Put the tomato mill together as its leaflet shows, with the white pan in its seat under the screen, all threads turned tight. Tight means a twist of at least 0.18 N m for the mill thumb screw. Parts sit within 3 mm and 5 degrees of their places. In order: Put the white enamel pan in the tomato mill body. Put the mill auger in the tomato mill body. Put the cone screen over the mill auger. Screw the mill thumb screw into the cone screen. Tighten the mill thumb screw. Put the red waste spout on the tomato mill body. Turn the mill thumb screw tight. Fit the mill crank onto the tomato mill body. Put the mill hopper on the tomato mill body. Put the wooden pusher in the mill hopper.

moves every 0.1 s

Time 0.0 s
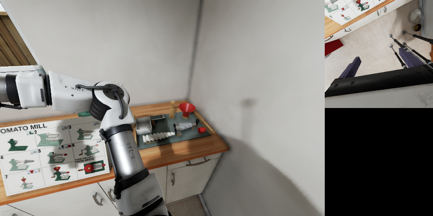C533 R397562265499600500600501505110e463539316

hold
B503503505
B512511518
B523522535
B530530547
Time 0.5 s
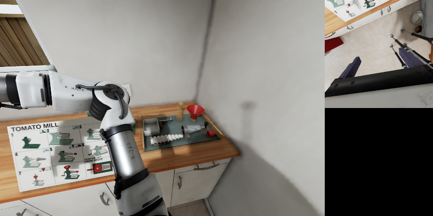C533 R397562265499600500600501505110e467539316

B533533551
B529529546
B522521534
B510510516
hold
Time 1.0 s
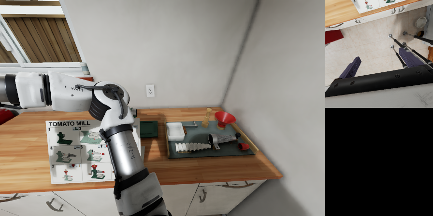C533 R397563265500600500600500505110e464538316

hold
hold
hold
hold
hold
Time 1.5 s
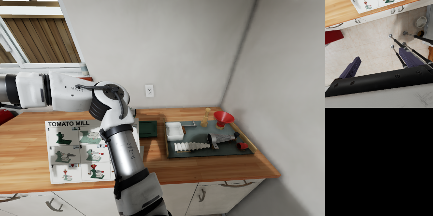C533 R397562265499600500600501505110e463539316

hold
hold
R505502504500503500460
R513505510500508500460
R525509518500515500460
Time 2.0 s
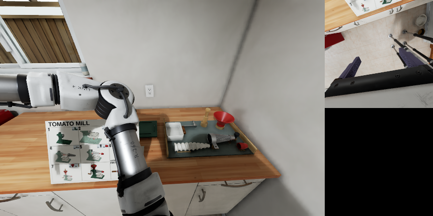C533 R401564268499600500600501498109e466539318

R534513526500521500500
R541515530499524500460
R543516532499526500460
R544516532500526499462
R544517532500526499500
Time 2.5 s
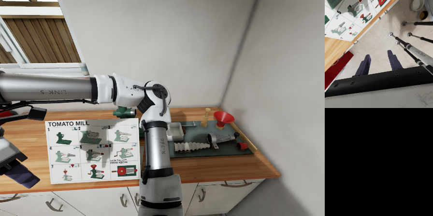C533 R422572284499600500589501455041e493542327

R544517532500526499500
R544517533500527499500
R544516533500527499500
R544516532500526499500
R544517532500526500500
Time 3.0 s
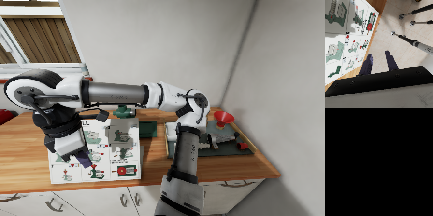C533 R445581300499600500558500419036e524549326

R543517532500526500500
R543517533500526499500e554508476
R543517533500526499500e552500468
R542516534500526499500e546502469
R541516535500527499500e539508473
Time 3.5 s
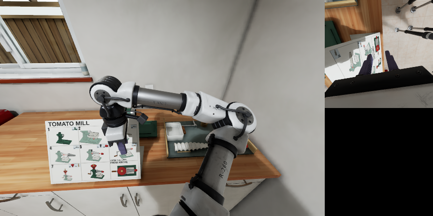C533 R467589318500600500515500401036e552553314

R539517536500526500500e532511476
R538517537500526500500
R537517538501526499500
R536517539501526499500
R535517540500526499500
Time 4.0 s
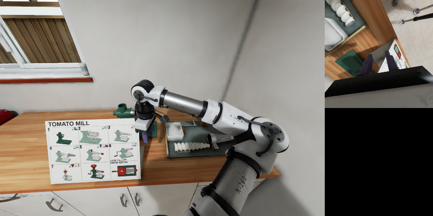C533 R486598337500600500468499405036e566558302

R535517540500526500500
R535517540501526499500
R535516540501526499500
R534516540501525499500
R534517541501525499500
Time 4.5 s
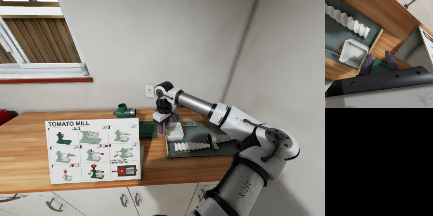C533 R504607358500600499429499430036e570562298

R534517541501526499500
R534517540501526500500
R534516540501526500500
R534516540500526499500
R533517541500525499500
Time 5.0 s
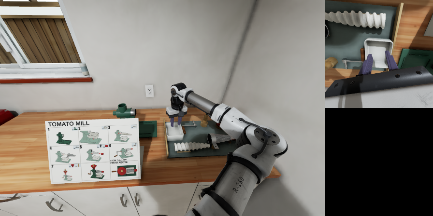C533 R522615379500600499405499470036e569565302

R531518539501524499500
R524521530501519499500
R515523519501512499500
R506521510501506500500
R501516504501502500500
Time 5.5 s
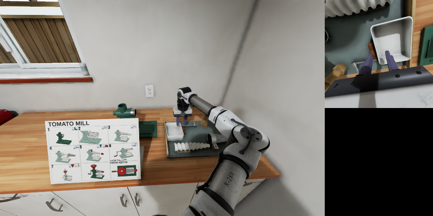C533 R532626390500600499400500495036e565570307

R499509500
hold
hold
hold
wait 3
R500503500
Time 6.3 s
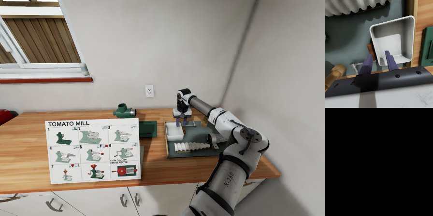C533 R532627390500600500400500494036e566571307

R501507500
R501513500
R501518500
R501519500
R502517500500501499500
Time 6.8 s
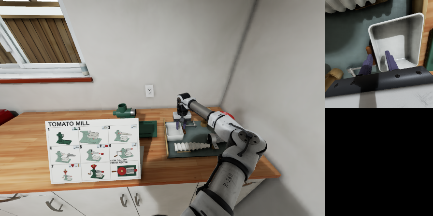C533 R532635390500600500400500495036e566575307

R501512500
R500508500
R500504500
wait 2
R500500500500500500464
hold
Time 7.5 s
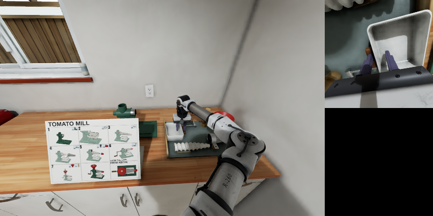C533 R532638390501600500400501495036e566576307

hold
hold
hold
hold
hold
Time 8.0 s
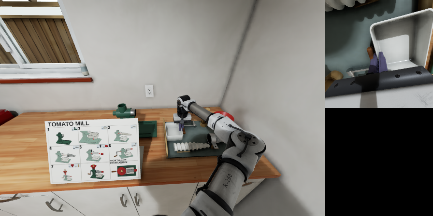C533 R533638390501600500400501495003e566576307

hold
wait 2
R498494500
R498487500500500500500
R500478502500502500500
R501472500500505501500
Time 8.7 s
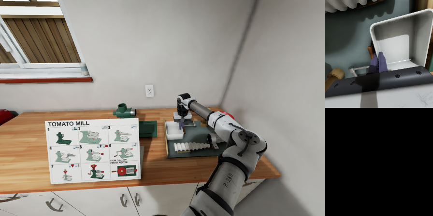C533 R533634390501600500400501496002e566574307

R498464491500515501500
R494458479500525501500
R486457472501531501500e510478482
R484463469500532500500
R476476470500531501500
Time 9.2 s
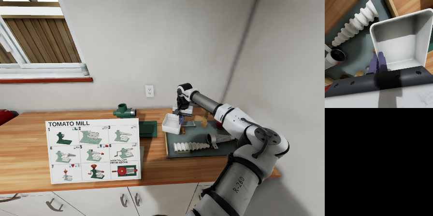C533 R529615380501600501407501536002e569563300

R469489471500531501500
R461502471500532500500
R455510472500532500500
R453514472500531500500
R453514474500531501500
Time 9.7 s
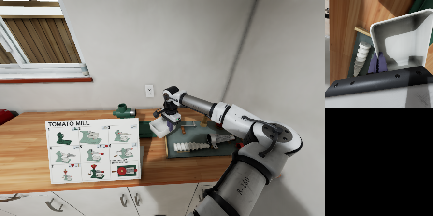C533 R509616366502600501441501581002e569557298

R454508484500531501500
R456501498500530501500
R460496515500527500500
R465495527501523500500
R473502532501515500500
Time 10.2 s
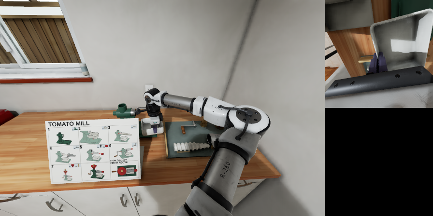C533 R488617367501600499487501599002e556553310

R479510533501508500500
R483517533
R484519532
R484519526
R483519519
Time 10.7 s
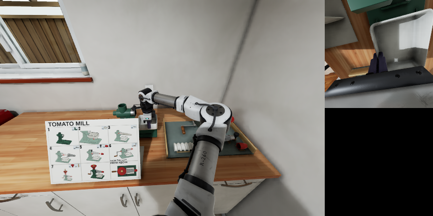C533 R478625383501600499495501600002e543559322

R483518511
R483516504
R487511500
R492506499
R496502499
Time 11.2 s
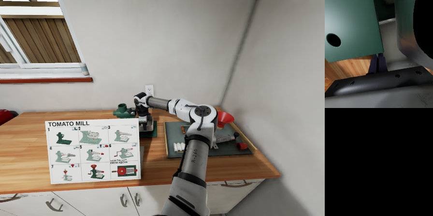C533 R471632386501600500494500600002e537563326

hold
hold
hold
R500499500501500500500
hold
hold
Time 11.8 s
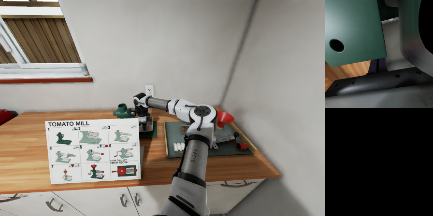C533 R470633385501600500494500600002e536563326

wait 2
R501501501
R502503501500500501500
R502505500
R501506500
R500507500
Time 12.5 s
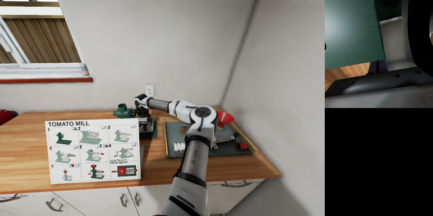C533 R471635386500600500494500600002e537564326

R500507500
R501507500
R501506500499500498500
hold
hold
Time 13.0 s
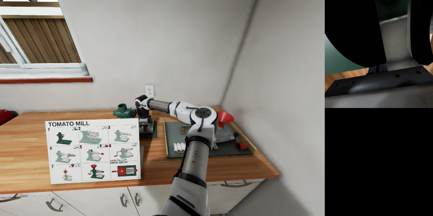C533 R471636386499600500495500600003e538565326

R500503499499500499519
hold
hold
hold
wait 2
R500500500
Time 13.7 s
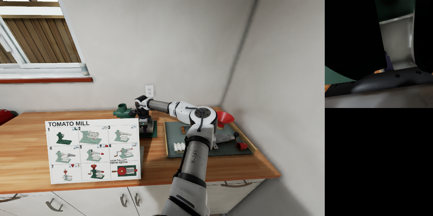C533 R471637386500600500495500600022e537565327

hold
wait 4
R500499500500500502500
R499497501500500504500
R499496501500500505500
R499497501500500505500
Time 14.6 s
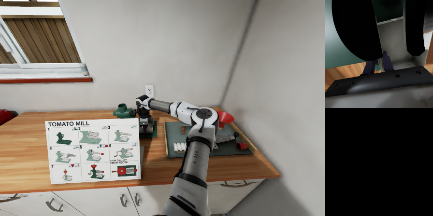C533 R471636386496600500494500600022e539566326

R500498500
R500499500
hold
R500500500500500500478
R500500500
hold
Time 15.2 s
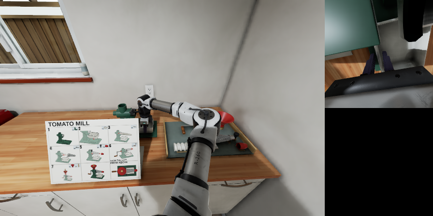C533 R471635386493600500494500600021e540566325

hold
hold
hold
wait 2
R500499500500500499500
R500497500500500498500
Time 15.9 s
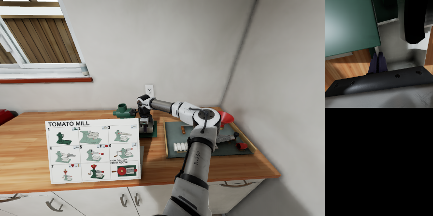C533 R471635386494600500494500600002e540566325

R500494500500500496500
R500492500501500495500
R500493500501500496500
R500494499501500497500
hold
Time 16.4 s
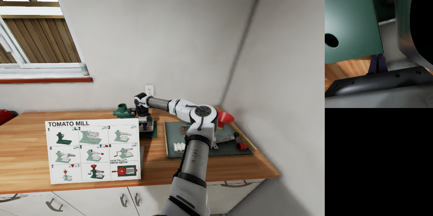C533 R471632386501600500495500600002e537563326

hold
hold
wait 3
R500501500500500501500
R501503500
R501506500500501501500
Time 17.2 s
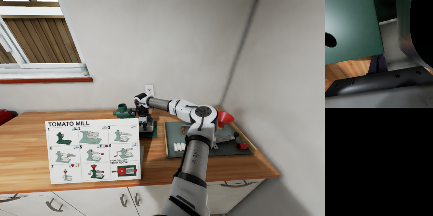C533 R471633386500600500495500600002e537563326

R500507500
R500506500
R500505500
R500504500
hold
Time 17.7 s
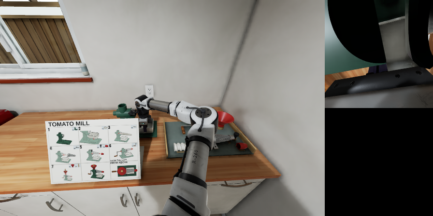C533 R471636386499600501495499600002e538565326

hold
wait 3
R500503500499500498519
hold
hold
hold
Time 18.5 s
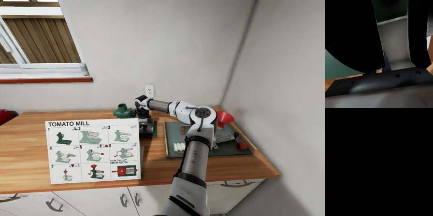C533 R471637386500600500496500600021e537565327

hold
hold
hold
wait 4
R501494500
R501487500501500501500
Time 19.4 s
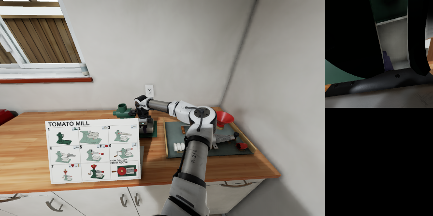C533 R471636386500600500495500600021e537565327

R503476500
R507470498500500501540
R519473494500500501540e517490488
R532482489500500501540
R543491484500500500540
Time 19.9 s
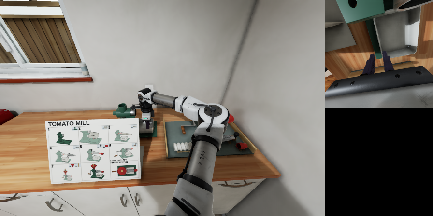C533 R479624383499600501495499600028e544559321

R549496481499500500539
R552499479
R553499479
R553499480
R553499480
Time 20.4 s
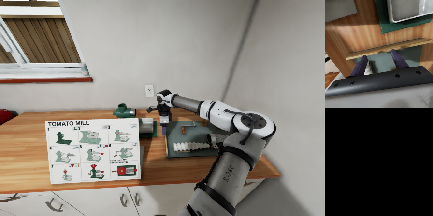C533 R505623373499600501495499600067e563556304

R553499479
R553499479499500499500e527502463
R553499479
R553499480
R553499480
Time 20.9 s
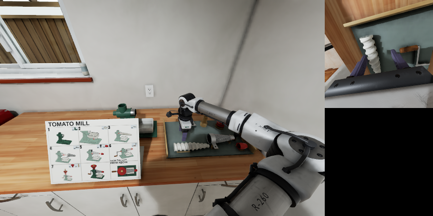C533 R532622362500600500495500600067e577557284

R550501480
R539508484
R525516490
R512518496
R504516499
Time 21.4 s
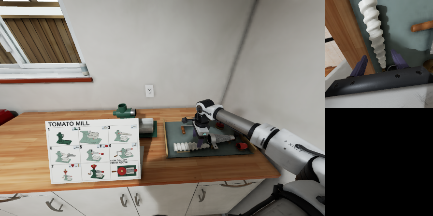C533 R550627356500600500495500600067e583560272

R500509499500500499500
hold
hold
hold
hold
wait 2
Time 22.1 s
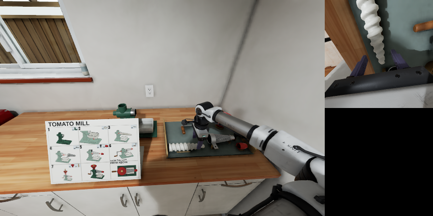C533 R550629355501600500495500600067e583560273

R485499500
R472498500
R476498500
hold
hold
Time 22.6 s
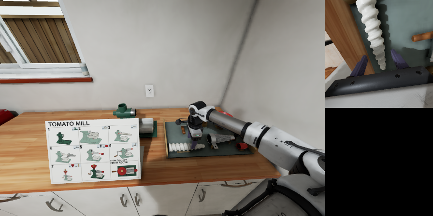C533 R542629355501600500495500600067e581559276

hold
hold
hold
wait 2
R500503500
R500506500
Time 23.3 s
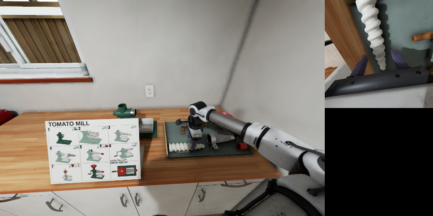C533 R542630355501600500495500600067e581559276

R499511499
R499515499
R499519499
R500520500
R500518500
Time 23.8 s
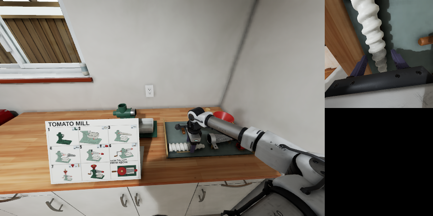C533 R542638355501600500495500600067e582563277

R500515499500501501500e503511499
R500510500e502509500
R500506500e501505500
Re500502501
R500501500
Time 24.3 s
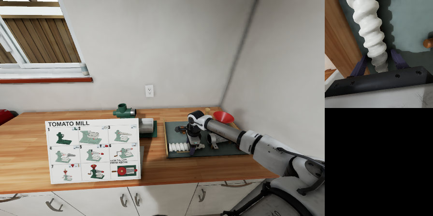C533 R542642355500600500496500600067e583566277

hold
R501500500500500500466
hold
R500500500
hold
hold
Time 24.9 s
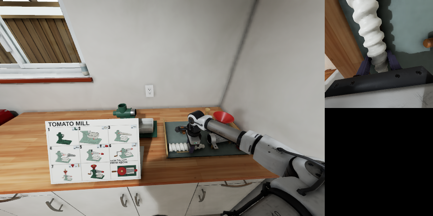C533 R542642355500600500496500600045e583567277

hold
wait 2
R500493500
R500485501
R499472505
R497463511
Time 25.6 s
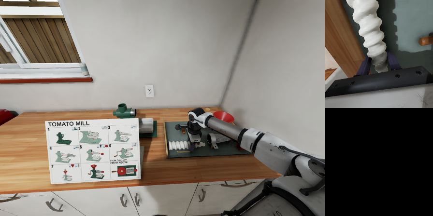C533 R542636356500600500496500600044e582564277

R494457522
R492456531501500500500
R488458535
R483463535
R476471534501500500500
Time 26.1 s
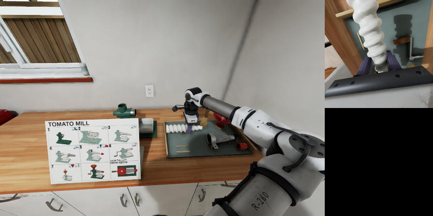C533 R537615370500600501496499600044e574555288

R469479533
R462488532502500500500
R457495532
R453498531502499500500
R452499531
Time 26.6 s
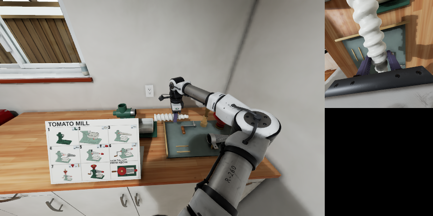C533 R517609387500600502496498600044e560553307

R452500531
R453500529501500500500
R457501523
R462501515
R473501507
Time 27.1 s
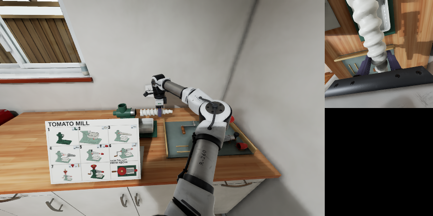C533 R494610400500600503495497600044e541556322

R483501502
R493501499501500501500
R497500499
hold
hold
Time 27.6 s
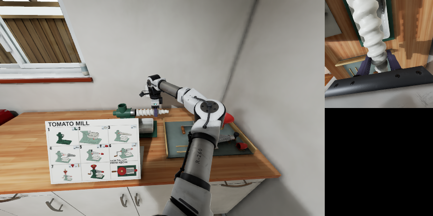C533 R489610400500600504495496600044e539556323

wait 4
R498499500
R496499500
R493500499
R491500499
R489499499
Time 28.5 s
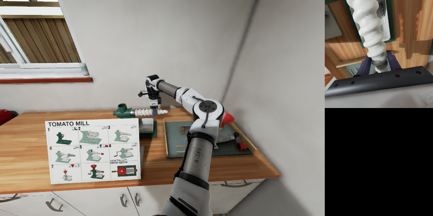C533 R487611400500600504495496600044e538556324

R487499499
R481500499
R477500499
R472499498
R470500498
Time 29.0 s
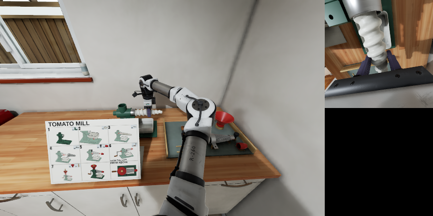C533 R477610400499600504495496600044e532556326

R468500498
R469500498
R472500499
R477500499
R483500499
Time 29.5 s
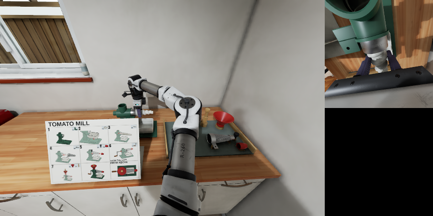C533 R462610399499600504495496600044e522556330

R488500499
R492500500
R495500500
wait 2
R496501500500500500518
hold
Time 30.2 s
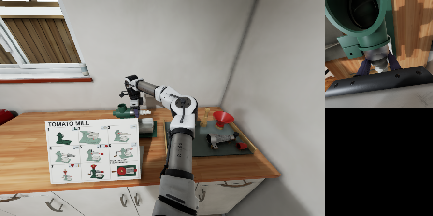C533 R459610399500600504495496600044e519556330

hold
hold
hold
R500500500
hold
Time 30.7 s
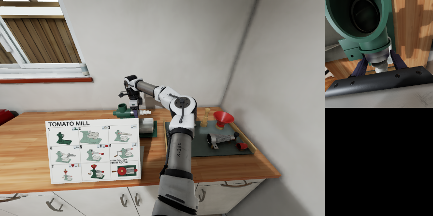C533 R458610399500600504495496600062e519556330

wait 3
R501500500
hold
R501500500
hold
hold
R501494500
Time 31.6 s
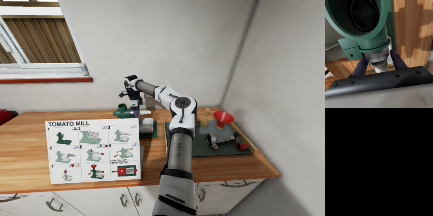C533 R458610399500600504495496600062e519556330

R503487500
R506476500
R511469499500500500518
R519472497
R529481494
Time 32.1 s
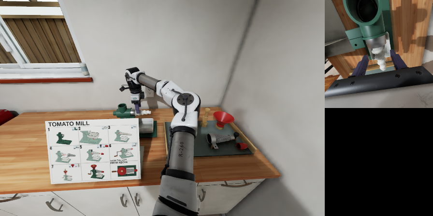C533 R463599398500600504495496600062e521551328

R541494492e534497488
R550503489499500500500
R555509487
R555509486
R555510487499500500500
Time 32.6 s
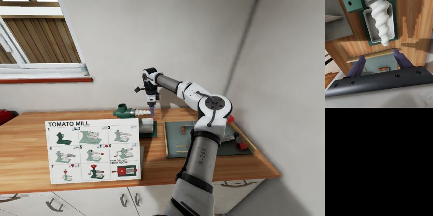C533 R488600392500600504495496600080e542550319

R555510487
R555510487
R555509487499500500500
R555510487
R555510486499500500500
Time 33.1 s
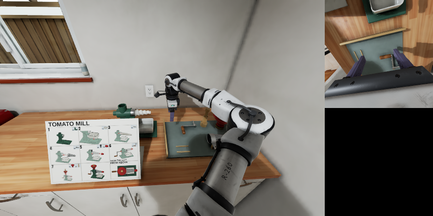C533 R516605386500600503495497600080e560552306

R555510486
R555509486499500500500e524510475
R555510487
R556510487
R555510487
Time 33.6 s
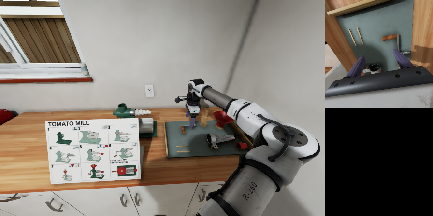C533 R545610379500600502495498600080e572556292

R555510487499500500500
R555510487
R555510487499500499500
R555510486
R552511487
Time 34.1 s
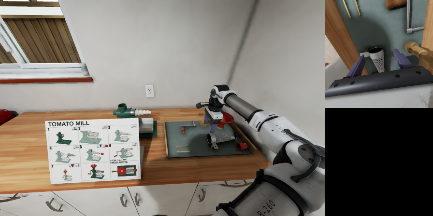C533 R573615372500600501495499600080e579560282

R542516490
R528520494
R513520497
R504516499
R500509500
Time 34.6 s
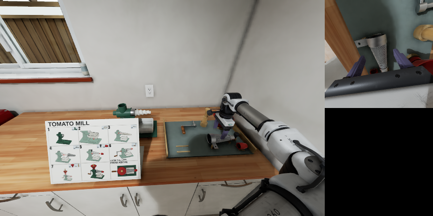C533 R586624369500600501495499600080e582565279

hold
hold
R499500500
hold
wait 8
R499503500
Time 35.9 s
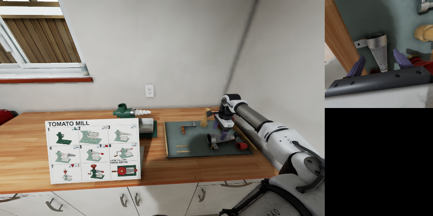C533 R586625369500600501495499600080e582565279

R499507500
R500513500
R500517500
R500521500
R499522500
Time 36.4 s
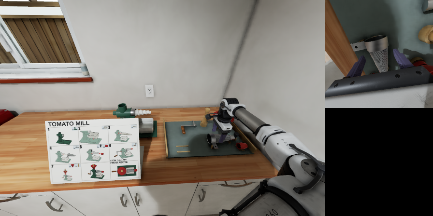C533 R586631369500600501495499600080e582568279

R499520500
R499516500
R500512500499500501500
R500507500
R500503500500500500500
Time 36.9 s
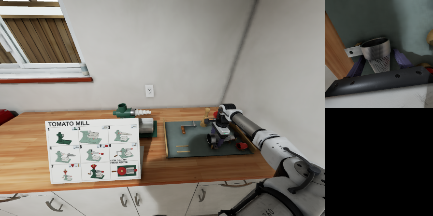C533 R586639369499600500495500600080e583572280

hold
hold
R500500500500500500465
hold
hold
hold
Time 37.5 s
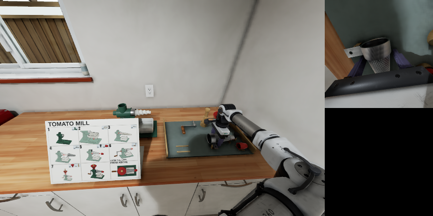C533 R586639369500600500495500600069e583572279

hold
hold
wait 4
R500494500
R499486501
R495476502
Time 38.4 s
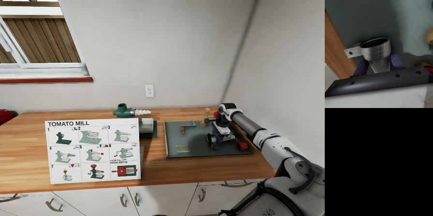C533 R586637369500600500495500600056e583571279

R488471504
R473475509499500500500
R459481515
R450486518
R448486519
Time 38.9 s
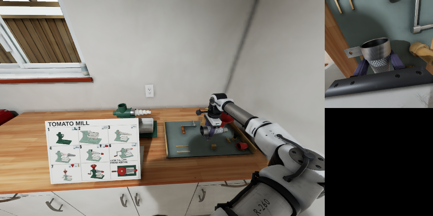C533 R570626374500600499495501600056e579565285

R447487519e485496527
R446487520499500500500
R446488520
R447487520
R447487519
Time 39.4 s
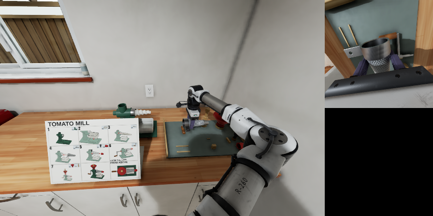C533 R542619384500600498495502600056e569562300

R447487519
R446488519
R446488519499500500500
R446487519
R447487519
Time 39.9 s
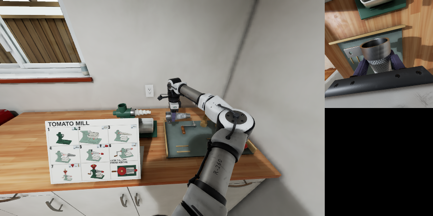C533 R514613394499600497495503600056e553559315

R449489517
R452492514
R458495508
R462498502
R465499499
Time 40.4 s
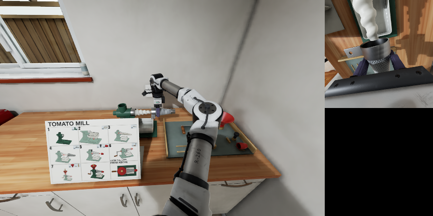C533 R491610400499600497495503600056e537558325

R466499498
R467500498
R467500498
R470499498
R474499499
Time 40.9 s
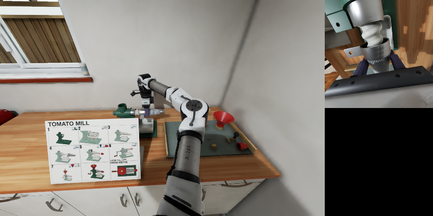C533 R474610399499600497495503600056e527558329

R481499499
R488500499
R495500500
hold
hold
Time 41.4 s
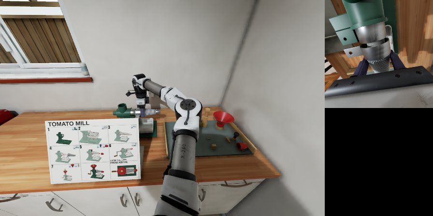C533 R468610399499600497495503600056e523558330

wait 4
R498499499500500499500
R494499499
R491499499
R489500500
R488500500
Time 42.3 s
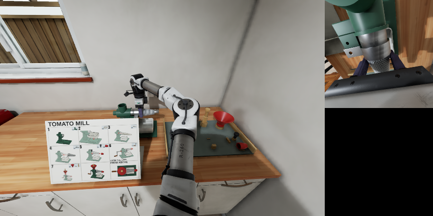C533 R465610398500600497495503600056e521558331

R487500499501500500500
R488499499502500500500
R489499500503500500500
R492499500
R494499500
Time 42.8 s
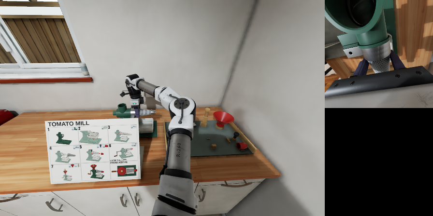C533 R460610398500600500495500600056e518558331

R495500500501500501500
hold
R495500499
hold
R495500499500500501520
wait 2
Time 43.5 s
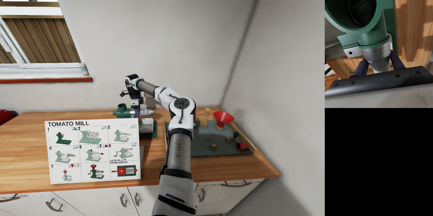C533 R460610398501600500495500600056e518557331

hold
hold
hold
hold
hold
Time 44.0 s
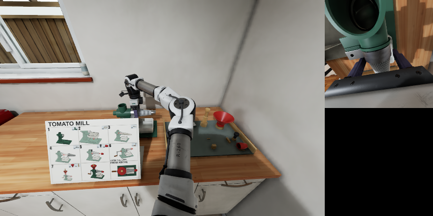C533 R458610398500600500495500600076e518558331

hold
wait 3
R500495500
R501488500
R503476500
R507469500500498499472
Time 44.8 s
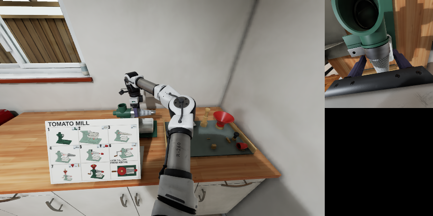C533 R459605398500600500495500600076e518555330

R516471498500493499500
R526479494499487499500
R540491491499479500500
R549499488499472500500
R555505487499469500500
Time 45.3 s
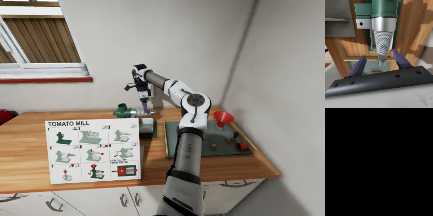C533 R475596395501600500467500594076e530551325

R556506486499469500500e548508480
R556506486499469501500
R556505486499469501500
R556505486499468500500
R556506486499468500500
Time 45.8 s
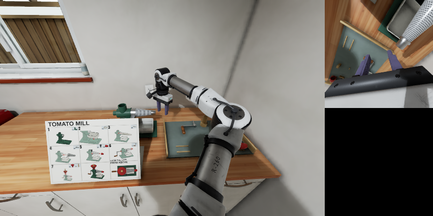C533 R504599388500600500422500562048e553555314

R555506486499468500500
R556506486500468500500
R556505487500468500500
R556506487499469500500
R555506486499469500500
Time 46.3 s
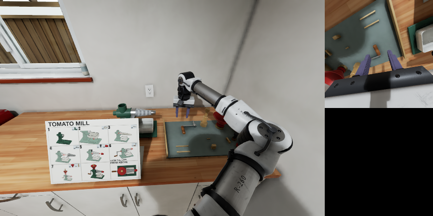C533 R533602381500600501400500510048e569560300

R556506486500468500500
R556505486500468500500
R556505487500468500500
R556507488499468500500
R555508489499468500500
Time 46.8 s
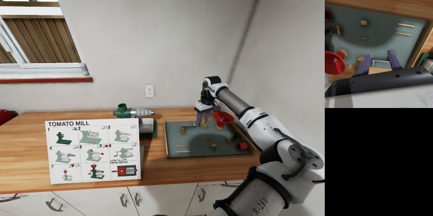C533 R562605374500600501411501455048e578565287

R555509491500469500500
R555509493500469500500
R555511496500468500500
R555513499500468500500
R555514501500469500500
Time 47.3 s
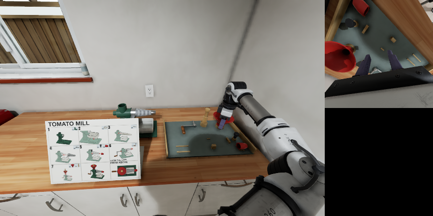C533 R590610371500600501449500414048e581570283

R554514503500469500500
R554515504500469499500
R551516505500470499500
R540519504500476499500
R526523503500484499500
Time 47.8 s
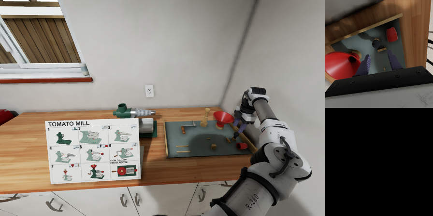C533 R616619372499600500497500400048e577573292

R513521503500492499500
R504516502
R500509501
hold
hold
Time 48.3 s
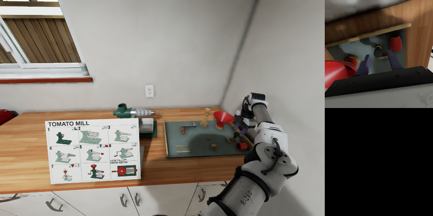C533 R620626373500600500504500400048e576577294

hold
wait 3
R499502500
R499505500
R500510500
R500513501
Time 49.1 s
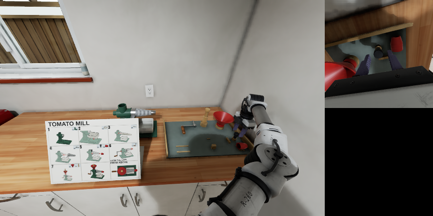C533 R620629373500600500504500400048e576577294

R500515501
R499514501
R500510500
R500506500
R500503500
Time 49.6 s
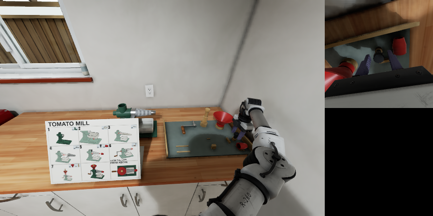C533 R620634373500600500504500400048e576580294

hold
hold
R500500500501500501467
hold
R500500500500500500500
R500500500
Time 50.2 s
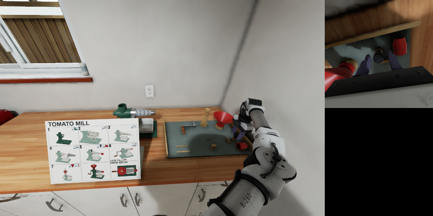C533 R619634373499600501504501400040e576581294

hold
hold
hold
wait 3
R500495500
R500489500
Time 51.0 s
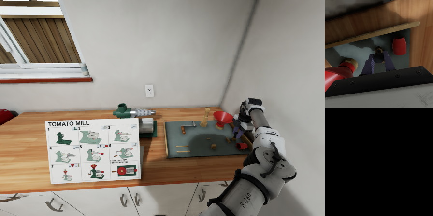C533 R619633373500600501504501400026e576580294

R499479500
R495472500500498500500
R485471501500494500500
R473476502500490501500
R460481503500486501500
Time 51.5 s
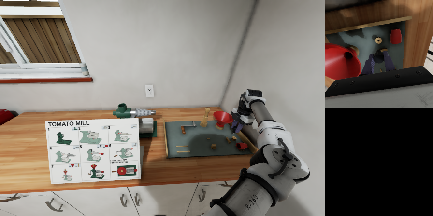C533 R612620374500600501514501401026e577574291

R450486503500482501500e508498486
R445488503500480500500
R444489503500480501500
R444489503499480501500
R444488503499480501500
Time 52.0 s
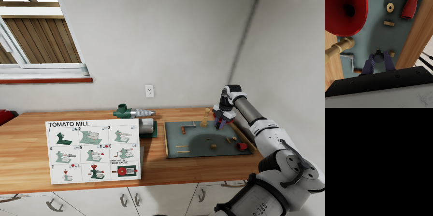C533 R584614375500600501548501412026e580573286

R444488504500479501500
R444488503500479501500
R444488503500480501500e493484507
R445488503500480500500e491483510
R445488503500480500500e489487514
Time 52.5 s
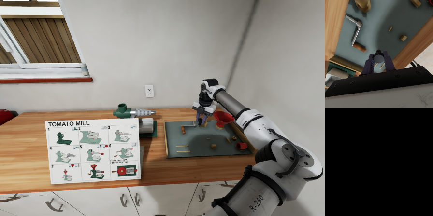C533 R555608376500600501576501435026e577567290

R444488504500480501500
R445488504500480501500
R445488503500480501500
R445488503500480500500
R445488503500480500500
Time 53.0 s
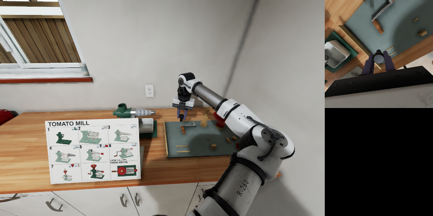C533 R526601378499600501594501466026e570563300

R445488503499480500500
R445488503500480500500
R445488504500480500500
R445488504500480501500
R445488503500480501500
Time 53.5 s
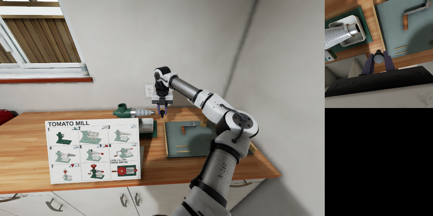C533 R498595380499600500600501502026e556560313

R444488503500480500500
R444488503500480500500
R445488503500480500500
R445488503500480500500
R446488503501480500500
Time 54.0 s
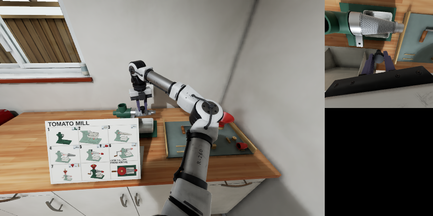C533 R469589381500600499593501538026e536557325

R449492503501481501500
R456496503500484501500
R470506502500489500500
R484515501500494500500
R495517500
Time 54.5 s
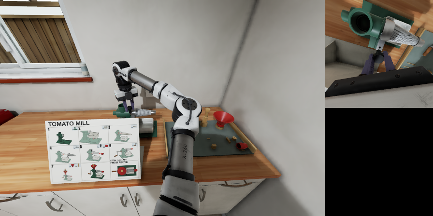C533 R452591382499600499583501556026e521557330

R499512500
R500506500
hold
hold
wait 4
R501501500
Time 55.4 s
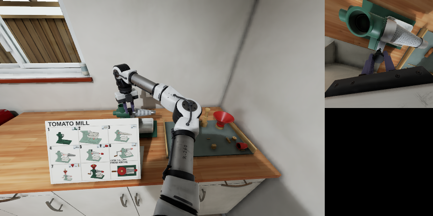C533 R452593382499600499583501556026e522559331

R501503500501500500500
R502505501
R503506501
R502506501
R501506500
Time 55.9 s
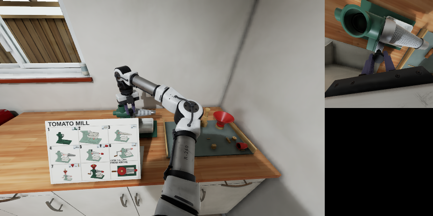C533 R453596383499600500583501556026e523560330

R500505500
R500504500
R499504500
R499504500
R499504500
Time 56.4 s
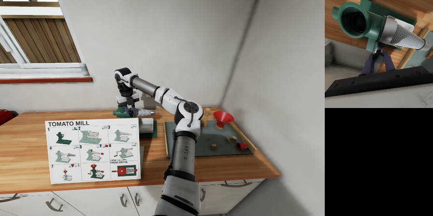C533 R453598383499600500583501556026e524561331

R499505501
hold
R499505501500500500500
hold
hold
R499500501
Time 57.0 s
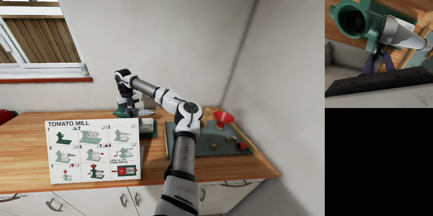C533 R453599382500600500583500556026e523562331

R499495501
hold
R499494501
hold
R499499501
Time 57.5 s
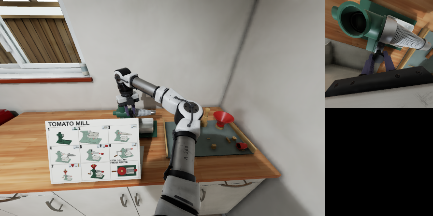C533 R453598382500600500583500556026e524561331

R500501502
hold
R499501503
R498501503
R497501502
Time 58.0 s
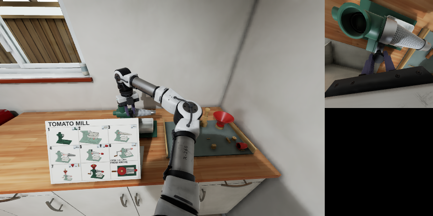C533 R453598383500600499583501556026e523561331

hold
R498501500
R498501499
R499501498
R500501498
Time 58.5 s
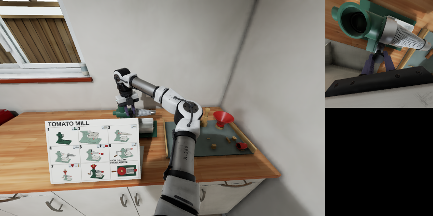C533 R453598382500600501583500556026e523561331

R501500499
R501500500
R501500501
R501500502
R500500502
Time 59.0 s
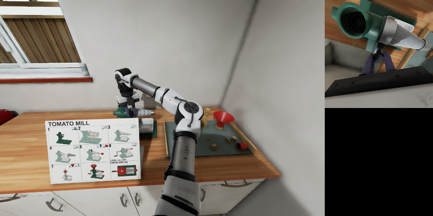C533 R453598383499600500583501556026e524561331

R499500502
R499501501
hold
R499502500
R500503500
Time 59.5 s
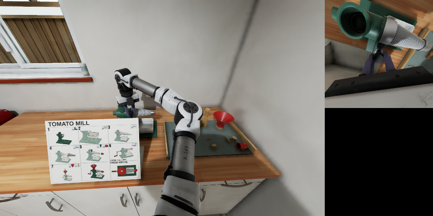C533 R453598383500600500583500556026e523561331

hold
hold
hold
R499501501
R500503500501504500500
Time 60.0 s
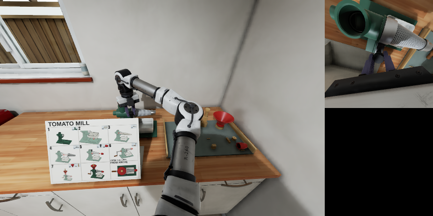C533 R453599383499600500583500556026e524562331

R500503500501522500500
R500504500500542500500
R500503500500554500500
R500503501500557499500
R500503501500557499500
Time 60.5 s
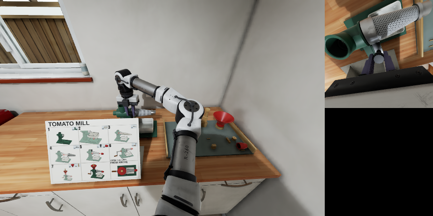C533 R453599383499600500598501480026e524559330

R501503500501557499500
R501503500501557499500
R501503500500557499500
R501503500500557499500
R501503500500557499500
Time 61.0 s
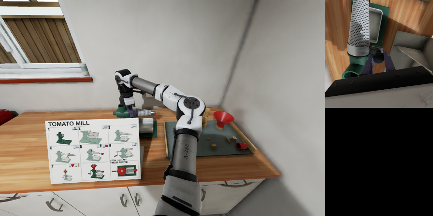C533 R453599383499600500536501407026e524555329

R501503500500557499500
R501503500500557499500
R501503500500557499500
R502503500500557499500
R501503500500557499500e500497499
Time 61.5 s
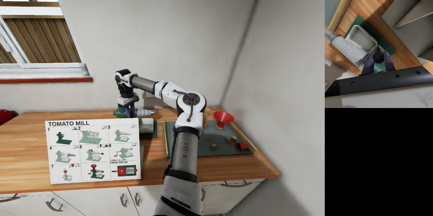C533 R453599383499600500441500420026e524551327

R501503500500557499500
R501503500500557499500
R501503500500557499500e501502500
R501503500500557499500
R501503500500557499500
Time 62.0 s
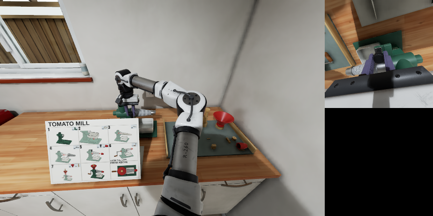C533 R453600383499600500400499507026e524550327

R501503500500557499500e501503501
R501503500500556499500
R501502500500556500500
R501503500500557500500e500503501
R501503500500557499500
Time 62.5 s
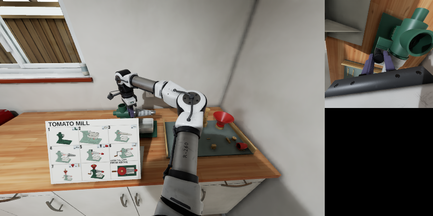C533 R453599383499600501452499588026e524549327

R501502500500557500500e500499500
R501502500500557500500
R501502500500554500500
R501502500500535500500
hold
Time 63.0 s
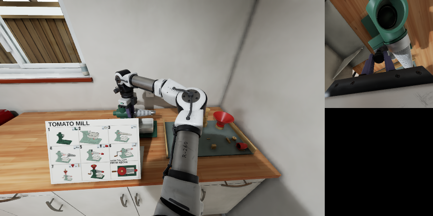C533 R453600382499600501530500595026e523547326

hold
hold
R501502501500501500510
hold
hold
hold
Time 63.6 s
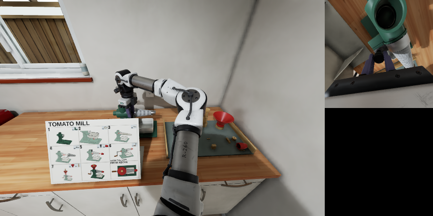C533 R453600383499600501531500595032e523547326

hold
hold
R500500499500487500500
R500500499500465500500
R500500500500449500500
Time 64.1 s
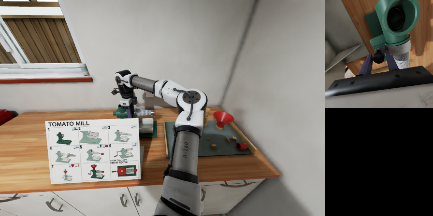C533 R453600382499600501500499600036e524548326

R500500500499444500500
R500500500500443499500
R499501500500443500500
R499501500500442500500
R500500500500442500500
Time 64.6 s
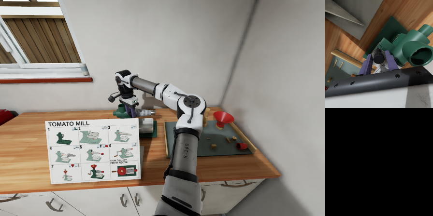C533 R453600382499600500415499552036e524553328

R500500500500443500500
R500500500499443500500
R500501500499443500500
R500500500500442500500
R499500500500442500500
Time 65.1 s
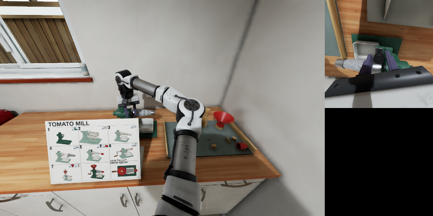C533 R453600383500600500411500454036e524558330

R500500500500443500500
R499500500500443500500
R500500500500443500500e500511503
R500500499499442500500
R500501500499442500500e499503501
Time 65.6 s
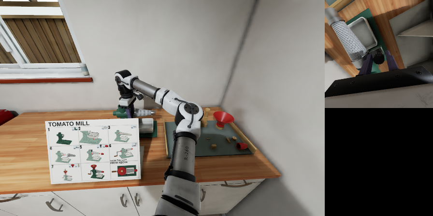C533 R453600382500600500493500400036e524563331

R500500500499443500500e500493498
R500500500500443500500
R500500500500443501500
R500500500499442500500
R500500500499443500500e499499500
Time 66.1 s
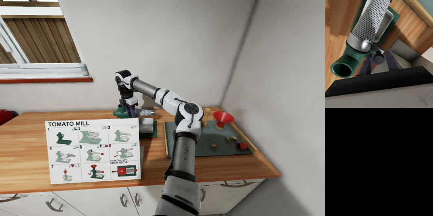C533 R453600382500600500582500442036e524562331

R499500500500443500500e500493498
R500500500500443500500
R500500500500442500500
R500500500499442500500
R500500500499443500500
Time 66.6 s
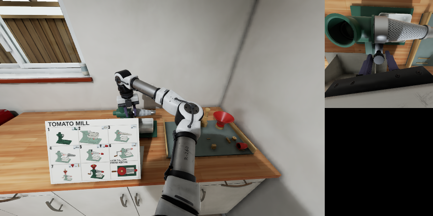C533 R453600382500600500592500540036e524562331

R500500500500455500500
R500500500500477500500
R500500500500493500500
R500500500
R500500500500500500478
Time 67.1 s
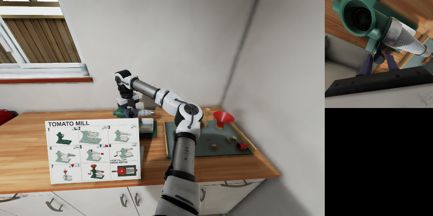C533 R453600382499600500575500566036e524564331

hold
hold
hold
hold
hold
R500500500500513500500
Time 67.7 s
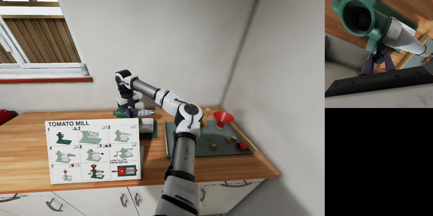C533 R453600382499600500576500565026e524564331

R500500500500534500500
R500500500500551500500
R500500500501557500500
R500500500501557500500
R500500500500557499500
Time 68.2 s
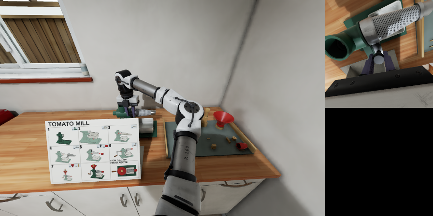C533 R453600382499600500598501480026e524561330

R501500500500558499500
R501500500501558499500
R501500500501557499500
R501500500500557499500
R501500500500558499500
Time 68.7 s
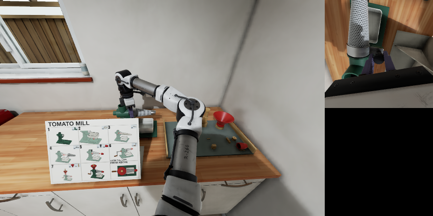C533 R453600382499600500534500406026e524557329

R501500500500558499500
R501500500500557499500
R501500500500557499500
R501500500500558499500
R501499500500558499500
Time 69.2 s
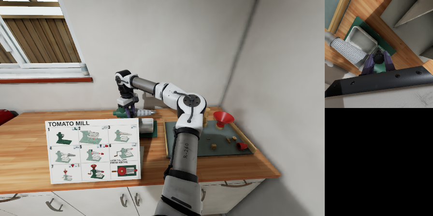C533 R453600382499600500437499423026e524552328

R501499500500557499500
R501499500500557499500e499499500
R501499500500558499500
R501499500500558499500e499499500
R501499500500558499500e499501501
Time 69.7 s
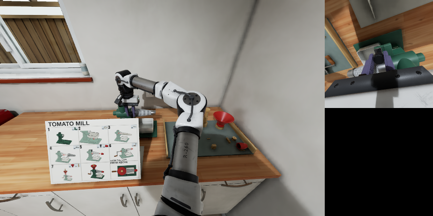C533 R453600382499600500401499514026e524550327

R501499500500557499500
R501499500500557499500e499498499
R501499500500558499500e499502501
R501499500500558499500
R501499500500557499500
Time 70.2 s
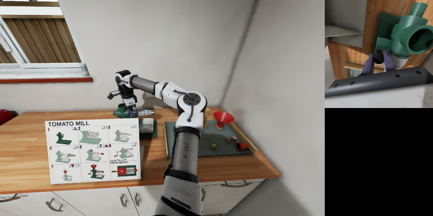C533 R453600382499600501460499592026e524550327

R501499500500557499500e499500500
R501499500500558499500
R501499500500546500500
R501499500500524500500
hold
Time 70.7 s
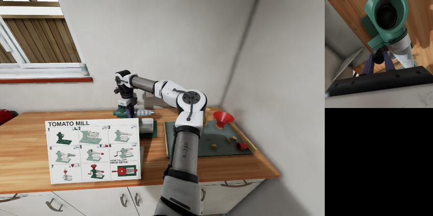C533 R453600382499600501531500595026e524549326

hold
R501499500500499500510
hold
hold
R501499500500500500500
R500500500500496500500
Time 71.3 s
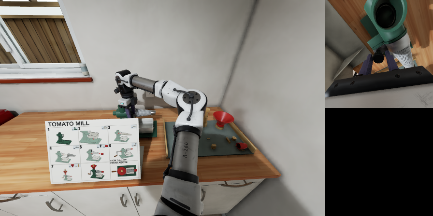C533 R453600382499600501531500595036e524549326

R499501500500477500500
R499501500499456500500
R500500500499445500500
R500500500500443500500e502514505
R500500500500443500500
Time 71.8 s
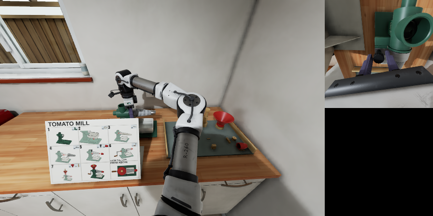C533 R453600382499600500461500592036e524553328

R499500500500443500500
R499500500500442500500
R500501499500442500500
R500500499500443500500
R500500500500443500500
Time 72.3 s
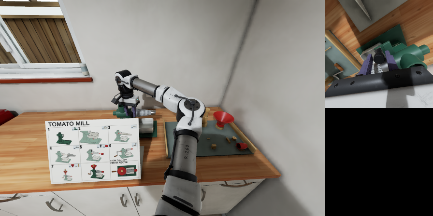C533 R453600382499600500401499514036e525558329

R500500500499443500500
R500500500499442500500
R499500500500442500500
R499500500500443500500
R500500500500443500500
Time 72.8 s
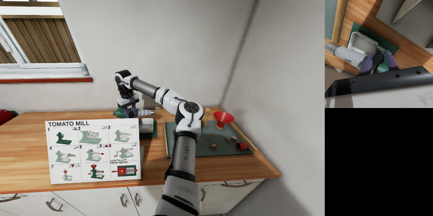C533 R453600382500600500437500423036e524561331

R500500501500443500500e500499500
R500500500499442500500
R500500500499442500500
R500501500499443500500
R500500500500443501500
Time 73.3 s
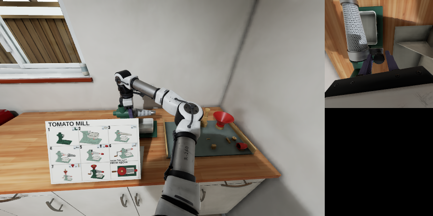C533 R453600383500600500533500406036e524563331

R500500500500443501500e501493498
R501500500500443500500
R500499500500443500500
R500500500499442500500
R500500500499442500500
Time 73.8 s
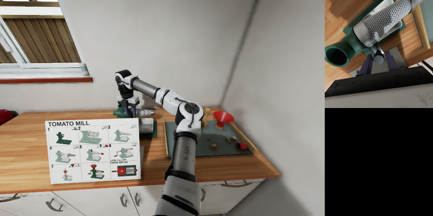C533 R453600382499600500598501479036e524562331

R499500500500442500500
R499500500500443500500
R500500500500447500500
R500500500500465500500
hold
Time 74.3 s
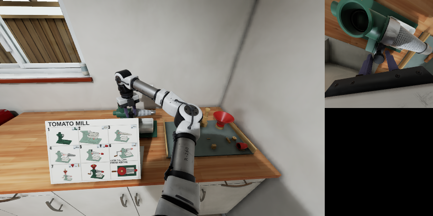C533 R453600382499600501577500564036e524565331

hold
R500500500500500500478
hold
hold
hold
hold
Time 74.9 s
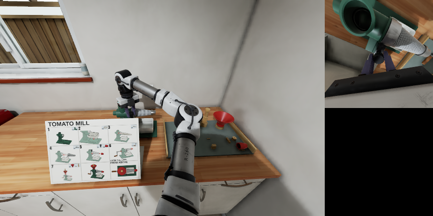C533 R453600383499600501575500566027e524565331

hold
R500500500500504500500
R500500500500523500500e501489497
R500500500500544500500e501480495
R500500500500555500500
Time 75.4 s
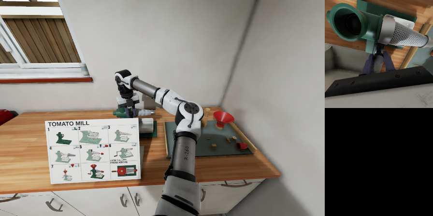C533 R453600383499600500592501540026e524561330

R501500500500557500500
R501500500500557499500
R501500500500558499500
R501500500500558499500
R501500500500558499500
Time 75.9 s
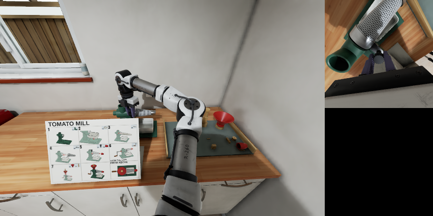C533 R453600382499600500582501442026e524556329

R501500500500557499500e499496499
R501500500500557499500
R501500500500557499500
R501500500500558499500
R501500500500558499500
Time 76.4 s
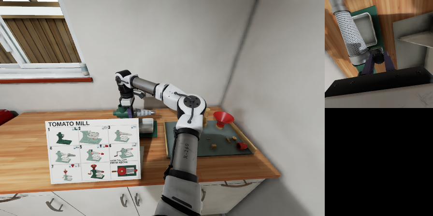C533 R453600382499600500493500400026e524553328

R501500500500558499500
R501500500500557499500
R501500500500557499500e498494498
R501500500500558499500e500504502
R501500500500558499500
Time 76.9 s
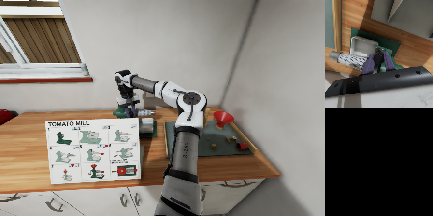C533 R453600382499600500411499454026e524550327

R501500500500557499500e499499500
R501500500500557499500e499503501
R501499500500558499500
R501499500500558499500e498497499
R501499500500558499500e499502501
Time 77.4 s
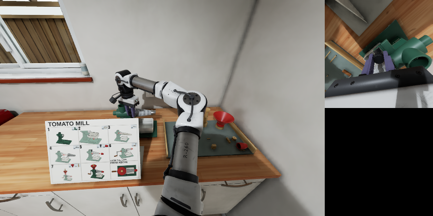C533 R453600382499600501415499552026e524550327

R501499500500557499500
R501499500500557500500e500497499
R501499500500558500500e499500501
R501499500500558500500
R501499500500554500500
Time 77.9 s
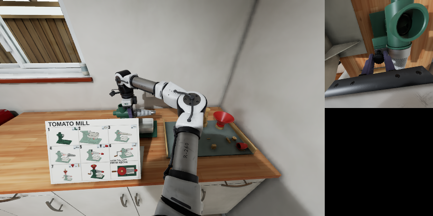C533 R453600382499600501500499600026e524550327

R501499500500535500500
hold
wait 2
R501499500500500500510
hold
hold
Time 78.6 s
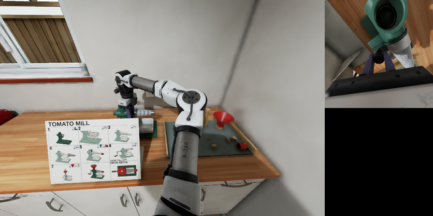C533 R453600382499600501531500595026e524548326

hold
hold
hold
R499500500500487500500
R500500500500466500500e501510504
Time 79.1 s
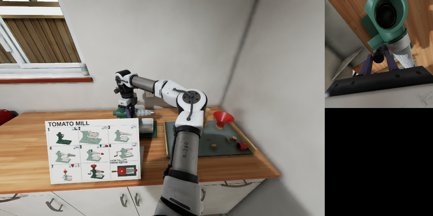C533 R453600382499600501525500597036e524548326

R500500500499449500500
R500501500500443500500
R499501500500443500500
R500500500500443500500
R500500500500442500500
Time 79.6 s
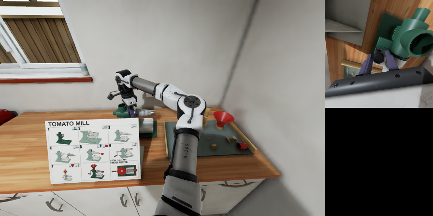C533 R453600383499600500435499576036e524554328

R500500500500442500500
R500501500500443500500
R500500500500443500500
R499500500500443500500
R499500500500442500500
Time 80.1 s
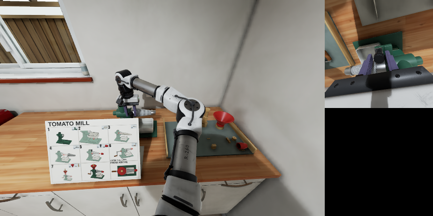C533 R453600383499600500401499484036e524558330

R500500500500442500500
R500500500500443500500
R500500499499443500500
R500500499499443500500
R500500500500442500500e501497499
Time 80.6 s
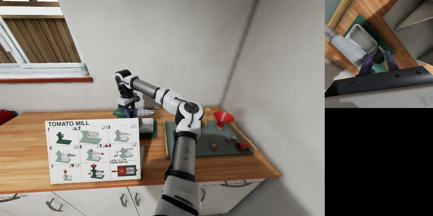C533 R453600382500600500463500407036e524562331

R500500501500442500500
R500500500500443500500
R500501500499443500500
R500500500500443500500
R500500500500443500500e501494498
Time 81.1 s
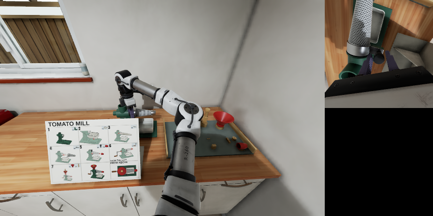C533 R453600382500600500560500420036e524563331

R500500500500442500500
R500499500499442500500
R500500500499443500500
R500500500499443500500
R499500500500443500500
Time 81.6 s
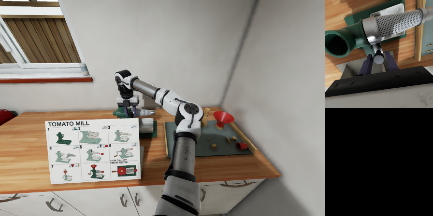C533 R453600382500600500600500510036e524563331

R499500500500442500500
R500500500500455500500
R500500500499477500500
R500500500500493500500
hold
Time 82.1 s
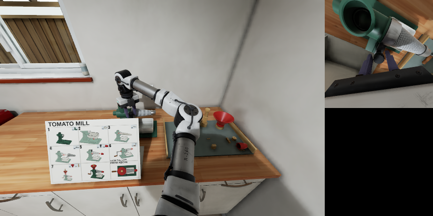C533 R453600382500600500575500566036e524565331

R500500500500500500478
hold
hold
hold
hold
hold
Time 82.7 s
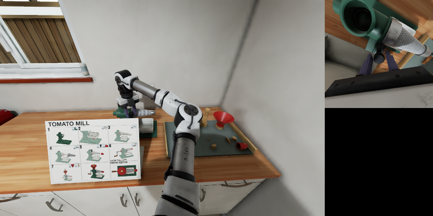C533 R453600382500600500575500566029e524565331

hold
hold
R500500500500513500500
R500500500500534500500e502492497
R500500500500551500500e501481495
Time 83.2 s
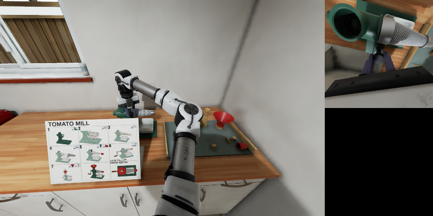C533 R453600383500600500592500540026e524563331

R501500500500557500500
R501500500501557500500
R501500500501557499500
R501500500501558499500
R501500500501558499500
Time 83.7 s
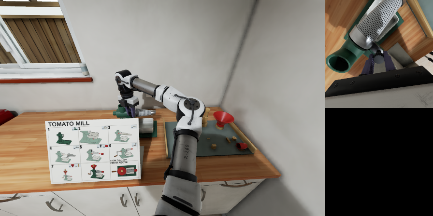C533 R453600382499600500582501442026e524557329

R501500500501557499500
R501500500500557499500e499494498
R501500500500558499500
R501500500500558499500
R501500500500557499500
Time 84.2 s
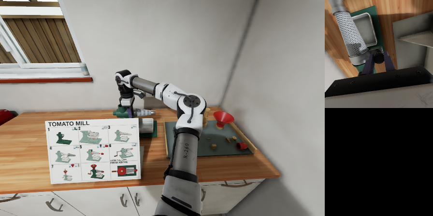C533 R453600382499600500493500400026e524553328

R501500500500557499500
R501500500500558499500
R501499500500558499500e498495499
R501499500500557499500e499500501
R501499500500557499500e500504502
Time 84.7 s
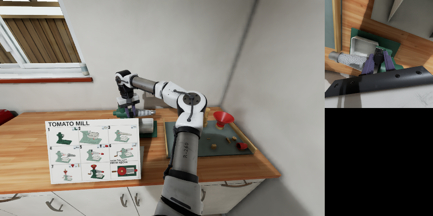C533 R453601382499600500411499454026e524550327

R501499500500558499500
R501499500500558499500e499502501
R501499501500558499500
R501499501500557499500e498497499
R501499500500557499500e499501501
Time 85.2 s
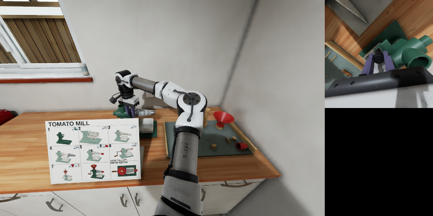C533 R453600382499600500414499552026e524550327

R501499500500558499500e500503501
R501499500500558499500
R501499500500558499500e498499500
R501499500500557499500e499501501
R501499500500557499500
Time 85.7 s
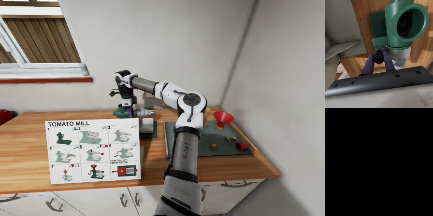C533 R453601382499600501500499600026e524551327

R501499500500545500500
R501499500500524500500
hold
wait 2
R501499500500500500516
hold
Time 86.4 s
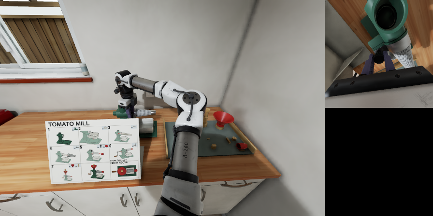C533 R453601382499600501531500595026e524549326

hold
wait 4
R500500500
hold
hold
R500492500
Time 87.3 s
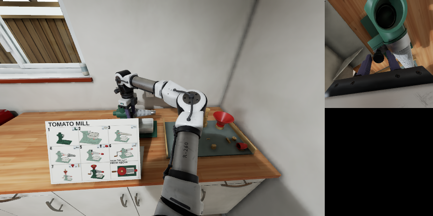C533 R453600382499600501531500595042e524549326

R501484500500499500517
R507479499500495500500
R516481497500490500500
R533490495500481500500
R546502493500472500500
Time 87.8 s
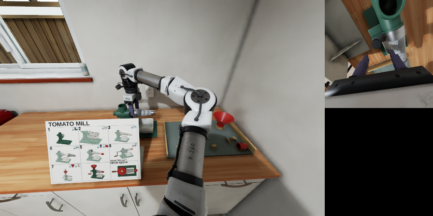C533 R463593381499600501511499599059e529546323

R554510492499468500500
R555511491499467500500e544515483
R555511491500467500500
R554511491500467500500
R555511492500467500500
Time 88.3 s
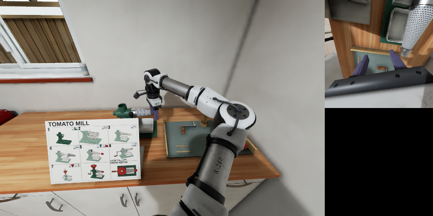C533 R491598377499600501454499589059e552552313

R555512492499467500500
R555511492499466500500
R554511491500466500500
R555511491500467500500
R554511491500467499500e525518475
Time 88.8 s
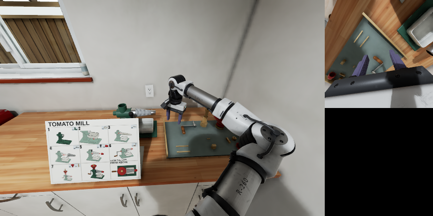C533 R520604372499600501412499547059e569561300

R555511492500467499500
R555511492500467500500
R555511492500467500500e517501471
R555511491500466500500e515500472
R555510491500466500500e513505476
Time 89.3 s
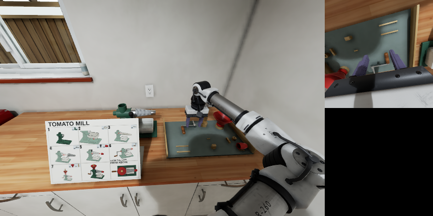C533 R548609368499600501401499490059e579566286

R555511492500467500500
R555512492500467500500
R555512491500467499500
R554511491500467499500
R554511491500466500500
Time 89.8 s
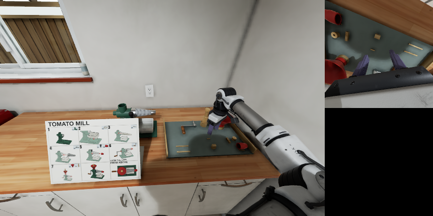C533 R576615364500600501423500436059e584571276

R554511492500466500500
R556511492500467500500
R555511492500467500500
R555511491500466499500
R554511492500466499500
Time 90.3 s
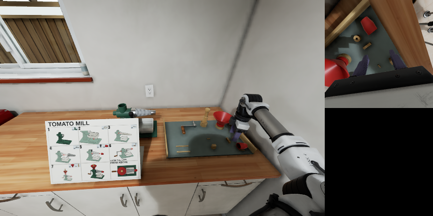C533 R605621359500600500473500404059e586575272

R552512492500468500500
R540516494500475500500
R527521496500484499500
R512520499500492499500
R504516500
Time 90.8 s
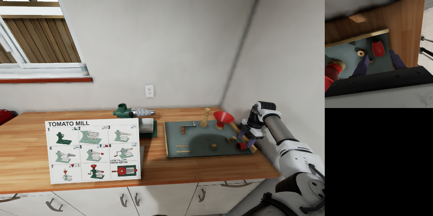C533 R620630357500600500504500400059e585579274

R500509501
hold
hold
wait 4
R500502500
R500505500
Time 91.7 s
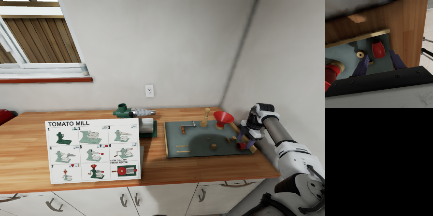C533 R620632357500600500504500400059e585580274

R499511500
R499515500
R500517500
R500515500
R499511501
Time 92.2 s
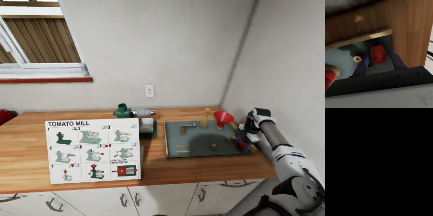C533 R620639357500600500504500400059e585584274

R499507501
hold
hold
R500500500500500500467
hold
hold
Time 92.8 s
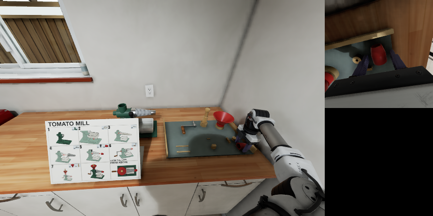C533 R620640357500600500504500400055e585585274

hold
hold
hold
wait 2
R500492500
R498484500
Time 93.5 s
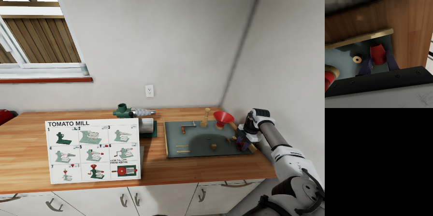C533 R620638357500600500504500400038e585584274

R488478504
R476478509
R463482514
R453487517501500500500
R448489519e498499507
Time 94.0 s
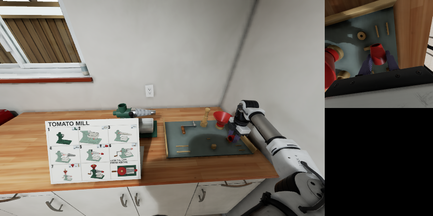C533 R603629363501600501504501400038e585579274

R448489519
R448489519
R448490519501500501500
R448489520
R448489520
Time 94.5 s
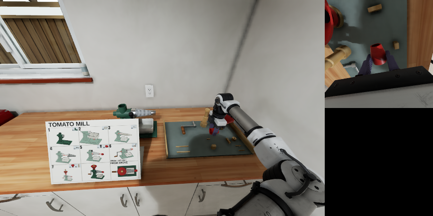C533 R576624373500600502504502400038e582578282

R448488519501500500500
R448489519
R448489519
R448489519
R448489519501500500500
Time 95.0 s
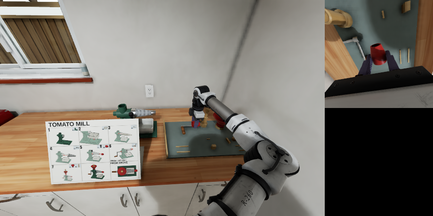C533 R549619383500600503504503400038e575575295

R448489519
R448489519
R449489519501500500500
R448489519
R448489519502500500500
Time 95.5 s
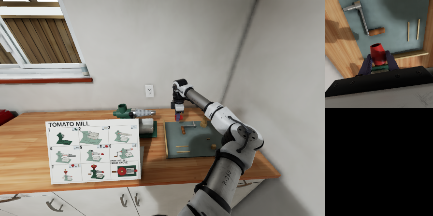C533 R522613393500600504504504400038e563571310

R448489519
R449490519
R453492515
R459495510
R470498505
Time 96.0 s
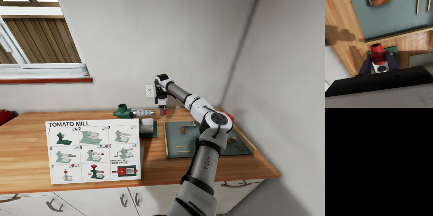C533 R498609400500600505504505400038e546567322

R481500502
R492501500
hold
hold
R500500500
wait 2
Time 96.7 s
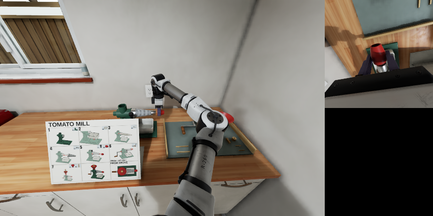C533 R495609400500600505504505400038e544567324

R500500500501500500500
hold
hold
R498499499
R496499499
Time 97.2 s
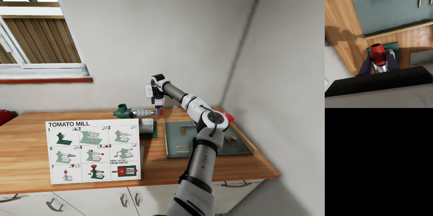C533 R495609400500600506504506400038e544567323

R493499499
R491500499499500501500
R489500499
R489500499
R489499499e494502503
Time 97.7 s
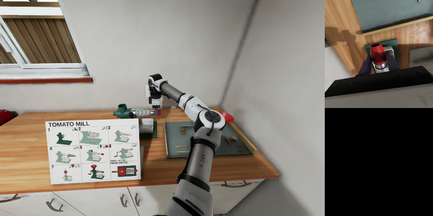C533 R490609400499600505504505400038e542567325

R490499500e494503503
R491499501
R492498501
R494499500
R496499500
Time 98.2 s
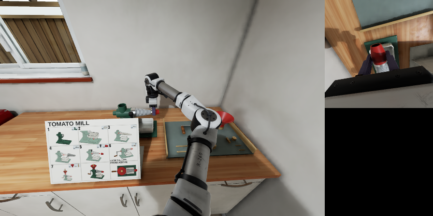C533 R486608400500600505504505400038e539567326

hold
hold
R496500500500499501518
hold
hold
R499500500
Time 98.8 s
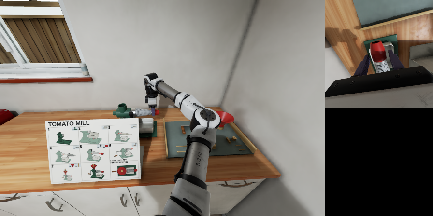C533 R485608400499600505505505400056e538567326

hold
hold
hold
hold
R501493500
R501484500500500499492
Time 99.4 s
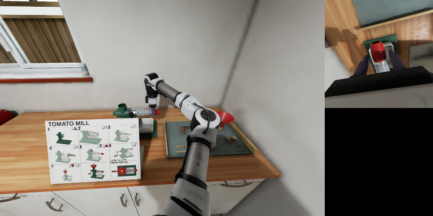C533 R485607400499600505505505400056e539566326

R497474497500497499500
R490470493499491499500
R475473486499479499500
R460481480498468499500
R451486475498461499500
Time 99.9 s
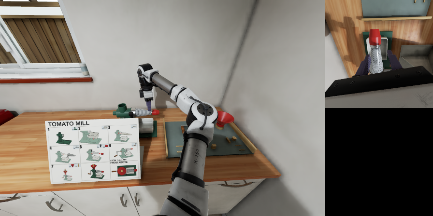C533 R476594395500600504532504405048e533560327

R449488474497459499500e476486505
R451490474498460499500e477487504
R456494477498465500500e478493505
R471504485498477500500
R487513494499490500500
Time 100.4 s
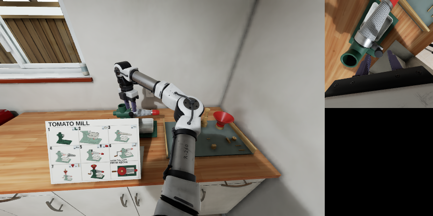C533 R454591383500600501581500442048e522556330

R497512498
R500505500500500501500
hold
hold
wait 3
R500501500
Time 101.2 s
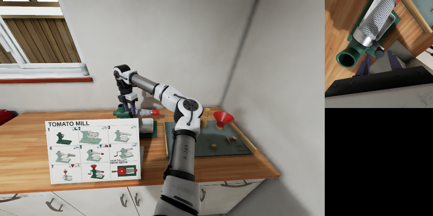C533 R453594383499600500583501444048e523558330

R500503500
R500507500
R501511500
R501512499
R500511499
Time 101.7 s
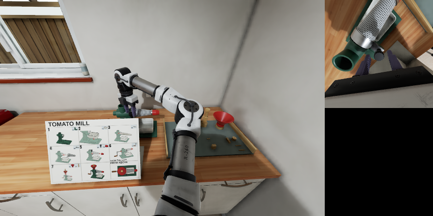C533 R453598382499600500583501444048e524560330

R500508500
R500506500
hold
hold
hold
R500500500500499500467
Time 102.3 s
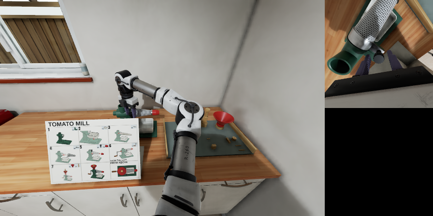C533 R453600382499600500583501444048e524561330

hold
R500500500500500500500
hold
hold
hold
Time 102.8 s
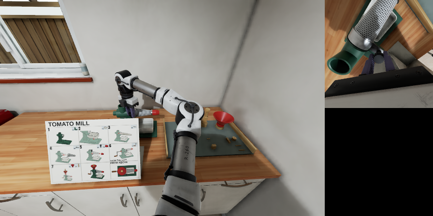C533 R453600382499600500583501444026e524561330

hold
hold
R500500500500522500500
R500500500500544500500
R500500500500555500500
R500500500500555500500
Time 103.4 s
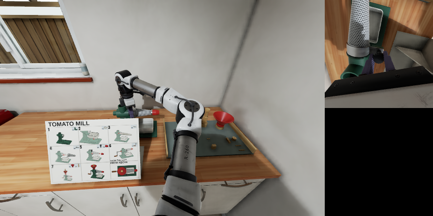C533 R453600382499600500537500407026e524559330

R500499500500555500500
R500499500500556500500
R500499500500556500500
R501499500500556499500
R501499500500555499500
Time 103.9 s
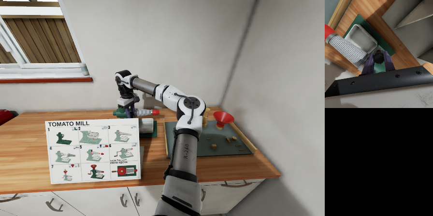C533 R453601382499600500443499418026e524555329

R501499500500555500500
R501499500500556500500
R501499500500556499500
R500499500500556499500
R500499500500556499500e499500500
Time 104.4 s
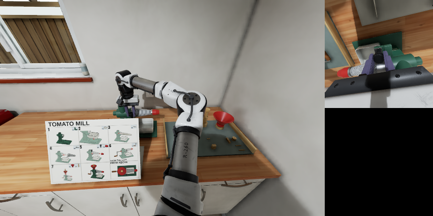C533 R453601382499600500400499503026e524550327

R500499500500556499500
R500499500500556499500e499499499
R500499500500556500500e500502501
R500499500500557500500
R500499500500558500500e499497499
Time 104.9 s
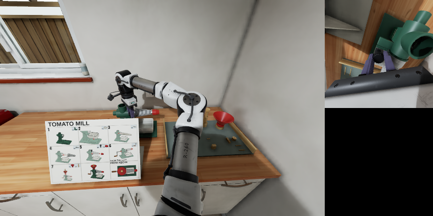C533 R453600382499600501447499584027e524551327

R500499500500557499500e499502501
R500499500500557500500
R500500500500554500500
R500500500500535500500
R500500500500515500500
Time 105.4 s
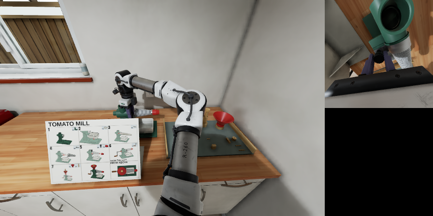C533 R453600382499600500523500597026e524549327

hold
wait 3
R500500500500501500516
hold
hold
hold
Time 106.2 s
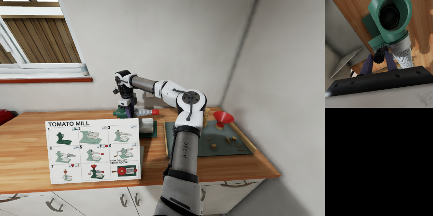C533 R453600382499600500524500597040e524549326

hold
hold
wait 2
R500492500
R502483501500499500488
R508476502500493500500
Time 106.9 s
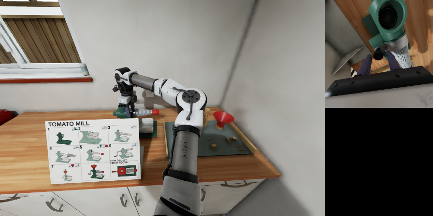C533 R453596383499600500523500597042e523547326

R517476503500484501500
R532483507500471502500
R545494509501459503500
R552503511501453503500e537520493
R552507510501451503500e535523493
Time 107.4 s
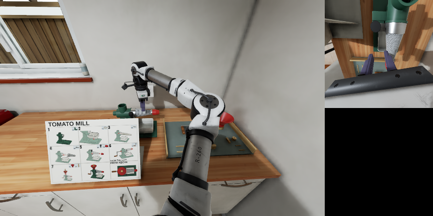C533 R473591387495600501461497592030e535550323

R551513510502451503500e532522492
R549517510503451503500
R549521510503451503500
R548523510504451504500
R548525510505451504500
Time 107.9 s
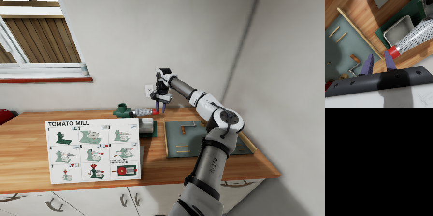C533 R499601392489599500405489529030e550562318

R548525509505451503500
R548524509506451503500
R547524510506451503500
R547524510507451503500
R548525510508451503500
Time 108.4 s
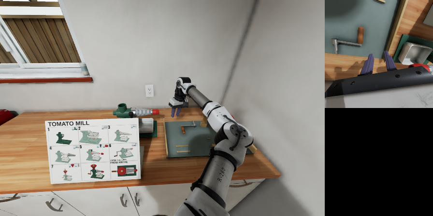C533 R524613397484599500418486445030e559573313

R548524509508451504500
R548524509508451504500
R548524510509452504500
R546525509510454503500
R535526507508463502500
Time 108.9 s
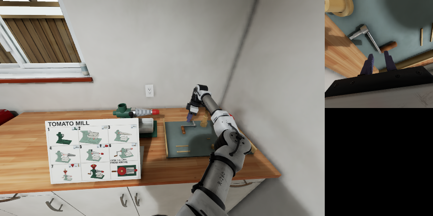C533 R548626402478598499487496401030e561581313

R521527505506474501500
R507524503503486501500
R500518501
R498509500
hold
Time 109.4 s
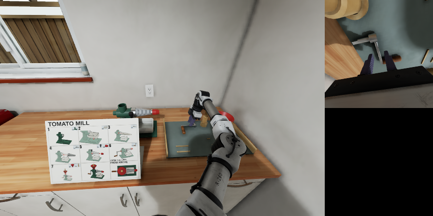C533 R551635403477597499504500400030e560586314

hold
hold
R500500500
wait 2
R500503500
R499507500
R499512500
R499515500
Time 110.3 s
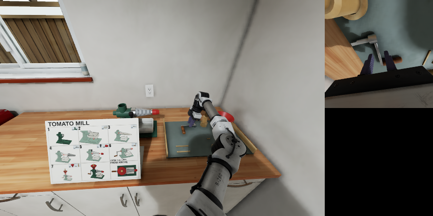C533 R551638403477597499504500400030e560587313

R500514500
R500510501501500500500
R500505501
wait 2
R500500500500500500470
hold
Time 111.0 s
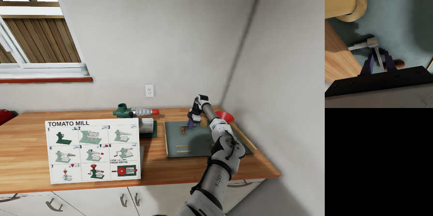C533 R551642403477597500504501400030e560590313

hold
hold
hold
hold
hold
hold
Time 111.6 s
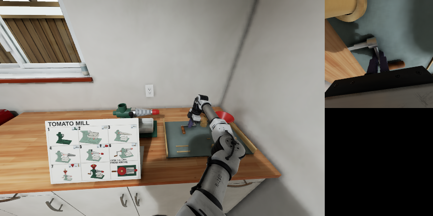C533 R551642403477597500504501400007e560590313

R500493500
R500485500
R500472500
R500464500
R500464500
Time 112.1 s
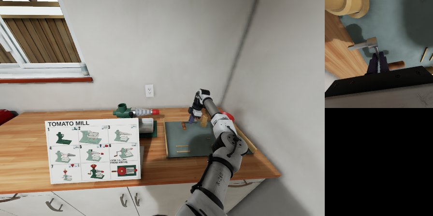C533 R551630403477597500504501400007e560585313

R500471500
R500483500
R499493500
hold
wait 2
B501504500
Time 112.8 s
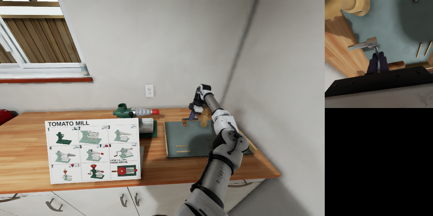C533 R551624403477597500504501400007e560581314

B504511500
B507520500
B509528500
B511534500
B512537500
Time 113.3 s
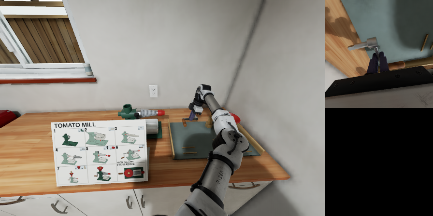C533 R551624403477597500504501400007e559581314

B513539500
B513540500
B513539500
B512536500
B511530499
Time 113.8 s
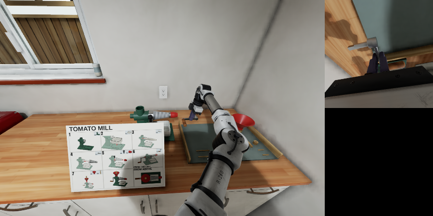C533 R551624403477597500504501400007e560581314

B508523499
B505515500
B502508501
hold
hold
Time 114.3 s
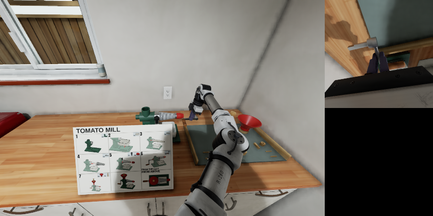C533 R551624403477597500504501400007e560581314

hold
hold
hold
R493498501499503500500
R484495503498506499500
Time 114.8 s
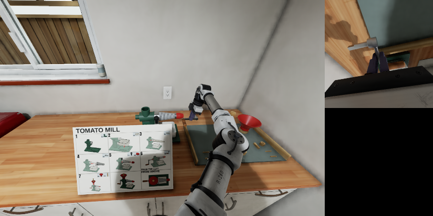C533 R550624403477597500503500400007e559581314

R469491507497510498500
R458487509496515497500
R451484510496518497500
R450481510496519497500
R450476509496519497500
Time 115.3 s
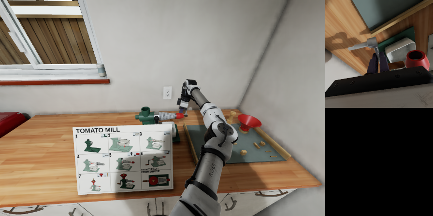C533 R529618407481598499476494403007e551576320

R450473508495519497500
R451471508496520497500
R451472508496520496500
R452471507496520496500
R451471508497519496500
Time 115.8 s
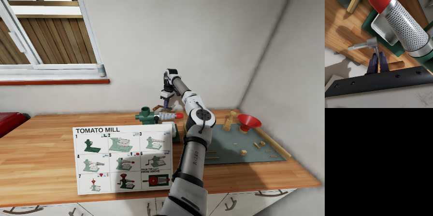C533 R503604411486599496444489418007e533567329

R452471507497519496500
R451473506497520496500
R451477504498520496500
R451482501498519496500
R451489497498519496500
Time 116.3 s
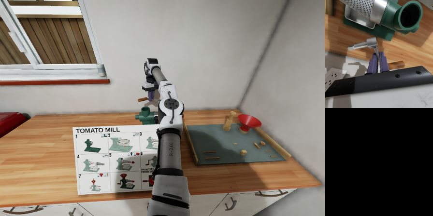C533 R478591414491599494418490443007e504559333

R451495493498520496500
R451503490498520495500
R451509487498519496500
R450514484499518496500
R453516482499518496500
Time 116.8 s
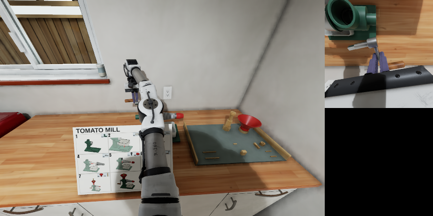C533 R453594408497600493403495475007e489560333

R460518481499516497500
R469520482499513498500
R483522484499508499500
R493523484500504500500
R500522485500502500500
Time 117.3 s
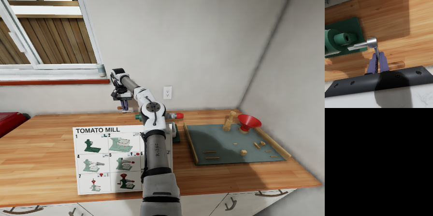C533 R439604399500600492400499494007e493564335

R503518487
R503513491
R502508495
R501503498
hold
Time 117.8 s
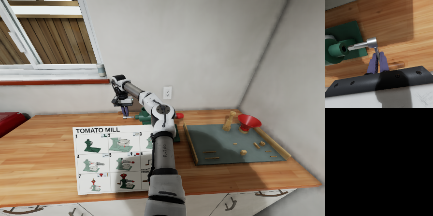C533 R440611395500600491400499495007e501567335

hold
hold
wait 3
Re500488498
Re499479496
Re498475494
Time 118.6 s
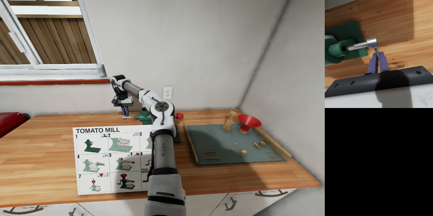C533 R440611395500600491400500495007e500563335

Re497478494
Re496479494
R501499500e494480494
Re494482494
hold
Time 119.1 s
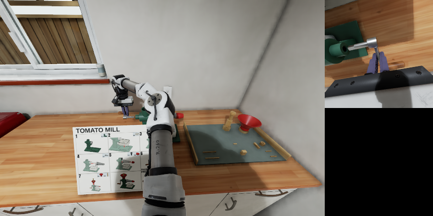C533 R440611395500600491400500495007e498553332

R500499501
hold
hold
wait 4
R501499499
R503499499
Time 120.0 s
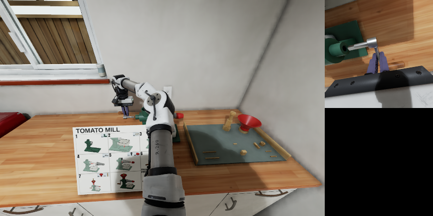C533 R440611395500600491400499495007e498552331

R506499500500500501500
R508500500
R510500500
R510499500
R512499501
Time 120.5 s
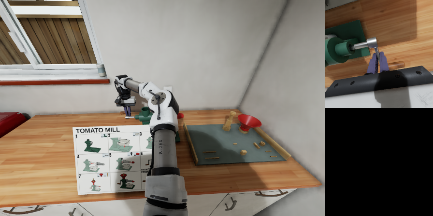C533 R444611395499600491400499495007e502551331

R513500501500500500504
R510503499
R506506497
R502510495e511505500
R501512493e513507501
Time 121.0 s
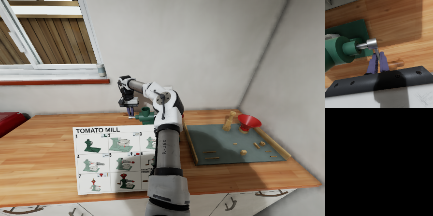C533 R448613395500600491400499495008e506551331

R501510492
R500509492
R500507493
R500507494
hold
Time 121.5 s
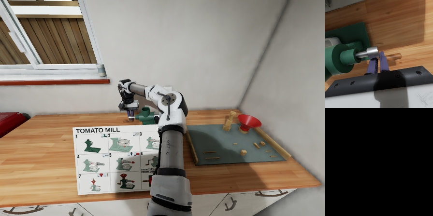C533 R448616391500600491400499495007e510553331

hold
hold
R500502499501501501522
hold
hold
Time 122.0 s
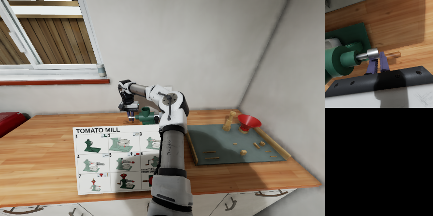C533 R449617391499600492400499495016e510552331

hold
hold
hold
hold
hold
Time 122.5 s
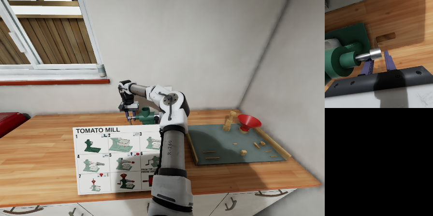C533 R448617391499600492400499496030e511552331

hold
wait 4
R500496501
R500490501
R499480501e499500500
R499473502500499500512e499501500
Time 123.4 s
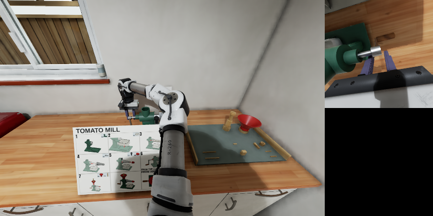C533 R448613391499600492400499495030e511552330

R500471502500496500500
R500473501500491499500
R499481498501481497500
R498489495501470496500
R498496494500462495500
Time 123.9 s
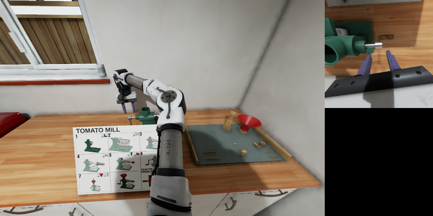C533 R448601391504600494405502470042e508549330

R498499493498457494500
R497501493497456493500
R497501493496456492500
R498500493495456492500
R498500493493457492500
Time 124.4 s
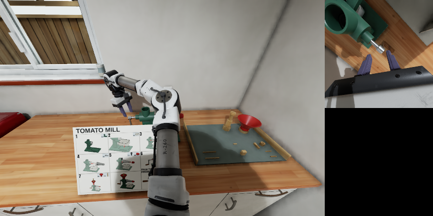C533 R447601387520598498454508411042e504549330

R498500494493462493500
R498500495493469494500
R499500496495478495500
R499500498497486497500
R500500499498494498500
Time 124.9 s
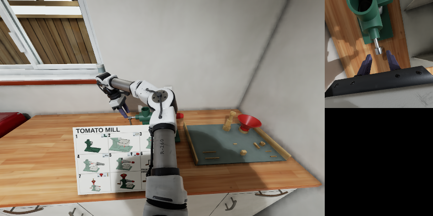C533 R446601385530595502503501400042e501549330

R500500500499498499500
R500500500500500500500
hold
hold
hold
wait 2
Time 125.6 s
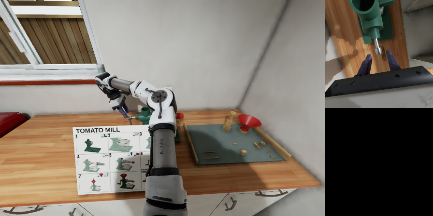C533 R446601385530595502505500400042e500549330

R501503500
R502506500
R504511501
R505514501
R505515500
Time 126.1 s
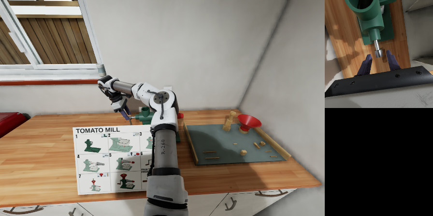C533 R448606385530595502505500400042e502551331

R503513500
R502509500
R502506500
R501503500
hold
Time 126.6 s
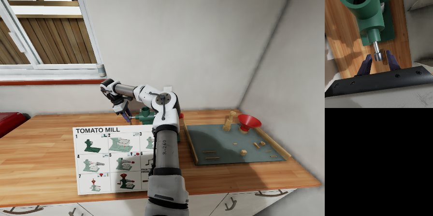C533 R449610385530595502504500400042e504553331

hold
R500500500500500500468
hold
hold
hold
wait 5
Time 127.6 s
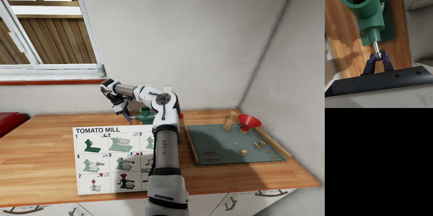C533 R449610385530595502504500400021e504553331

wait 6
R500499500501500501500
R500499500502500503500
R501498500505499506500
R502497500506499507500
R505498501505500506500
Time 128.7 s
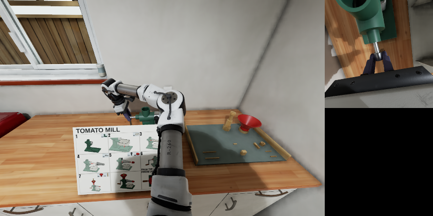C533 R449609385524597508505507400021e510551330

R506498501503500503500
R508499500
R508499500501500501500
R506499500
R504500500
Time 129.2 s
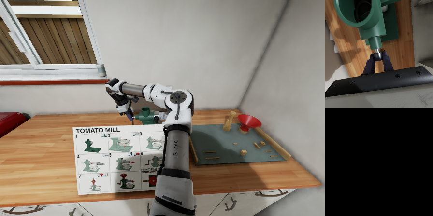C533 R453609385521597511505510401021e515550329

R502500500
hold
hold
hold
R501499500
R503499500
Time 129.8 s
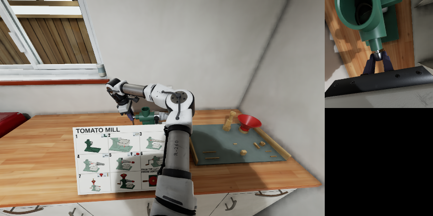C533 R453609386521597511505510401021e516550329

R506499500
R507499500
R506500500
R505500500
R505500500
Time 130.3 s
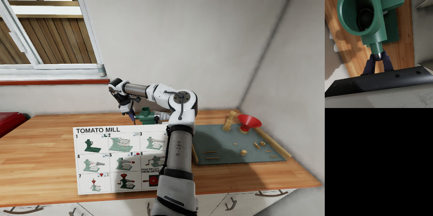C533 R455609386520597511505511401021e518550328

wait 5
R504500500499500499517
hold
hold
hold
hold
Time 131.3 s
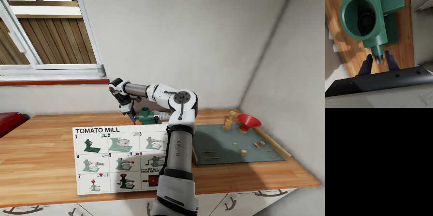C533 R456609386521597511505510401038e518550328

hold
R500500500
hold
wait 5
R497493499
R496485497500500501492e500502501
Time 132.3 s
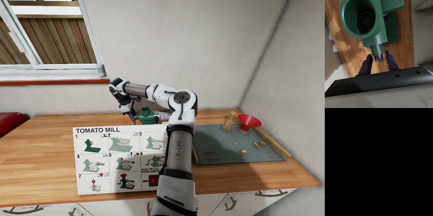C533 R456608386521597511505510401038e518549328

R497476493e504499498
R503474487500500503500
R516476477498501505500
R531484468497502507500
R541489463496502508500
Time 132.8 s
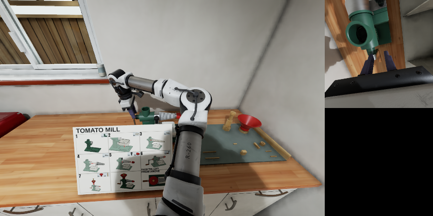C533 R461596376514599509504509400030e529546323

R544491463496501508500
R545492467496501508500
R547494472496501506500
R551496479497502504500
R554497484498502503500
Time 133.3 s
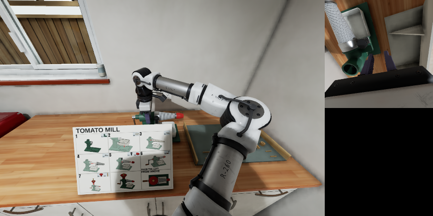C533 R485593361503600504501504400030e556546307

R557498489
R558499493499501501500
R559501496
R559501496500502500500
R560500496
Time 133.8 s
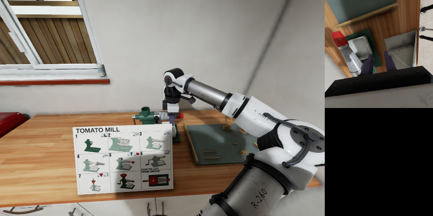C533 R515592357501600504498504400030e573551289

R559500496500502500500
R559500497
R559501497501501500500
R559500497501501500500
R559500496
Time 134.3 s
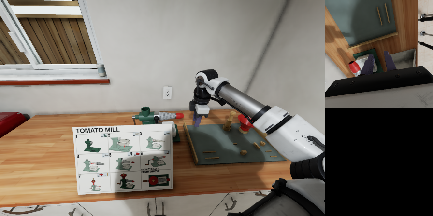C533 R546592355500600505496505400030e581557273

R559500496500502499500
R559501496
R559501496501502500500e503493481
R559500496e501491484
R559499496501502499500
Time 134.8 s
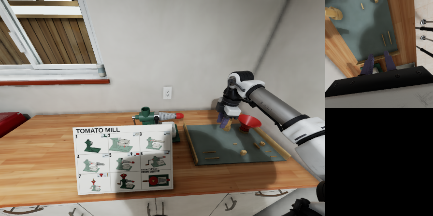C533 R576592353500600505493505400030e584557264

R559501497
R559501498501501499500
R558502499502501500500
R556505504505502499500
R553508509508502499500
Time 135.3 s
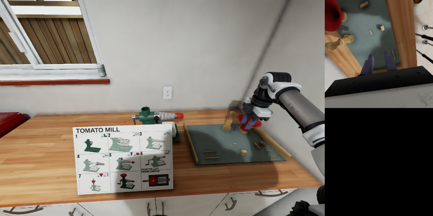C533 R607593353500600509491509401030e585560264

R551512515512501498500
R550515520515501498500
R548518527519501497500
R545520532522502497500
R544522535524502497500
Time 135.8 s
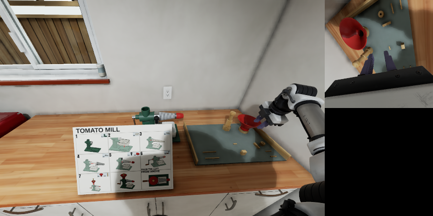C533 R632601363503593536489536407030e586570267

R542523534523501497500
R533525528519501497500
R521526520514501498500
R510523512508501499500
R503517505
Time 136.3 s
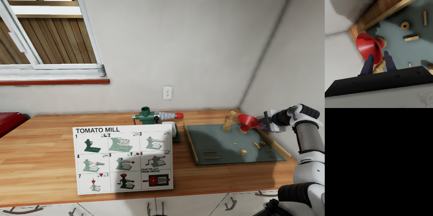C533 R647613375507579560489561421030e586583271

R499509502
hold
hold
hold
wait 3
R500503502
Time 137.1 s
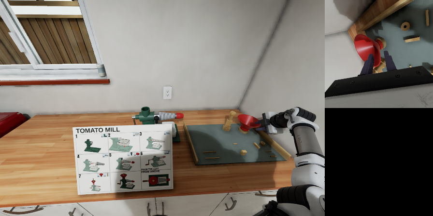C533 R647615375507579561489561422030e586584271

R500507505
R499512508
R499514510
R500512509
R500508507
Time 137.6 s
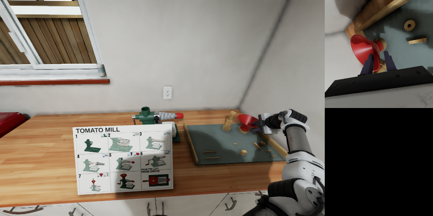C533 R647621379507579561489561422030e585586275

hold
R500501501
hold
R499500500500500500470
hold
R500500500
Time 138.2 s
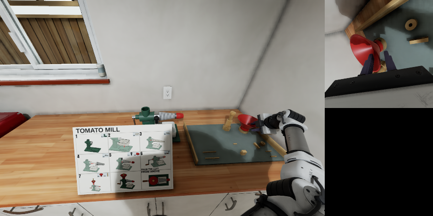C533 R647622380507579561489561422030e585587276

hold
hold
hold
hold
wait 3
R500495500
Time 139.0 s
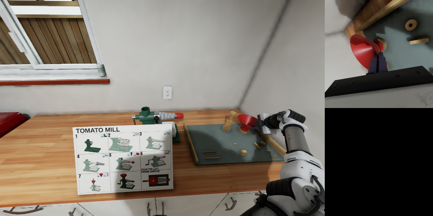C533 R647622380507579561489561422002e585587276

R500489500
R499478500
R496470498
R488466493
R478468487
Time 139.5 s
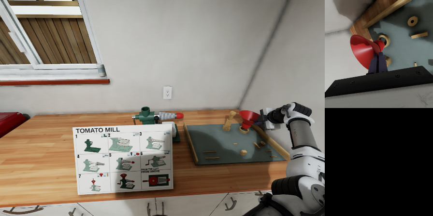C533 R645610379508579561489561422002e586581273

R468471481
R459474477
R455474474
R454474474
R454474476
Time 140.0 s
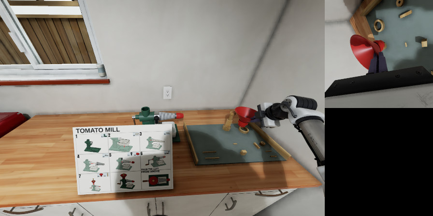C533 R624596367508579561489561422002e589577251

R454475478500499501500
R453477481
R451479485
R449481491
R448483496
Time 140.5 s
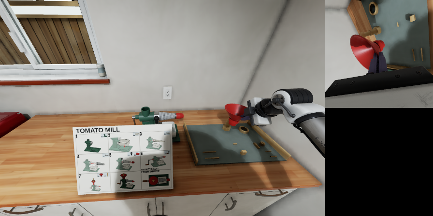C533 R600585358508579561489561422002e588570239

R447485500
R446487503
R445488506
R445489507
R445489508
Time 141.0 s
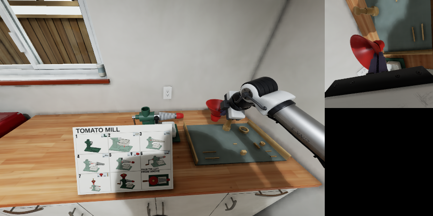C533 R572579360508579561489561421002e587561241

R445489508
R445489508
R445489507
R445489507
R444489507e493491537
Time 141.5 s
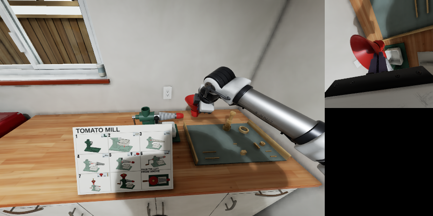C533 R543573364507579561490561421002e583549253

R444489508e494502546
R444490508e491501548
R445490508e486498549
R444489507e482498550
R444489508e477501554
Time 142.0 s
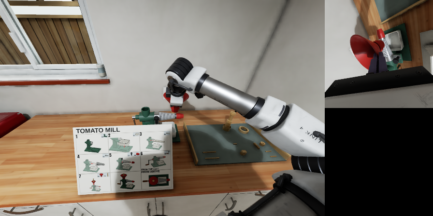C533 R514568368507579560489561421002e577549278

R445490508e473494548
R445490508e469493546
R445490507e465494545
R445490507e462490539
R448492507
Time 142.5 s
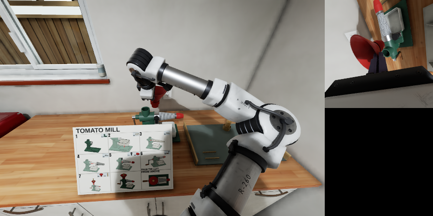C533 R486563372507580560489561421002e560545302

R461500505
R476509503
R490514502
R497513500
hold
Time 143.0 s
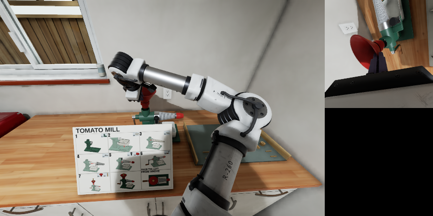C533 R474566373507579560489561421002e552543308

R500502499
R500500500
hold
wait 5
R500501500
R500504500
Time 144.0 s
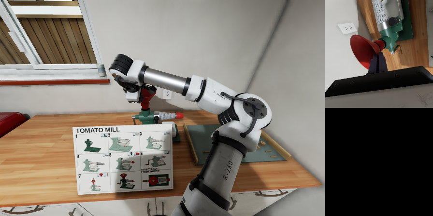C533 R474567373506579560489561421002e552543308

R500508501501500500500
R500510501
R500512500
R500513500
R501513500
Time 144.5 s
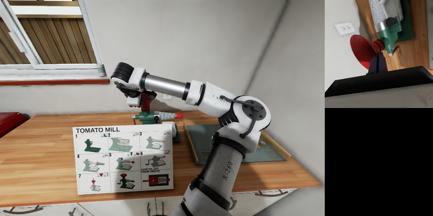C533 R474573373506579561489561422002e553545309

R501511500
R500507500
R500504500
R500504501500500500500
hold
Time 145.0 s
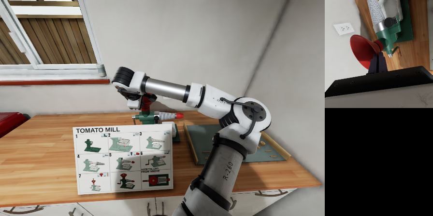C533 R474575373506578562489562423002e554547309

hold
R500504501499500500519
hold
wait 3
R500501501
hold
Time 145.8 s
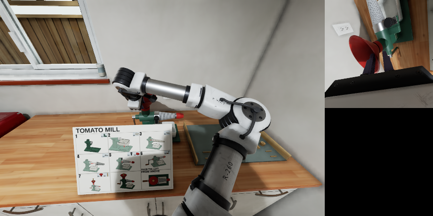C533 R474576373506579561489562422021e554547309

hold
hold
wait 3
R500494496
R500488491500500500528
R504481486498499499500
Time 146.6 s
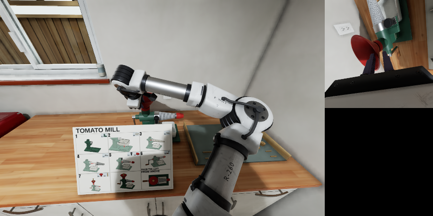C533 R474573371506579561489561422021e554546308

R511479485494497499500
R527486490486494498500
R544496496478490497500e516513493
R554502500474488496500e516517495
R556504502474486497500
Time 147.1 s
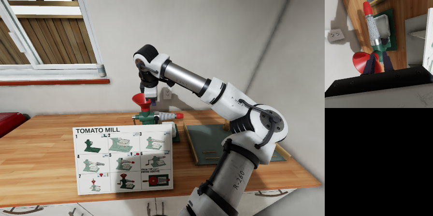C533 R493569368503594534505534406022e560549304

R556506503479486497500e512505489
R556508504485486496500e513499484
R557511505492486495500e516503482
R556514507498486495500e519509481
R555517509504486494500e521504472
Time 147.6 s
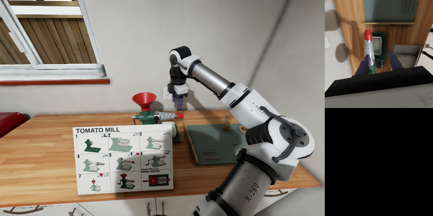C533 R522574371504598518531516406049e568552296

R555518510508486492500e522504468
R555519509509486491500
R554519510509487492500
R554520511509487491500
R554519510509487490500
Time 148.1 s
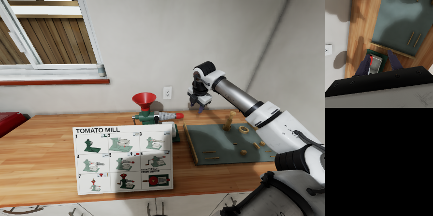C533 R550584376513593535556522420049e579559281

R554519509509487490500
R554519509509487490500
R554519510509487489500
R553519510509488488500
R553518510508488488500
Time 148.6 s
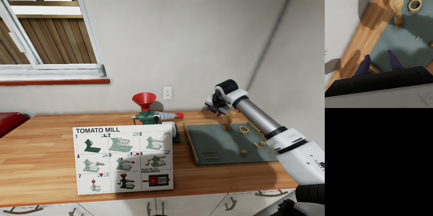C533 R578594381520583552576521438049e586570268

R554519510508488488500
R554518510508489487500e506525484
R554519510508490487500e504525486
R553518510507490486500e503524489
R552519510507491486500
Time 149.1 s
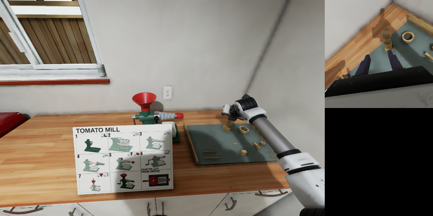C533 R606603386527570567590507456049e589582260

R542518513506493489500
R531519515504495493500
R517516516
R508512513
R502506508
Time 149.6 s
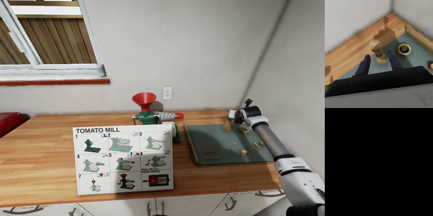C533 R618611392528564571593501462049e588589262

R500501503500500499500
hold
hold
R500500500
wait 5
R501502502
R502504505
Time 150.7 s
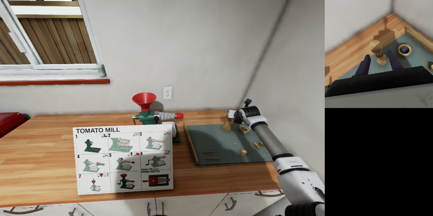C533 R618611393529564572593501462049e588589264

R503509510
R505512513
R505512514
R504511512
R503508509501500500500
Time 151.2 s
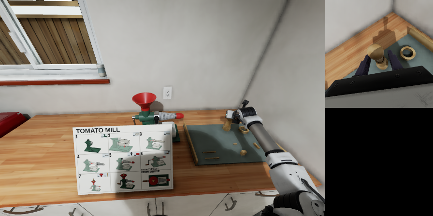C533 R620616399528564572593501462049e586591270

R502505506
R501502503
hold
hold
R500500500500500500460
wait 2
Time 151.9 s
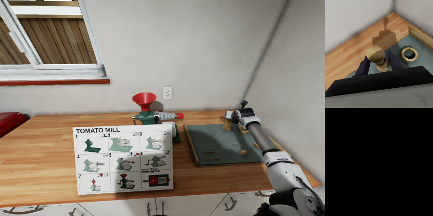C533 R621618401529563572593501462049e586592271

hold
hold
hold
hold
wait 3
R500494500
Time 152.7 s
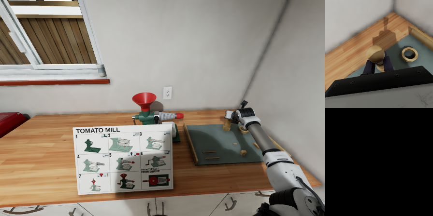C533 R621618401528563572593501462021e586592271

R500488500
R500477500
R498469500
R490465499
R480465499
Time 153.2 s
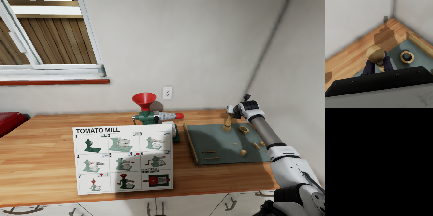C533 R619606401528563572593501462021e586585271

R468467498
R458469497e501485497
R452470496
R450470496
R449471496
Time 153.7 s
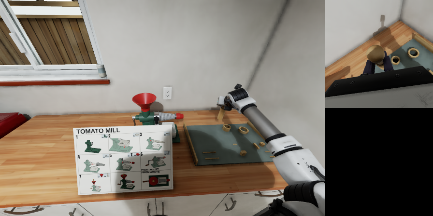C533 R598591399529563572593501462021e586577270

R449471496
R449471496
R449470496
R449470496e492481512
R450471496e490480514
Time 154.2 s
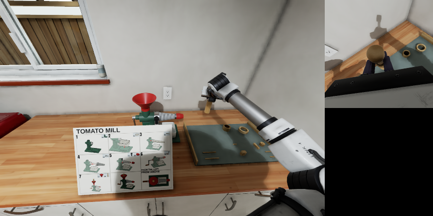C533 R571575397529563572593501462021e584565274

R449471496
R449470496
R449470496
R449470497
R449471497e481478522
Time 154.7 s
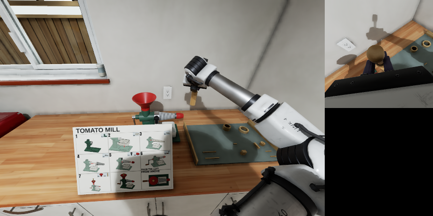C533 R545560395528563572593501463021e576551282

R449471496e480489529
R448472496e478492531
R448473496e475496535
R447476496e472490532
R447481496e470484526
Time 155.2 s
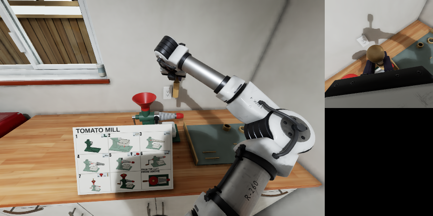C533 R518546392528564572593501463021e564547298

R446486496e468481522
R445490496
R444495496
R444498496
R450504496
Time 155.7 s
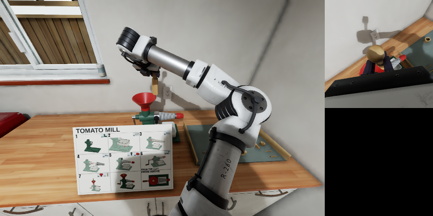C533 R489542390528564572593501463021e546537308

R459510496
R473519497e486505513
R485526499
R494529500
R498527500
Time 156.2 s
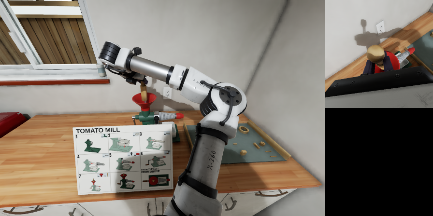C533 R476552389528564572593501463021e540539314

R500519499
R500513500
R500506500
hold
hold
hold
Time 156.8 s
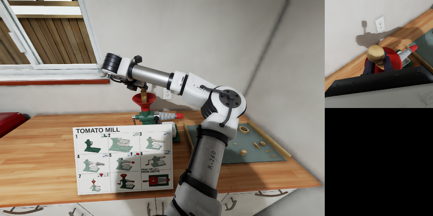C533 R476558389528564572593501463021e541541315

hold
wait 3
R500502500
R500506500
R501510500
R501513500
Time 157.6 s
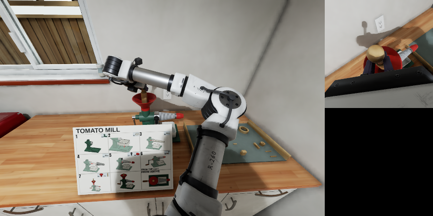C533 R476561389528564572593501463021e542542315

R500517500499501500500
R499519500
R499521501500500500500e503511504
R500522501e505513504
R501519501
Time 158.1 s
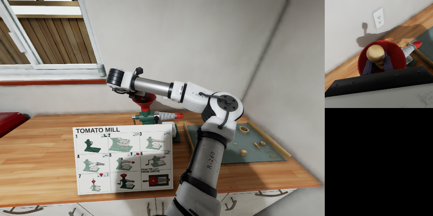C533 R476571390528564571593501462021e543547317

R500515501501500500500
R500511500
R500507500
hold
hold
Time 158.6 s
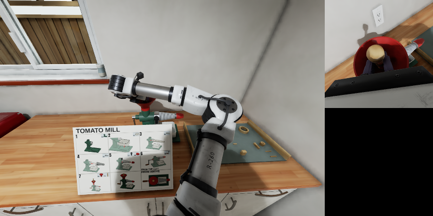C533 R476575390528563572593502462021e544549317

hold
R500500500500500500521
hold
hold
hold
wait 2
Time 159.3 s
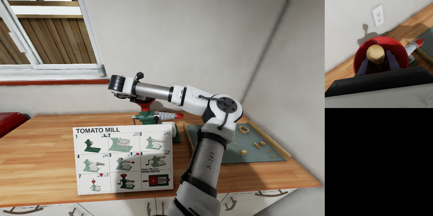C533 R476575390528563572593502462042e544549317

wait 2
R498496496
R496491490
R493483481
R492476474500500500538
R494466471
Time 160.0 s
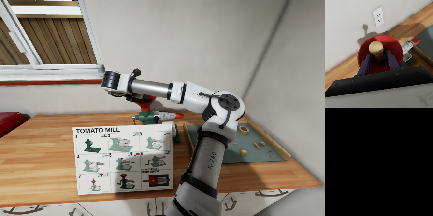C533 R474569383528563572593502463042e543545316

R498460470e498482490
R500462473e499484490
R501469479e499487492
R501482489
hold
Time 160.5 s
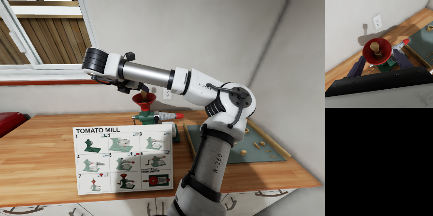C533 R473552371528563572593502463080e543537311

hold
hold
hold
hold
hold
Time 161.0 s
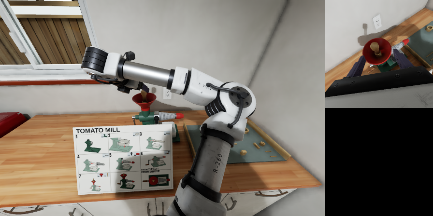C533 R473552371528563572593501463080e542537311

R500500500
hold
hold
hold
hold
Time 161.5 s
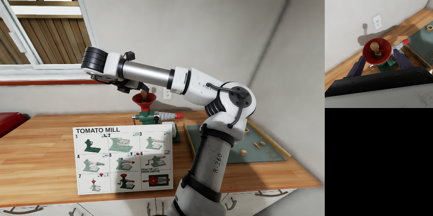C533 R473552371528563572593501463080e542537311

done
